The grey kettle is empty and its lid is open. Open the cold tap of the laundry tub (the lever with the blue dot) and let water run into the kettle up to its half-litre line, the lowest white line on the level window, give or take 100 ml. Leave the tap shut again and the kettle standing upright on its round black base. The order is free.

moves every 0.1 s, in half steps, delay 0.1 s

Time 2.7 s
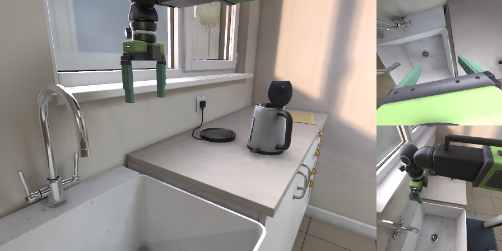C516 R471528410500600500558500582110e490461393

hold
R492500501503500508500
R482498502509500518500
R467492501516500532500
R452482502522500543500
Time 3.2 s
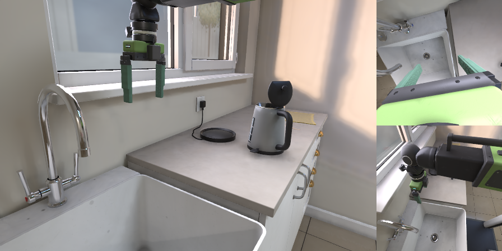C516 R469528410494600503558501582110e491461393

R436468500525500552500
R425454499527500558460
R415440495528500560460
R409428488526498559460
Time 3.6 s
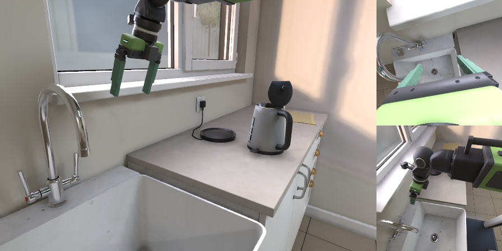C516 R458523410465592517557506582098e500461384

R408428482523498551460
R414432480520498544470
R427442482515500535500
R443454484511500526500
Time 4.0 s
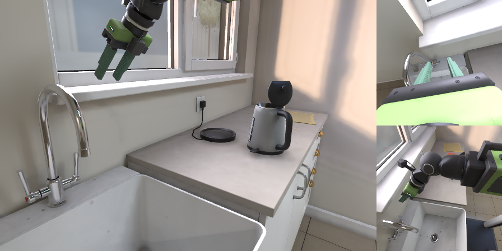C516 R443511408440575528554511584046e503461374

R462468488506500517500
R481482494503500509500
hold
R497496499
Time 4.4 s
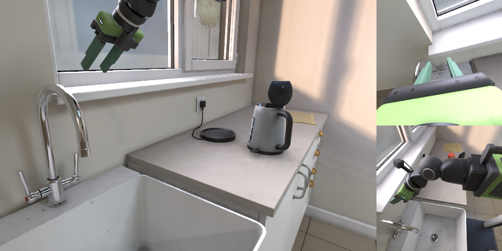C516 R437506406433568531553513584046e502461370

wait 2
R500500500
hold
R500506500
R500514500e500514500
R500524500e500524500
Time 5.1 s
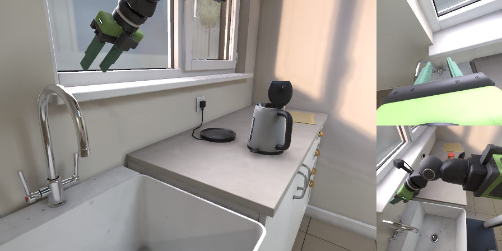C516 R437507406433567531553513584046e502461370

R500534500e500536500
R500544500e500544500
R500556500e496550501
R500564500e495554504
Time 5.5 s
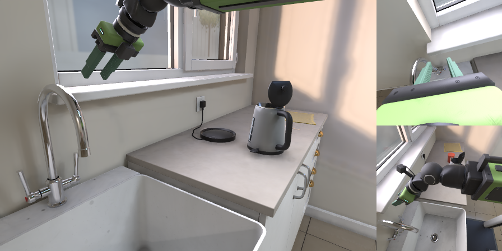C516 R437513406433567531553513584046e502466370

R498566501e495556504
R498566501e495556504
R500564500e496556501
R500562500e500556500
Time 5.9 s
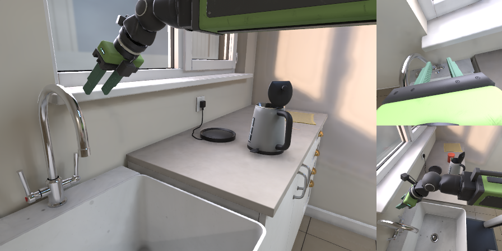C516 R437523406434569531553513584046e501476370

R500564500e498556501
R500562500e498556501
R500562500e498556501
R500562500e500556500
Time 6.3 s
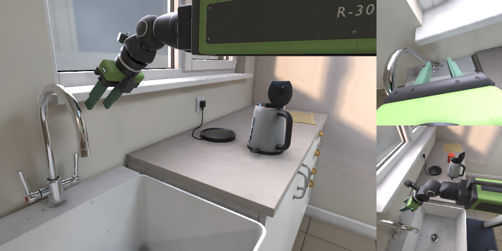C516 R437533406434569531553513584046e501486370

R500562500e498556501
R500562500e498556501
R500562500e500556500
R500562500e500556500
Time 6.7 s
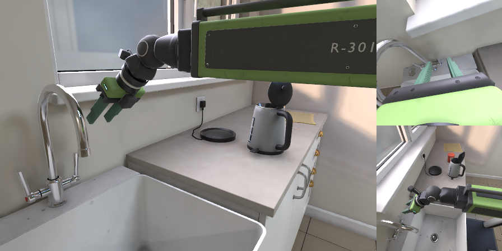C516 R437543406434569531553513584046e501496370

R500560500e500556500
R500562500e498556501
R500560500e500556500
R500562500e498556501
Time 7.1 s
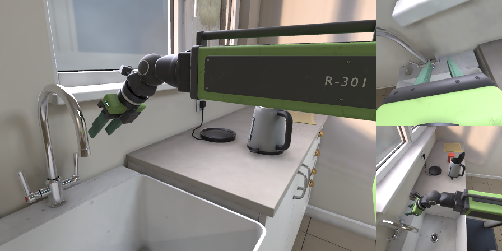C516 R437553406434569531553513584046e501506370

R500560500e500556500
R500562500e498556501
R500562500e498556501
R500562500e499556503
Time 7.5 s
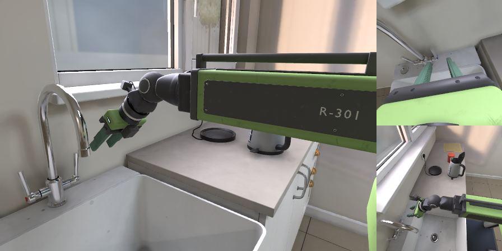C516 R437563406434569531553513584046e501516370

R500560500e500556500
R500552500e504556499
R500542500e506550498
R500530500e504536499
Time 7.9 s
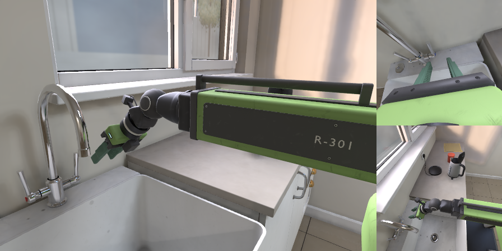C516 R437573406434568531553513584046e501526370

R501518502e502520499
hold
hold
hold
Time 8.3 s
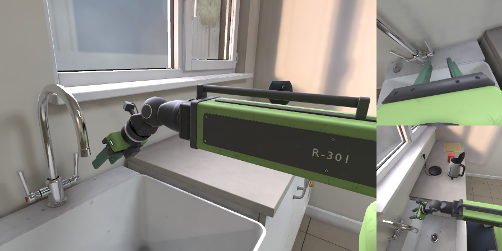C516 R437576406433567531553513584046e502531370

R474498503
R446498509
R414498516
R402498523501500502500
R403498527
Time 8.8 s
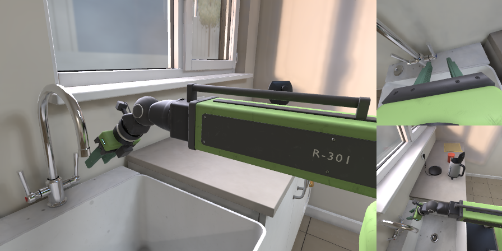C516 R430576407433567531552513584046e495531372

R414498527
R431498527
R448498525
R468498516
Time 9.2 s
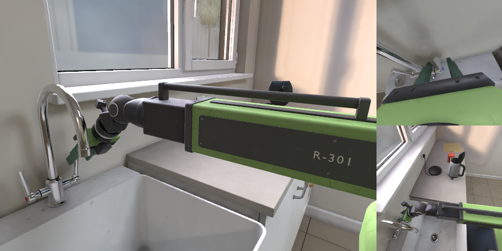C516 R414576412433567532552513584046e480531377

R484500508
hold
R500500500500500500460
R500500500500500500460
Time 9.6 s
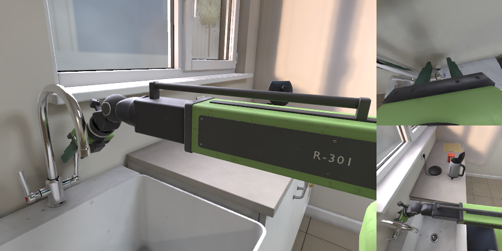C516 R410576414433567532552513584046e476531379

R500500500500500500460
hold
hold
hold
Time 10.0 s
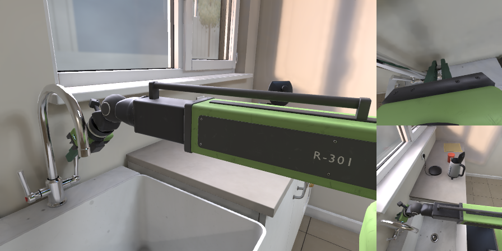C516 R410576414433567532552513584013e476531379

R504500501
R515502495
R528504483499500498500
R544512474495500493500
R554520466492498490500
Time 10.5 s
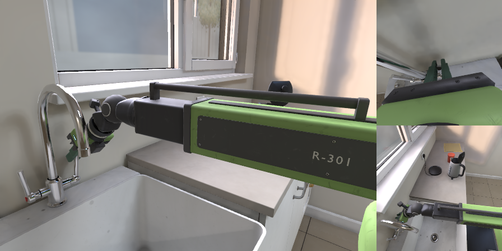C516 R411576413433567532552512584013e477531378

R555530463486498486500
R553538464482496481500
R550546467479496478500
R543548472478494474500
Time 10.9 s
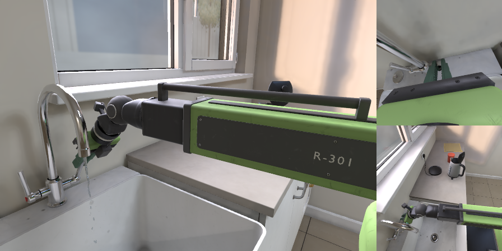C516 R418579407437572531553510584013e482531374

R534544477480496475500
R525540482481496477500
R517528489
R511516494492498490500
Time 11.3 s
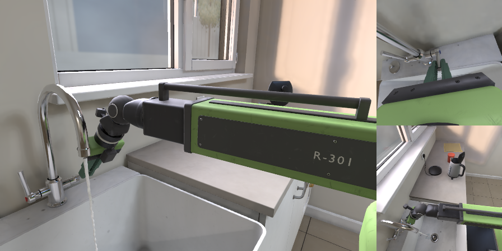C516 R424585403446581522553512584013e481531375

R506510498495498493500
hold
hold
R500500500500500500500
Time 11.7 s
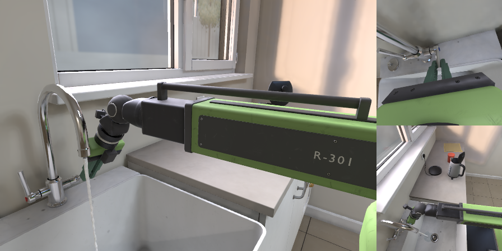C516 R425586403448583520553513584013e481531376

hold
hold
hold
R498500501500500500533
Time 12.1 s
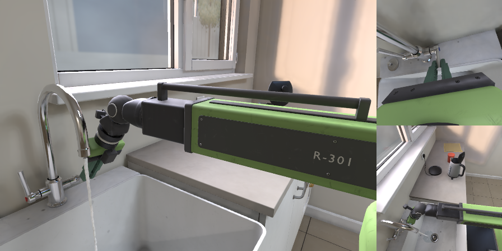C516 R425586403448583520553513584013e481531376

hold
hold
R500500500
hold
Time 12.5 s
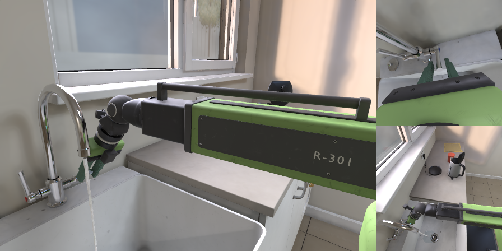C516 R425586403448583520553513584041e481531376

hold
R502500499
R522506490499498496500
R546508479496498495500
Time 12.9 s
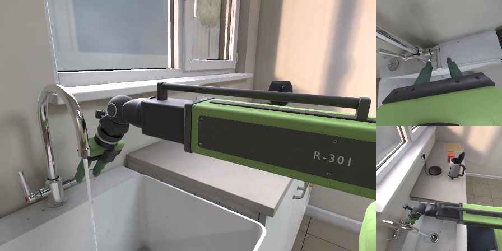C516 R425586403448583520553513584046e481531376

R573506467492494496500
R590502461486490503500
R612498468477482506500
R629494481467474508500
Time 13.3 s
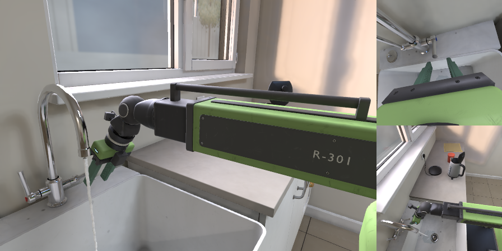C516 R435587398448584515550515585046e490531374

R640490500465472508500
R646488515466472506500
R646486528472476506500
R645486537478478504500
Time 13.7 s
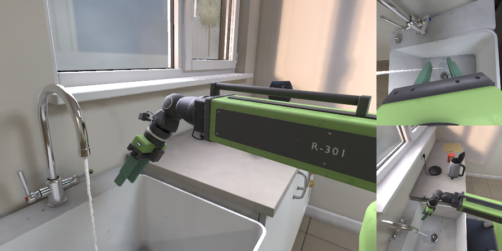C516 R458586396444582491536534587046e514531384

R645486541482482502500
R645486543484484504500
R645486543486486503500
R645486543487488505500
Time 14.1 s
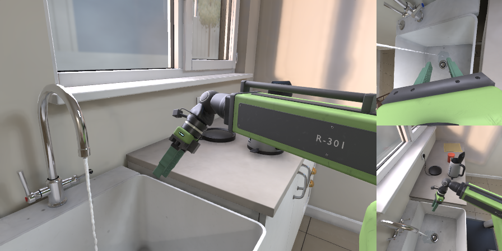C516 R483583403443578475525545586046e535531398

R645488541489492506500
R647488541491494505500
R648488540494496506500
R648488538496498506500
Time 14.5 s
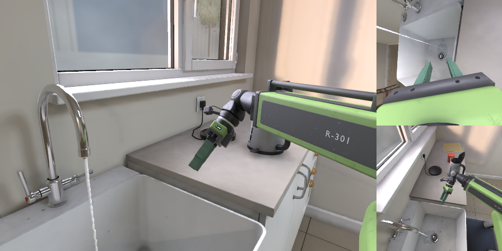C516 R509581409441574467518552584046e556531408

R649488535500500506500
R648490534503500508500
R649490531505504509500
R649492529505506509500
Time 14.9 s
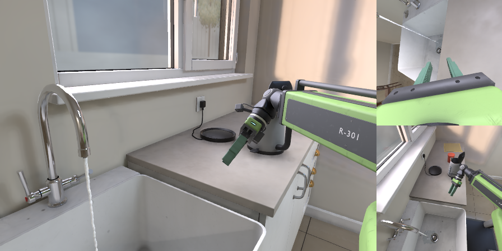C516 R534578415438571466515553583046e579531413

R649494529510508509500
R649496531514510510500
R650498533520514510500
R650498537524516508500
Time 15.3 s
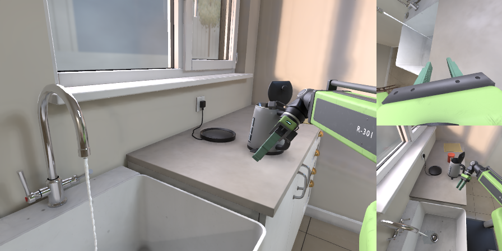C516 R560576420432568473516549586046e602531413

R648500544531520508500
R646498556536522506500
R636496570544524505500
R624492585548524504500
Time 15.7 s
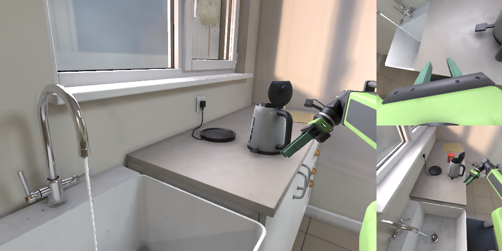C516 R585576426426567493523535591046e626531408

R600488594547524500500
R573486597542520500500
R547484587534516500500
R527484573526510501500
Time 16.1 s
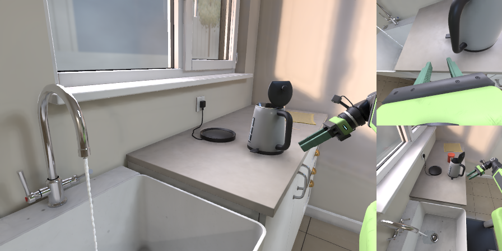C516 R603573441426564520535511593046e641531405

R514488550515508501500
hold
hold
hold
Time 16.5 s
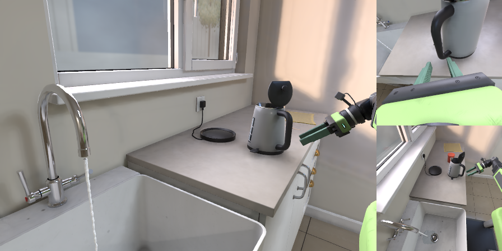C516 R607571450427561531539501592046e644531408

R483500512500504500500
R468500524500506500500
R448500534500508500500
R441500536
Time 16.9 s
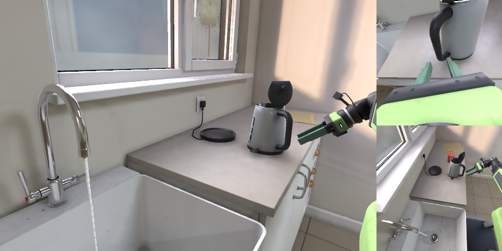C516 R605571452427561533541500591046e642531408

R439500533
R444500529
R453500523
R462498518
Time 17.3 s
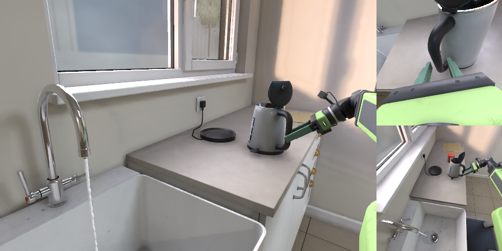C516 R595571458428561534543500590046e633531412

R475498513
hold
hold
R500500500500502500460
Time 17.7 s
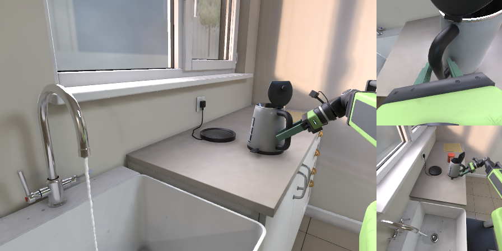C516 R590571461428561534543500590046e629531414

R500500500500502500460
R500500500500500500462
R500500500
R501500502502498499500
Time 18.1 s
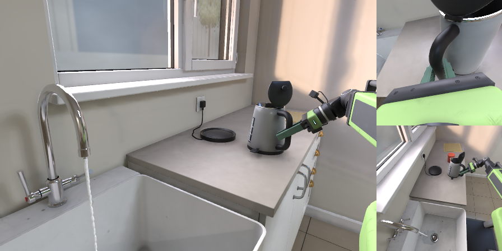C516 R590571461428561535544501590024e629531414

R505498507503490501500
R509498514504480501500
R517498524504468501500
R522498530504462501500
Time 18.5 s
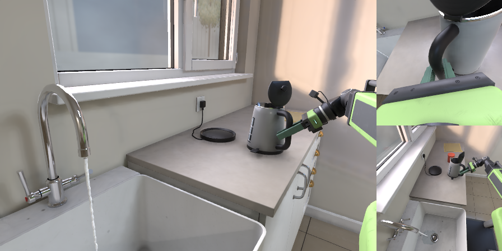C516 R590571462426560530539502592023e631531418

R520498533504462501500
R519498534504464501500
R515498529504470501500
R511498524504476501500
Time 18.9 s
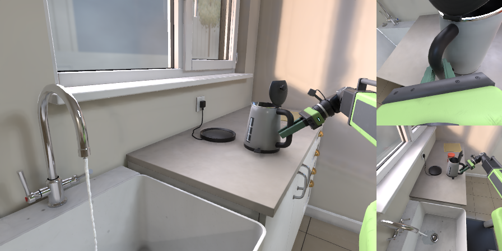C516 R594571467421561512517502599023e638531435

R507498514
hold
hold
R500498500505500502500
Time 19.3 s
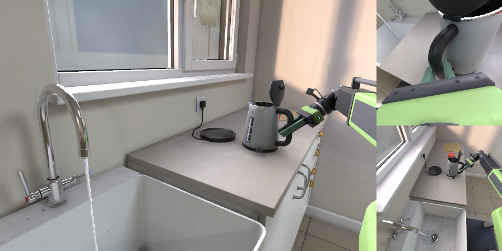C516 R595571470420561503506502600023e640531444

hold
hold
R501498502504500501523
hold
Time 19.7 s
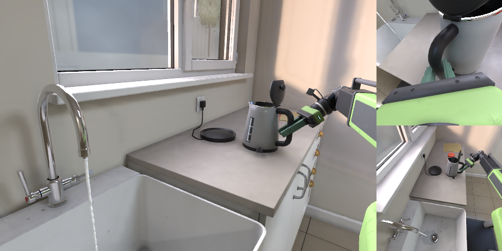C516 R595571470420560503506502600023e640531444

hold
hold
R502498499
R525500497
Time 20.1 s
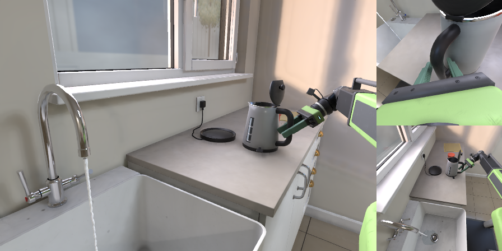C516 R595571470420560504506500600046e640531443

R550500497499502498500
R580502497501508497500
R590506497501516496500
R576518492500534489500
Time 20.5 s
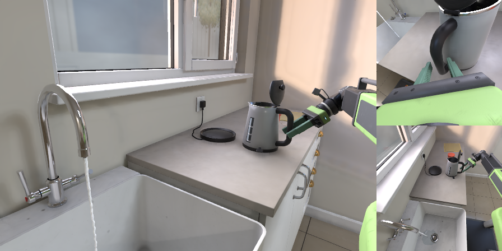C516 R602571469420560506507500600046e646531442

R545532484498550484500
R511540477496562478500
R488540472494568477516
R479536476493568481500
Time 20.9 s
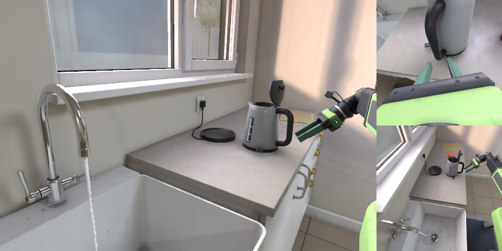C516 R612575467429567524532499595046e648531428

R477530478492564484500
R482528485488556485500
R486528490484546486500
R490528495484536486500
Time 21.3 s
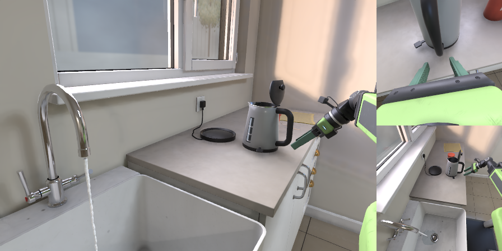C516 R608581463450575544565499576062e632531410

R490526497486524490500
R495518498491514493500
hold
hold
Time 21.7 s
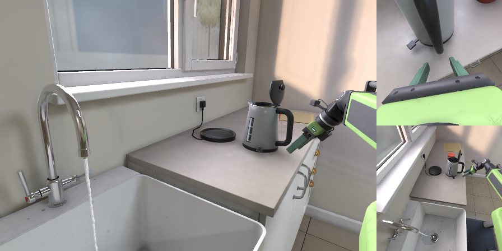C516 R607585462463581545578500563062e624531408

hold
hold
R498490501e499490503
R498476501e499474503
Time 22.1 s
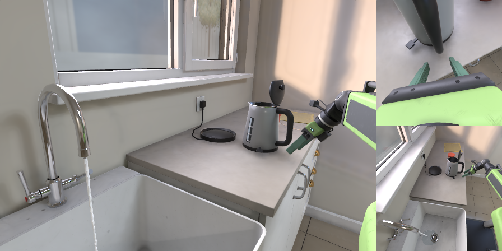C516 R607586462464582545578500563062e623531408

R500456500e502460499
R500440500e503450497
R500432500e504444494
R500432500e502444495
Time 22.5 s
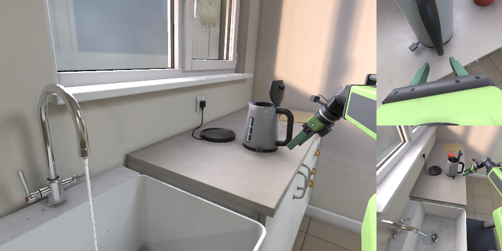C516 R607580462464582545578500563062e623525408

R500436500e501444497
R500438500e500444500
R500446500e498444505
R500462500e496456506
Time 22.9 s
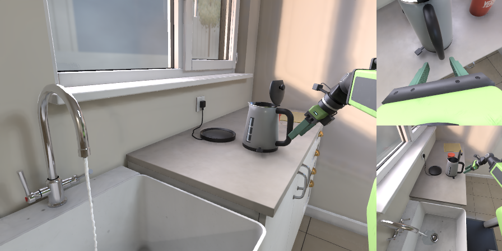C516 R607569462463581546578500563062e624515408

hold
R498494501
hold
hold
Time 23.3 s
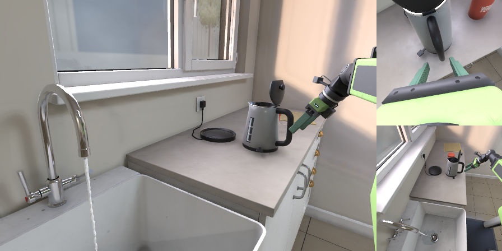C516 R607564462464582545578500563062e623510408

hold
R491500522500494500500
R480500545500490500500
R466500564500488500500
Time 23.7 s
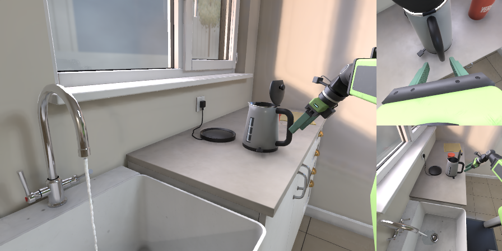C516 R606564463464582545578500563062e623510409

R459500568
R458498560500496500500
R459498551
R466498540
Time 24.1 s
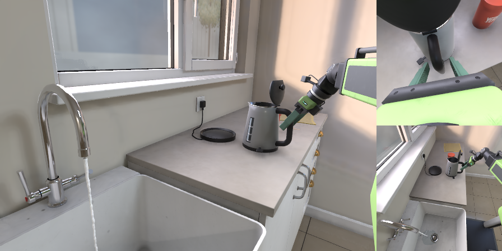C516 R600565474461582542574500567062e620510421

R471498532
R484498521
hold
hold
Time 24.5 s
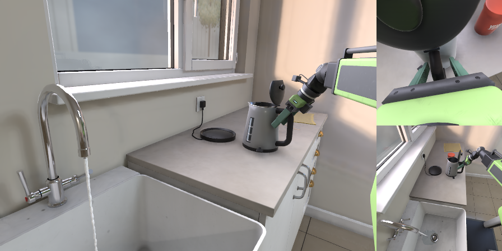C516 R595565480461582542574500567062e616510427

R498498501500500500460
R498500501500500500460
R500500500500500500460
R498500501500500500460
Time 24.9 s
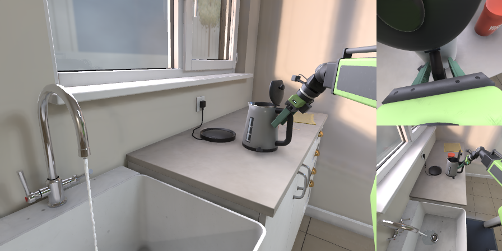C516 R595564480461582542574500568045e616510427

R500500500500500500469
hold
hold
hold
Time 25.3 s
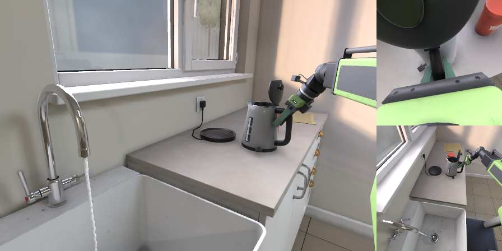C516 R595564480461582542574500568024e616510427

R498494501
R498482501e498480501
R500462500e500464500
R500446500e503450497
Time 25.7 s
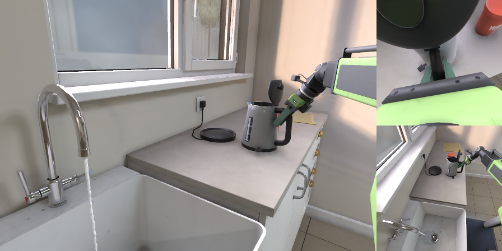C516 R595564480462582542574500567024e615509428

R500438500e505446496
R501444497e507456491
R501462497e504474494
R501480497506500504500e502490495
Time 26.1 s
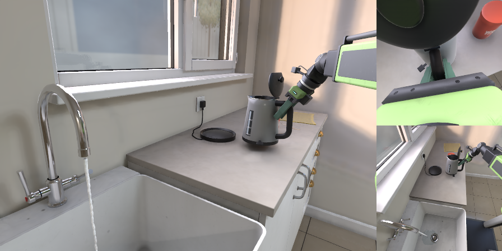C516 R595556481462583541574500568024e615500428

hold
hold
hold
R500494500
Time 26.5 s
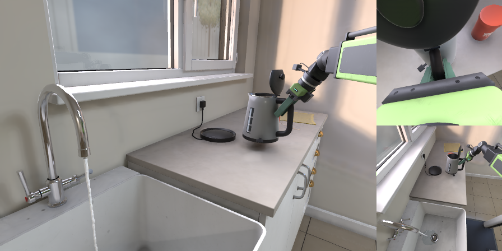C516 R595554480462582542574500567024e616499427

R497494499
R482494492503496503500
R463494481503490503500
R442494470503482503500
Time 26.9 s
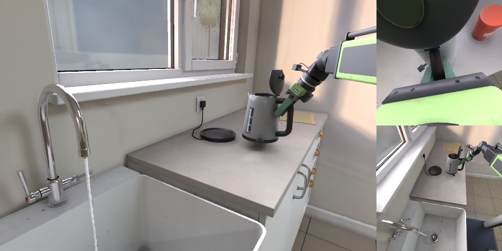C516 R594554480461582542573500568024e615499427

R426494459503476503500
R407494449503470503500
R393494439503466503500
R384494433501464504500
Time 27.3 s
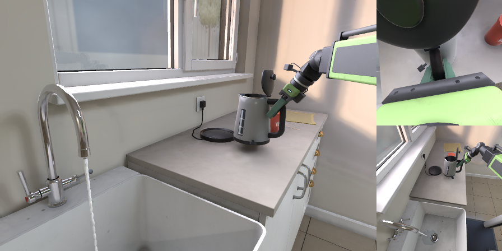C516 R583554474457582537564499577024e608499425

R382494428501462504500
R384494425501460504500
R384492421503458503500
R384492421502456506500
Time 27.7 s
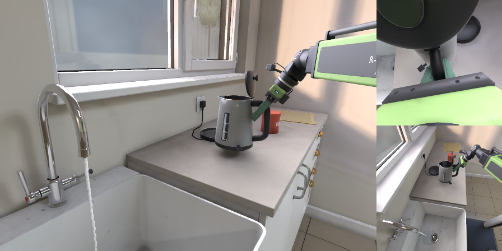C516 R562554463450582526545499589024e595499420

R385492418502456506500
R387492417501456504500
R388494415501456504500
R388494415501456504500
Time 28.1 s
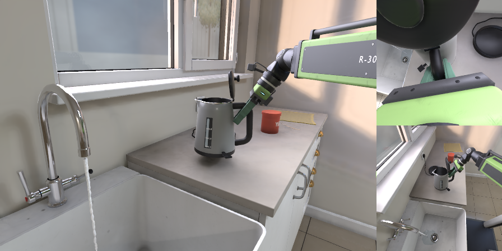C516 R542554449444582512520499598024e581499416

R388492415501456504500
R390492414499456504500
R392492414499456504500
R393492411499456504500
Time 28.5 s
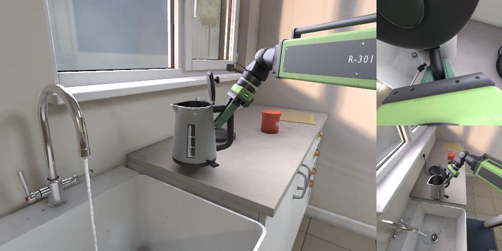C516 R522554435443582497493499600024e566499412

R394492413499456504500
R396492412499456504500
R397492416499456504500
R406492421499460503500
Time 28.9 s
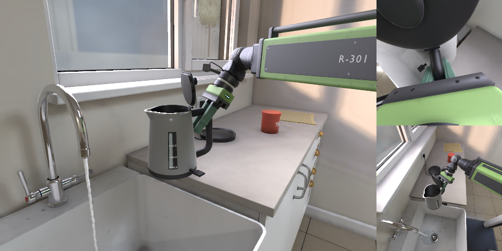C516 R504554420446583482467499594024e549499408

R415492429499464503500
R429492439499470503500
R441492449498474505500
R454492461498480505500
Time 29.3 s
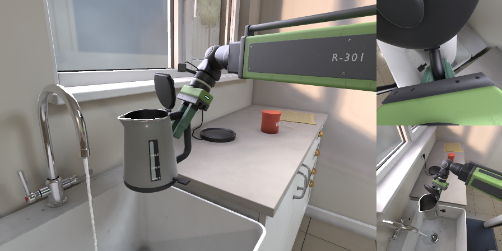C516 R488554407452583471446499584024e533499405

R464492471498484505500
R479494482
hold
hold
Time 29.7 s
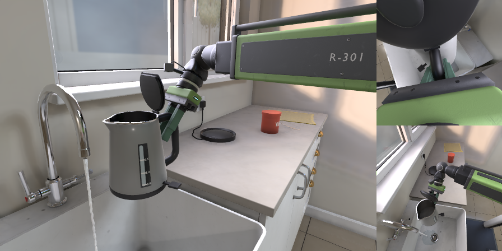C516 R481554401455583466438498578024e525499403

R501494502496500501500
R500494500494500502500
hold
R502494499495500504500
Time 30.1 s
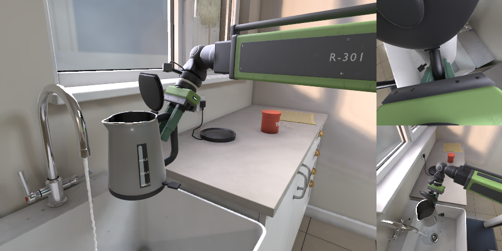C516 R481554401456583465437499578024e525499403

hold
hold
R500496500
R500504500e501510504
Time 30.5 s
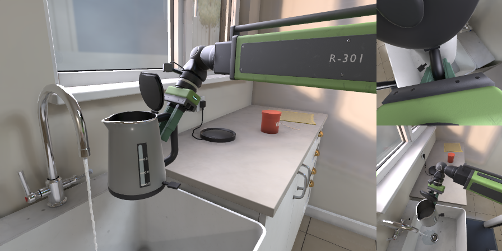C516 R481554401455582464437500578024e525499404

R500518500e502524506
R502536499e501540504
R502552499e498550501
R502562499497500503500e496556499
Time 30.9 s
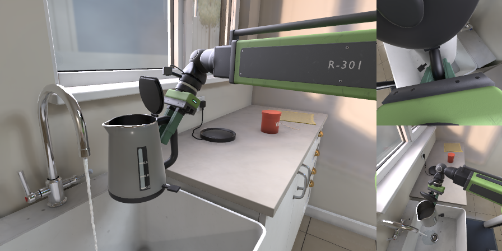C516 R481557401455582465437500578024e525502404

R500560500e496556501
R500558500e499556503
R501558502e501556504
R502556499e501556504
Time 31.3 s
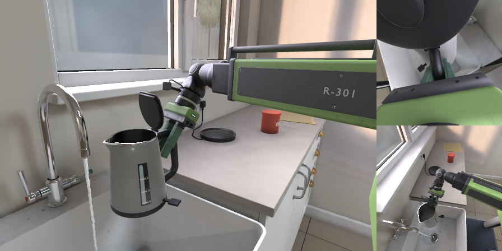C516 R481568401456583465437500578024e524512403

R502546499e506556506
R502530499e504540505
hold
hold
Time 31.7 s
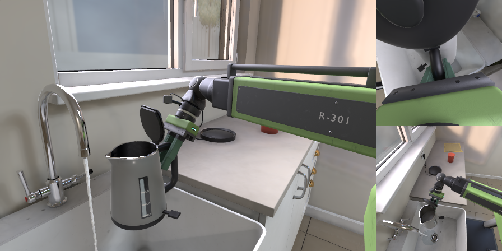C516 R481577401455582464437500578024e525522404

hold
R497492497
R476492481
R452494462
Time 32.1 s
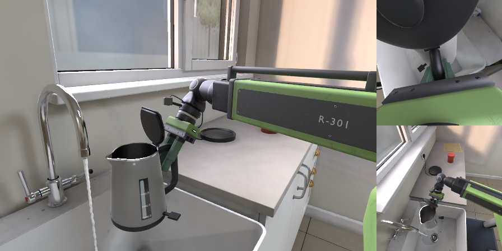C516 R481577401455582464437500578024e525522404

R432494442
R423494434
R420492433
R424492436
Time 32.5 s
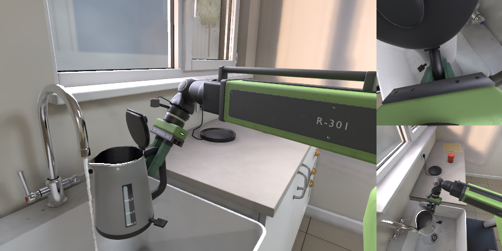C516 R471578393456582465438500578024e516522397

R435492445
R450492456
R470492475
hold
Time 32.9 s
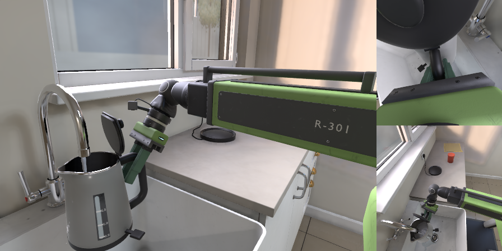C516 R459578383456582465437500578024e507522389

hold
hold
hold
hold
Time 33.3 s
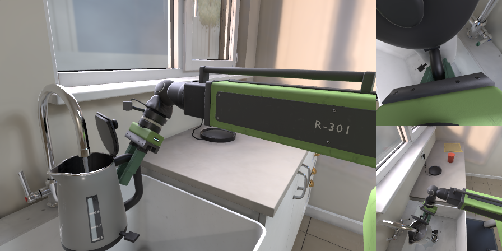C516 R457577382455582464437500578024e505522388

hold
hold
hold
hold
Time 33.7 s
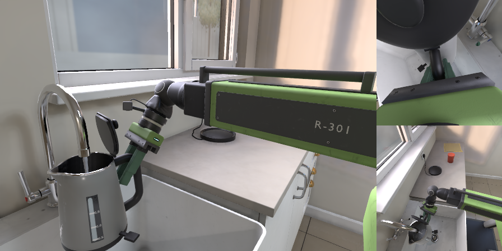C516 R457577382455582464437500578024e505522388

hold
hold
hold
hold
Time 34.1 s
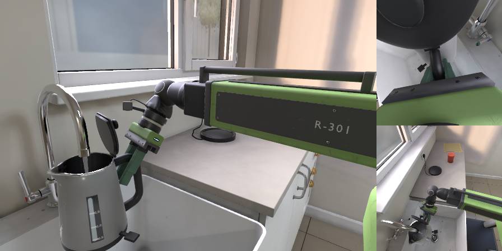C516 R457577382455582464437500578024e505522388

hold
hold
hold
hold
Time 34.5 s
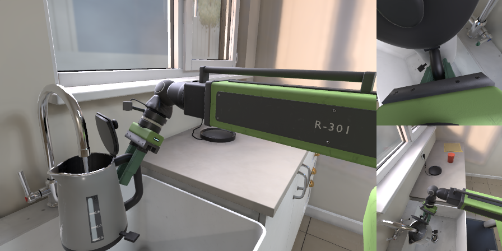C516 R457578382455582464437500578024e505522388

hold
hold
hold
hold
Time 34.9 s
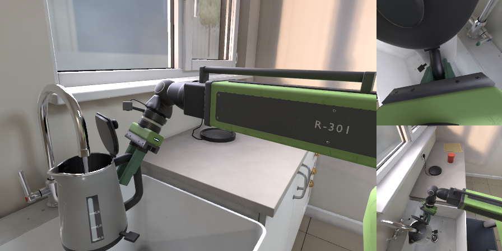C516 R457578382456582464437500578024e505522388

hold
hold
hold
hold
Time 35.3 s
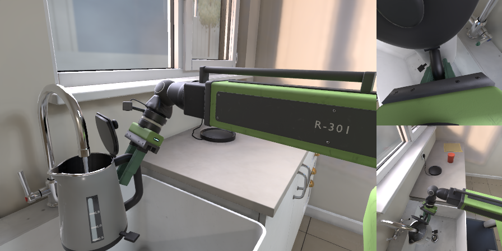C516 R457578382456582464437500578024e505522388

hold
hold
hold
hold
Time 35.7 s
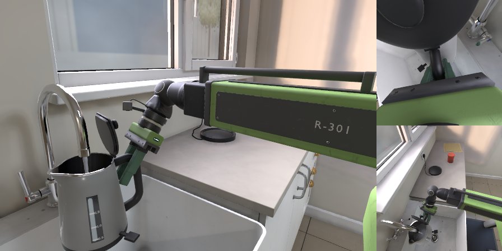C516 R457578382456582464437500578024e505522388

hold
hold
hold
hold
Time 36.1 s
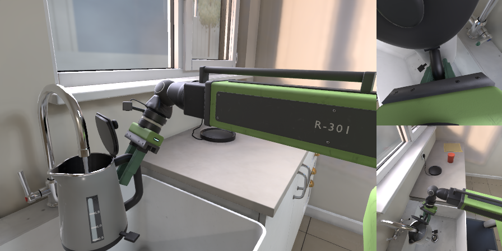C516 R457578382456582464437500578024e505522388

hold
hold
hold
hold
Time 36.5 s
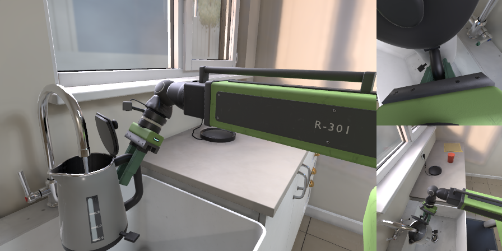C516 R457578382456582465437500578024e505522388

hold
hold
hold
hold
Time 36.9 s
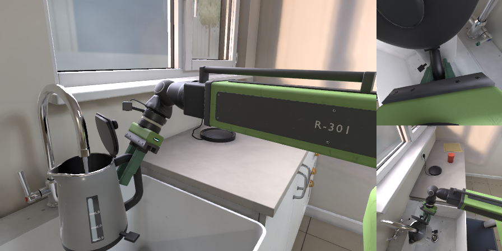C516 R457578382456582465437500578024e505522388

hold
hold
hold
hold
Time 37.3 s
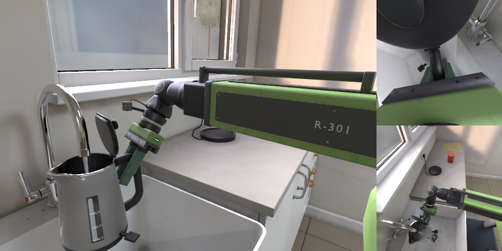C516 R457578382456582465437500578024e505522388

hold
hold
hold
hold
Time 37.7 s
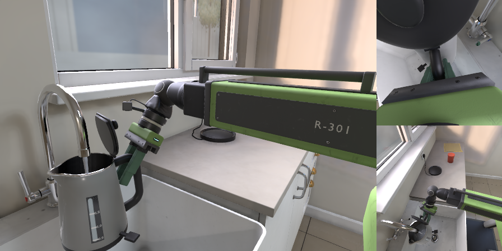C516 R457578382456582465437500578024e505522388

R502492499496500506500
hold
hold
hold
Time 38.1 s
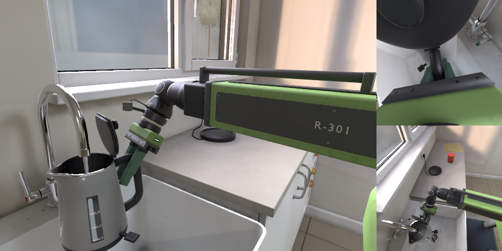C516 R457578382455582464437500578024e505523388

hold
hold
hold
hold
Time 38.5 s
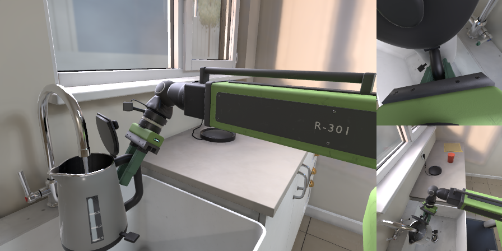C516 R457578382455582464437500578024e505523388

hold
hold
hold
hold
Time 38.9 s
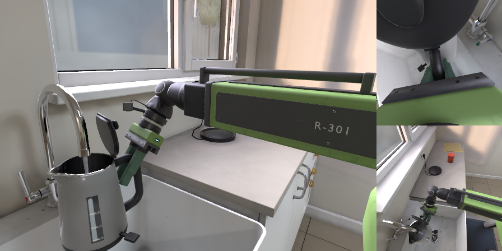C516 R457578382455582464437500578024e505523388

hold
hold
hold
hold
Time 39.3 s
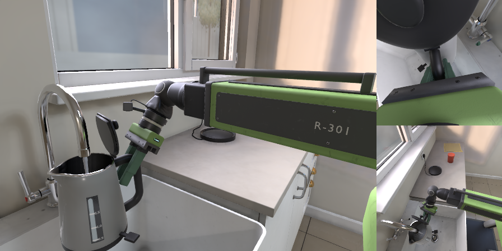C516 R457578382455582464437500578024e505523388

hold
hold
hold
hold
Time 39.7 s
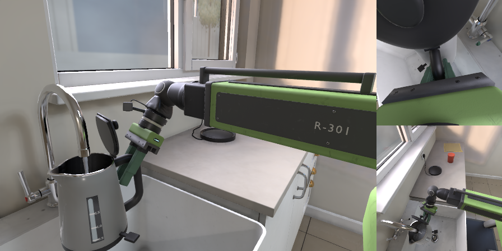C516 R457578382455582464437500578024e505523388

hold
hold
hold
hold
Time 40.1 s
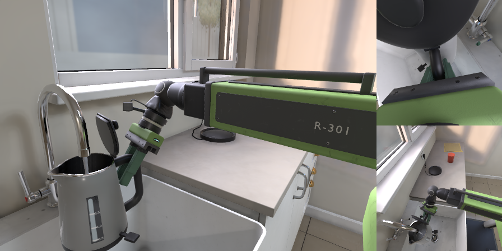C516 R457578382455582464437500578024e505523388

hold
hold
hold
hold
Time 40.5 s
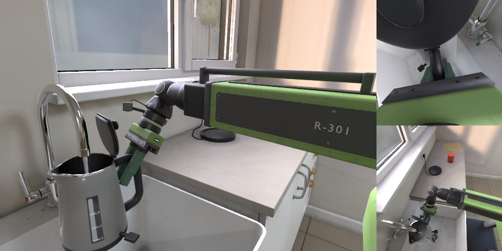C516 R457578382455582464437500578024e505523388

hold
hold
hold
hold
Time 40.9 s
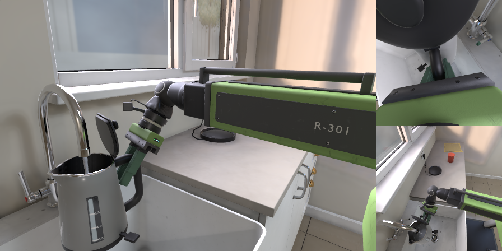C516 R457578382455582464437500578024e505523388

hold
hold
hold
R505490502
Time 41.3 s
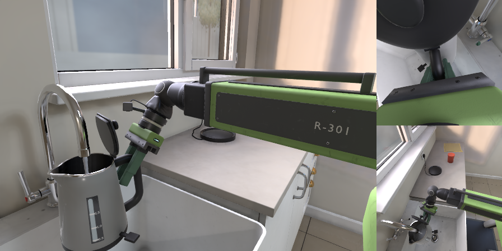C516 R457578382455582465437500578024e505523388

R524490519
R548490538
R570490558
R581490564
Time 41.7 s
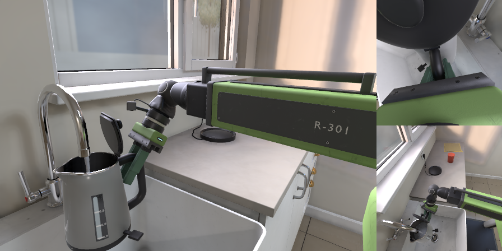C516 R460578384455582464437500578024e508523390

R583488566
R578490563
R566490553497500503500
R551492541
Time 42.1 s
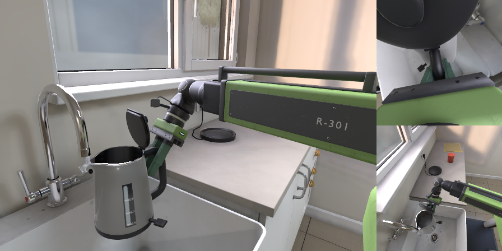C516 R474577395455582464437500578024e519522400

R532490523
R517490511
hold
hold
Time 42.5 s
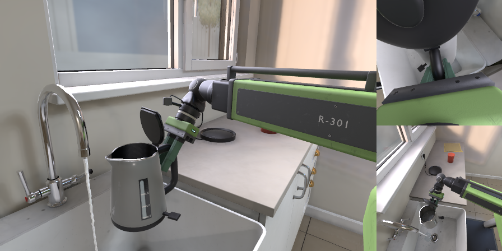C516 R481578401456582464437500578024e525522404

hold
R500490500496500506500
R500488500
R500480500e504490505
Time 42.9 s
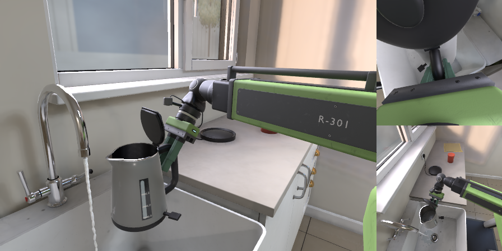C516 R481578401456582464437500578024e525522404

R502466499e504476505
R502448499e506460504
R502430499e509450507
R502422499e510444509
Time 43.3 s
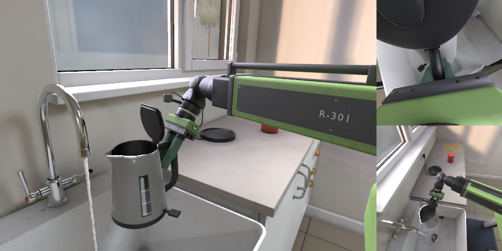C516 R481574401456582464437500578024e525519404

R502420499496500506500e510444509
R502426499e506444506
R500428500e504444505
R500430500e503444503
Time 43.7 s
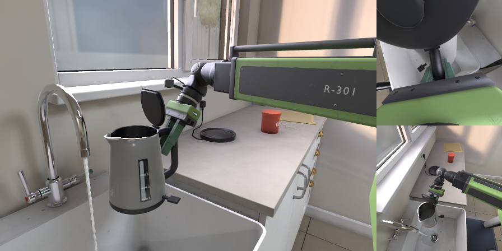C516 R481563401454581463437500578024e526509405

R500440500e500444500
R502456499e496460495
hold
hold
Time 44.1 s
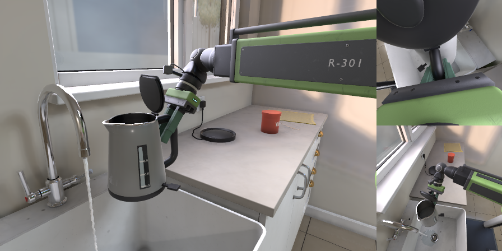C516 R481555401455582464437500578024e525500404

R502490499
hold
hold
hold
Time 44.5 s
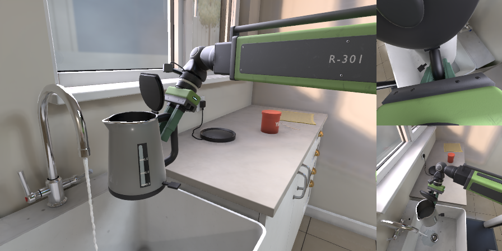C516 R481554401455582464437500578024e525499404

hold
hold
R510490516496506506500
R520490533495514504500
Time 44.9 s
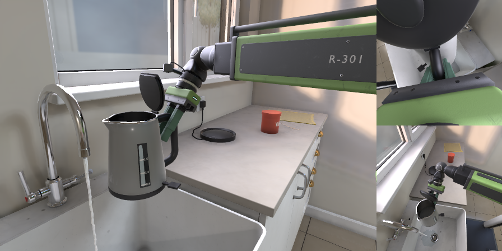C516 R481554401455582464437500578024e525499404

R533490556495522504500
R541492572495528504500
R552490590496536506500
R559492604498540505500
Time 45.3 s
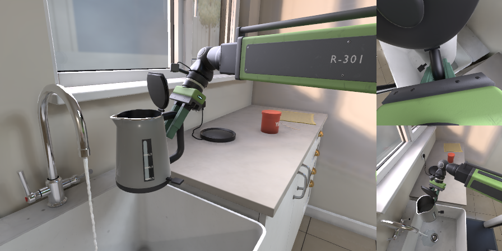C516 R486554409452582469446500584024e531499408

R567492614498544505500
R570492617497546503500
R571492621496546506500
R573490620496546506500
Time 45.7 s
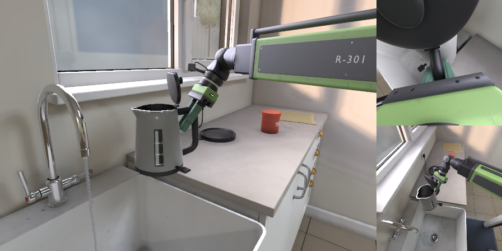C516 R496554428446582482470500595024e543499417

R574490622498546505500
R574490622499546504500
R575490620499546504500
R575490620499546504500
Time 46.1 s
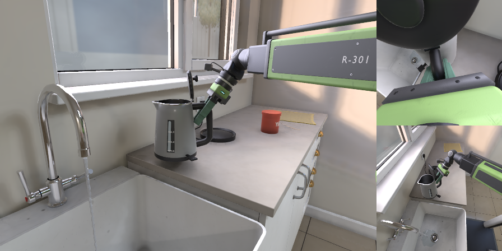C516 R509554449443582497498502600024e555499426

R578490621499546504500
R580490620499546504500
R580490620500544506500
R581490617502544506500
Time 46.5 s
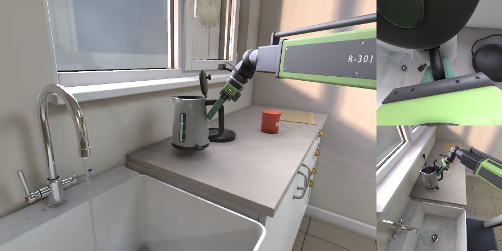C516 R523554470445583513526502597024e565499436

R581490617502544506500
R579490614502544506500
R574488605502540506500
R569488596501536504500
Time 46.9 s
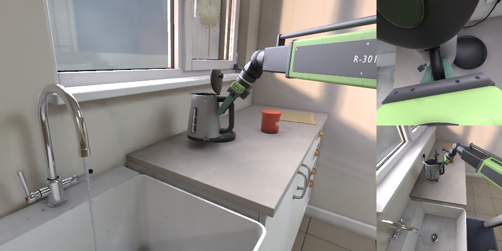C516 R537555490450583526551503586024e573499447

R559488581503532503500
R550488567504526505500
R538488552506520504500
R529488538504514505500
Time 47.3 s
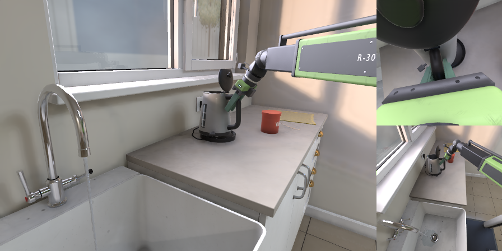C516 R548554505458584535567503574024e578498456

R516490522
R507490508504504505500
hold
R499488498508500505500
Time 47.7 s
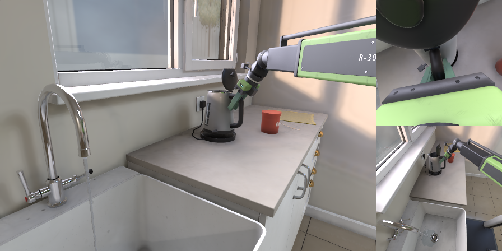C516 R552554511460584538572503569024e580498460

R499488498510500505500
hold
R501490497508500504500
hold
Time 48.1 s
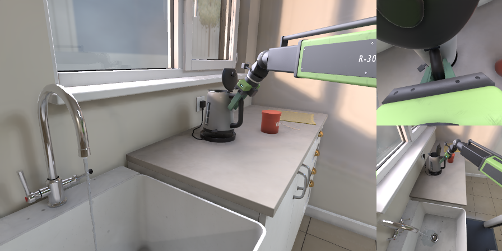C516 R552554511460583540572501569024e580499459

hold
R496490501
R494490502506500504500
R495490504
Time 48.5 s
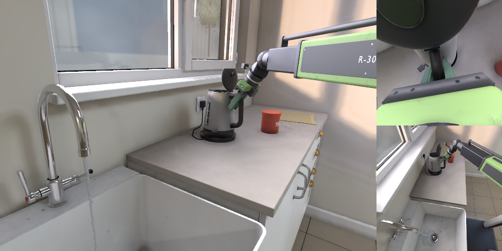C516 R552554511460582540572501569024e580499458

hold
R499488498506500506500
hold
hold
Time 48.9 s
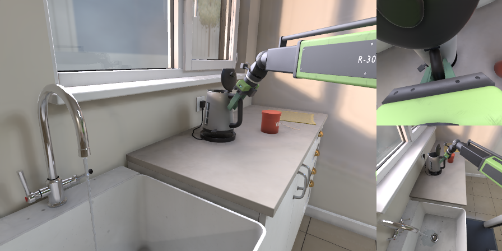C516 R551554512461582541572500569024e579499459

hold
hold
R499492498
R499494498
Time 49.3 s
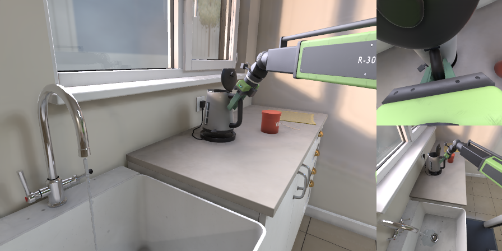C516 R551554511460582541572500569024e580499458

R501496497
R501496497
R501498497
R501498497
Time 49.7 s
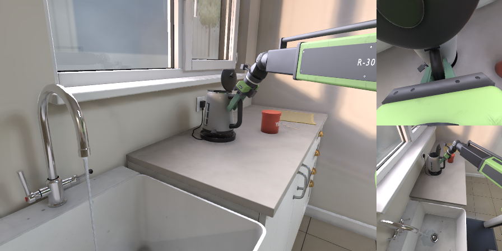C516 R551555511460582541572500569024e580500458

R499500498
R499500498
R499500498
R501500497
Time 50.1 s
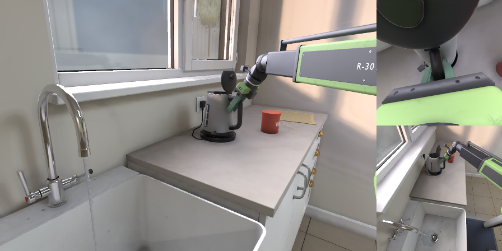C516 R551557511460582541572500569024e579502459

R501500497
R501502497
R499500498
R499500498
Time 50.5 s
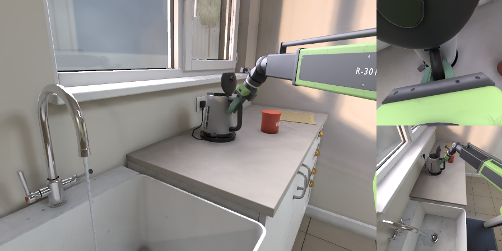C516 R551559511460582541572500569024e580504458

hold
R501496497
hold
R501494497
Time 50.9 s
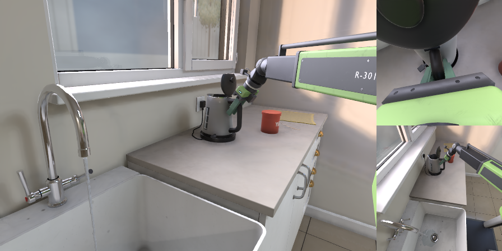C516 R551560511460582542572500569024e580506458

hold
hold
R501492497504500505500
hold
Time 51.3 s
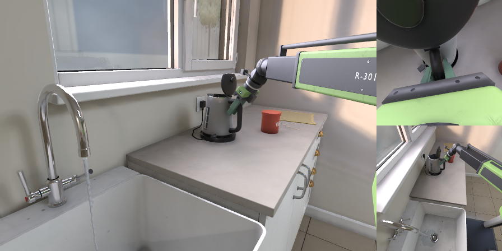C516 R551560511460581542572500569024e580506458

hold
hold
R501492497
hold
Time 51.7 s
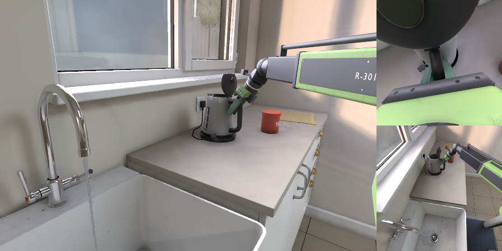C516 R551560511459581542572500569024e580506458

hold
hold
R500498500500500500538
hold
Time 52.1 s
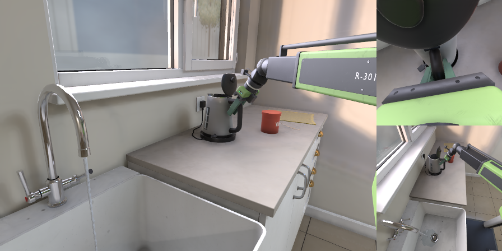C516 R551560511459581542572500569024e580506458

hold
hold
hold
hold
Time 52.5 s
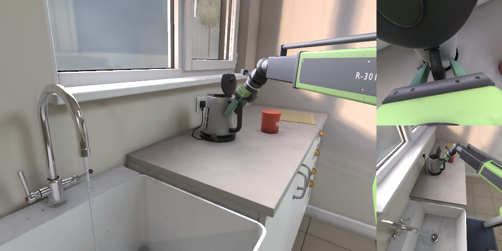C516 R551560511460581542572500569062e580506458

R501500497
R514502484499500498500
R533504467
R553502447
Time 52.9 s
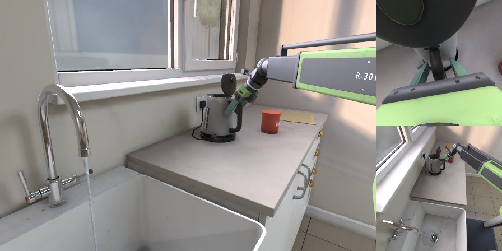C516 R552560510460581542572500569062e580506457

R567502431
R560498408494490506500
R540494388486480516500
R492486384489474521500
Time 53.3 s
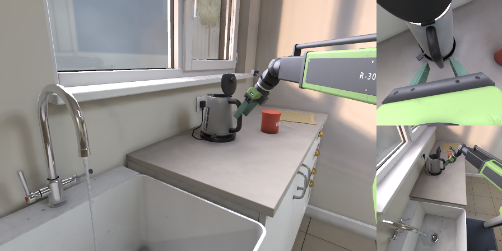C516 R561561499459582541571501570062e589506447

R437476391496474523500
R392474407504480518500
R371476419507484514500
R365480428508488510500
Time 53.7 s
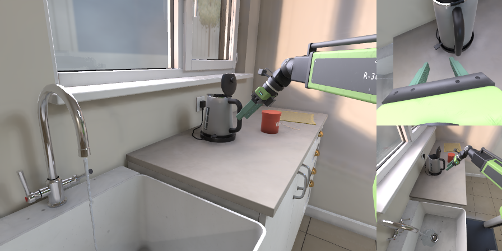C516 R555557480444577531560511579062e592506434

R366484429505490509500
R366488429
R365492428501496504500
R367496427501496502500
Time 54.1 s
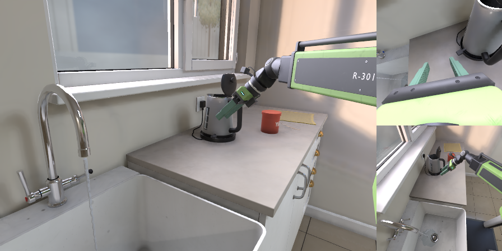C516 R531555468439573531555511583062e575506423

R368500424500496500500
R370504424499496498500
R371506421497498497500
R375508418497498497500
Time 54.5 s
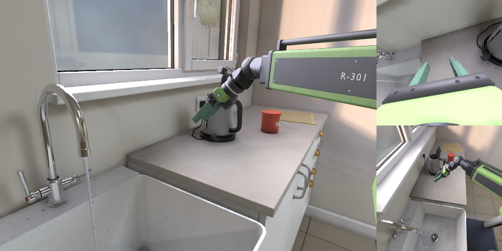C516 R508555455438573530553510584062e557506411

R376510415496498495484
R378510415496498495500
R379512412495498493500
R382512409495500493500
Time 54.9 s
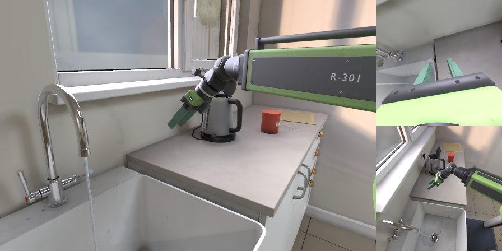C516 R486556441441575528553510584046e538506400

R385510406495500493500
R388508402
R390506402497500497500
R395502398
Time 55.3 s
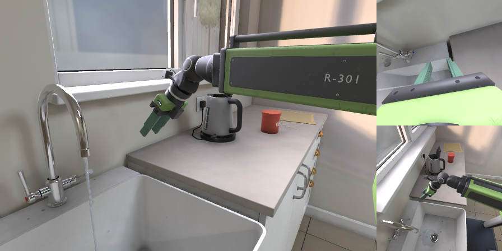C516 R466558425444578527554510584046e520506388

R402498399498500501500
R415494405499500504500
R429492415500498506500
R444492429498498507500
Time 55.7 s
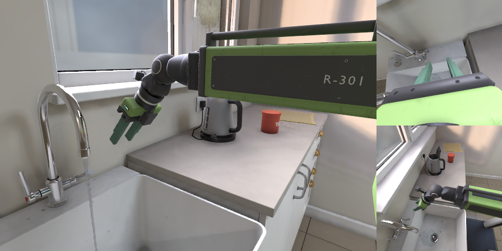C516 R449559408444579527554510583046e505506375

R459492445498496507500
R474494465
R489496483
hold
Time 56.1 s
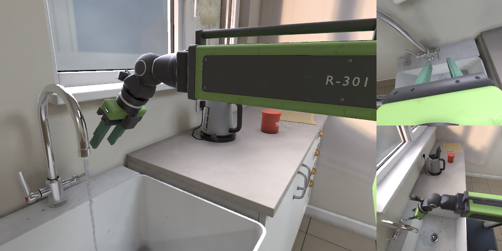C516 R440557398441577525553512584046e500506367

hold
hold
R500502500
R500512500e500512500
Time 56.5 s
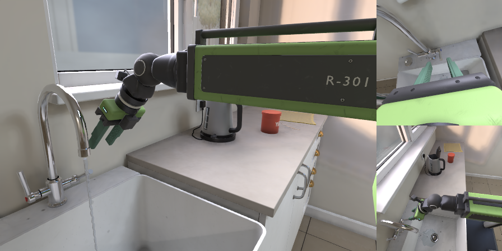C516 R440557397441577525552513584046e500506366

R500528500e499528498
R498546501e498544501
R498562501e494552502
R500568500e492556503
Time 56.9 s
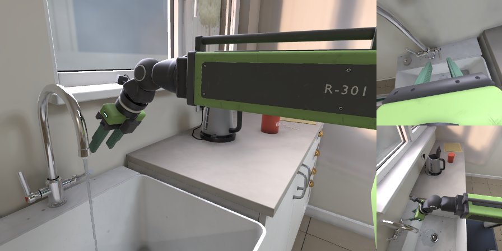C516 R440561397441577525552513584046e500510366

R500568500e494556502
R500564500e498556501
R500562500e498556501
R500562500e500556500
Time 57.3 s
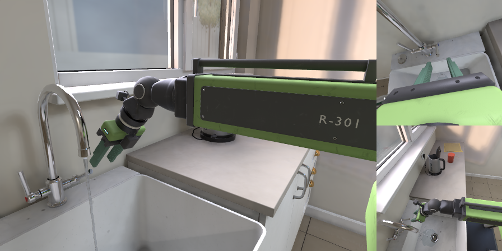C516 R440572397442578525552513584046e500520367

R500556500e503556497
R500544500e507552495
R500526500e507532495
hold
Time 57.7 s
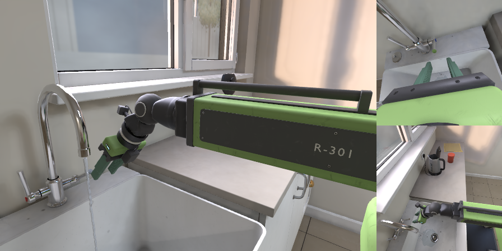C516 R440581397441577525552513584046e500529366

hold
hold
R490508502498500494500
R476518504494498489500
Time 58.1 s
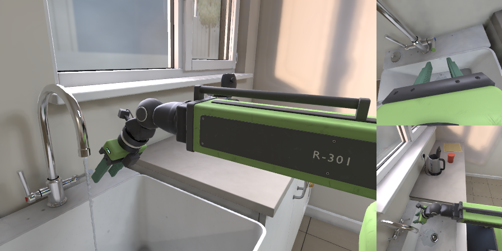C516 R440582397441577525552513584046e500531366

R459524511493498486500
R447522519491498486500
R446516522
R449508523
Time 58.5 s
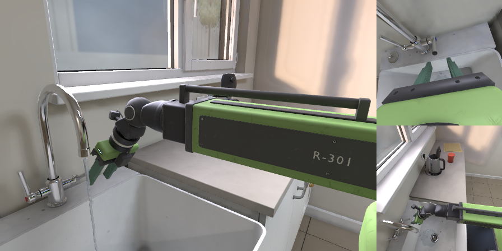C516 R434586398446581522552512584046e491531370

R457502522499500498500
R463500520
R477500513
R488500507
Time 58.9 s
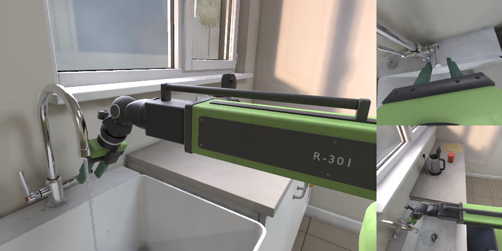C516 R426587402448583520553513584046e482531375

hold
R500500500501500502460
R500500500500500500460
R500500500500500500460
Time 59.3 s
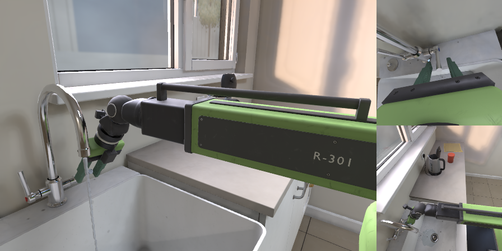C516 R425587403448583520553513584045e481531376

R500498500500500500470
hold
hold
R501498502501500502500
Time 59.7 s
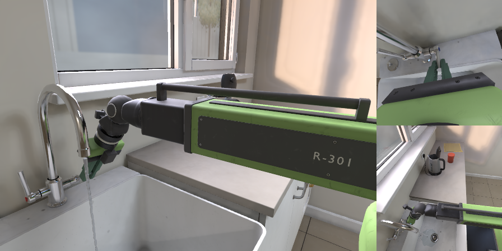C516 R424587403448583520552513584013e481531376

R494488506505502509500
R486476514510502516500
R474462522515504524500
R464452530517504528500
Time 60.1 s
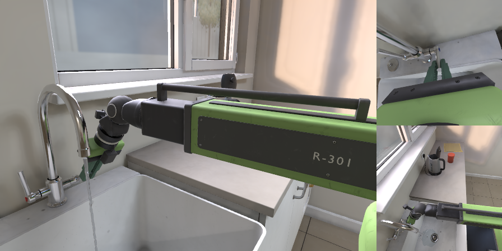C516 R424586403447582521553513584013e481531376

R457454533514502527500
R452456537513500523500
R450464537509498520500
R452470537506498517500
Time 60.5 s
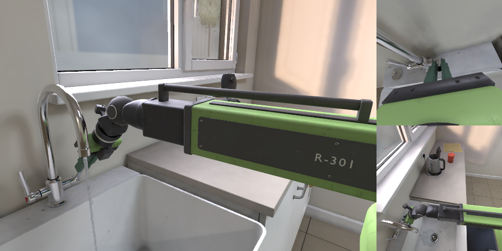C516 R419580407439573530554511583013e481531374

R460480531505498513500
R464486530
R469490526
R471494525
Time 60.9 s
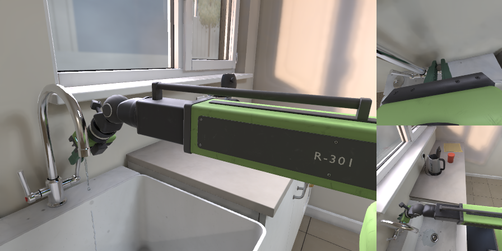C516 R413577412435569532553511584013e477531377

R471494525
R474496522499500504500
R481496518
hold
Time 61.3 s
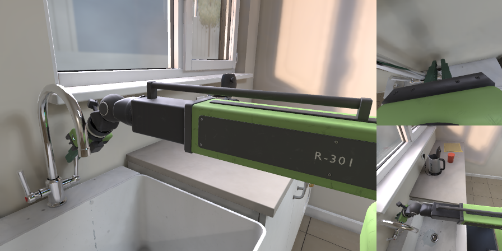C516 R409576414434568531552512584013e474531380

hold
hold
R499502503500500500500
hold
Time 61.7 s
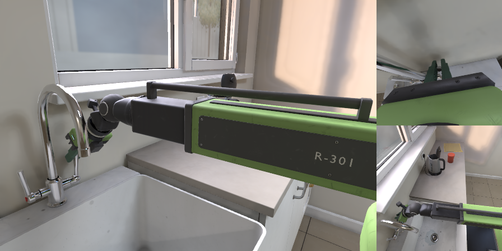C516 R409576414434568532552512584013e474531380

hold
hold
R500500500
hold
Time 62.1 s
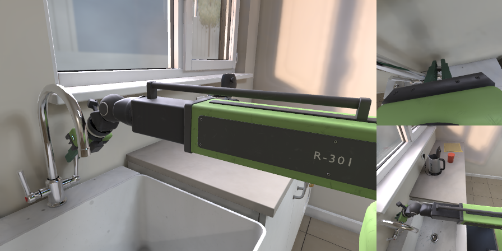C516 R409576414434568532552512584013e474531380

hold
hold
R500500500500500500533
hold
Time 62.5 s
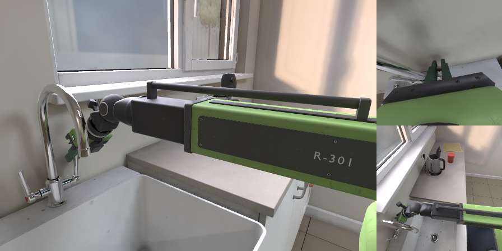C516 R409576414434568532552512584013e474531379

hold
hold
hold
R506498500
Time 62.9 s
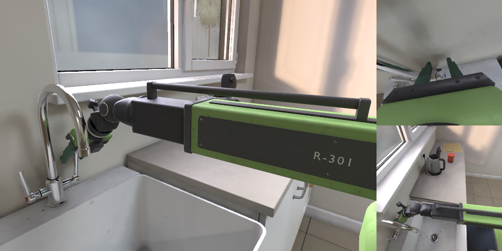C516 R409576414434568532552512584046e475531379

R520496497499500503500
R545496488
R570496477501500502540
R589498470500500500540
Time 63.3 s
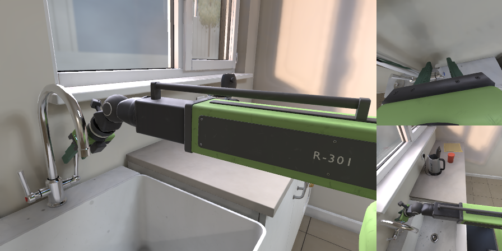C516 R412576413433567531552513584046e478531379

R595500470500500500540
R591500476500500500540
R581502483499500498534
R567502491
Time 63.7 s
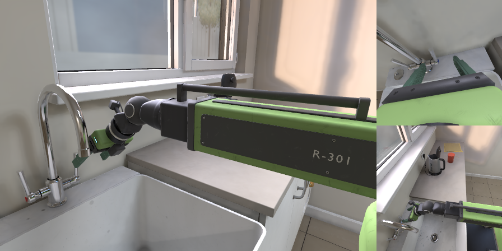C516 R428576408432567532552513584090e493531373

R552502498
R536500500
hold
hold
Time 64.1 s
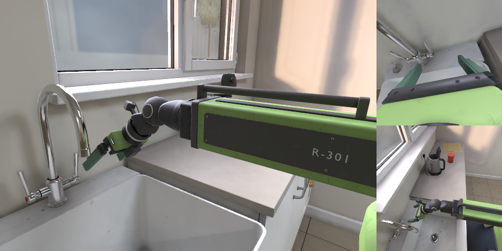C516 R438576407433567532552513584110e503531371

hold
hold
hold
hold
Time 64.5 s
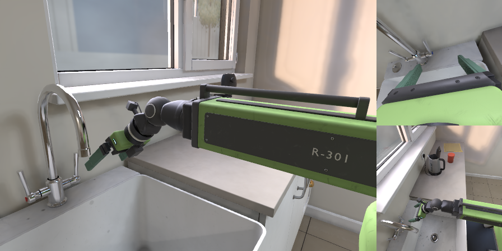C516 R439576407433567532552513584110e504531371

hold
hold
hold
hold
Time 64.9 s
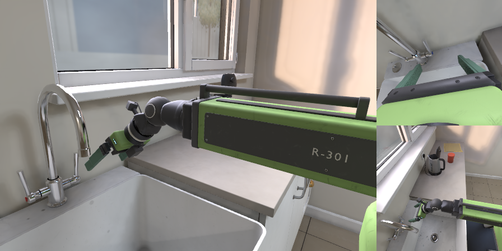C516 R439576407433567532552513584110e504531371

hold
hold
hold
hold
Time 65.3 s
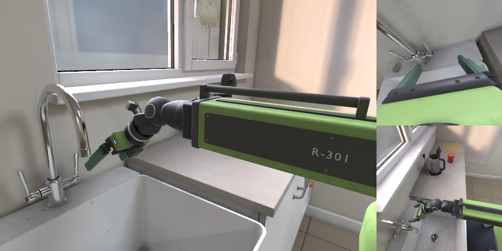C516 R439576407433567532552513584110e504531371

hold
hold
hold
hold
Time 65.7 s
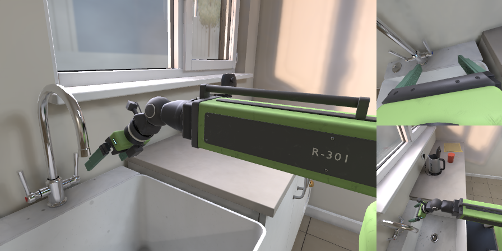C516 R439576407433567532552513584110e504531371

done
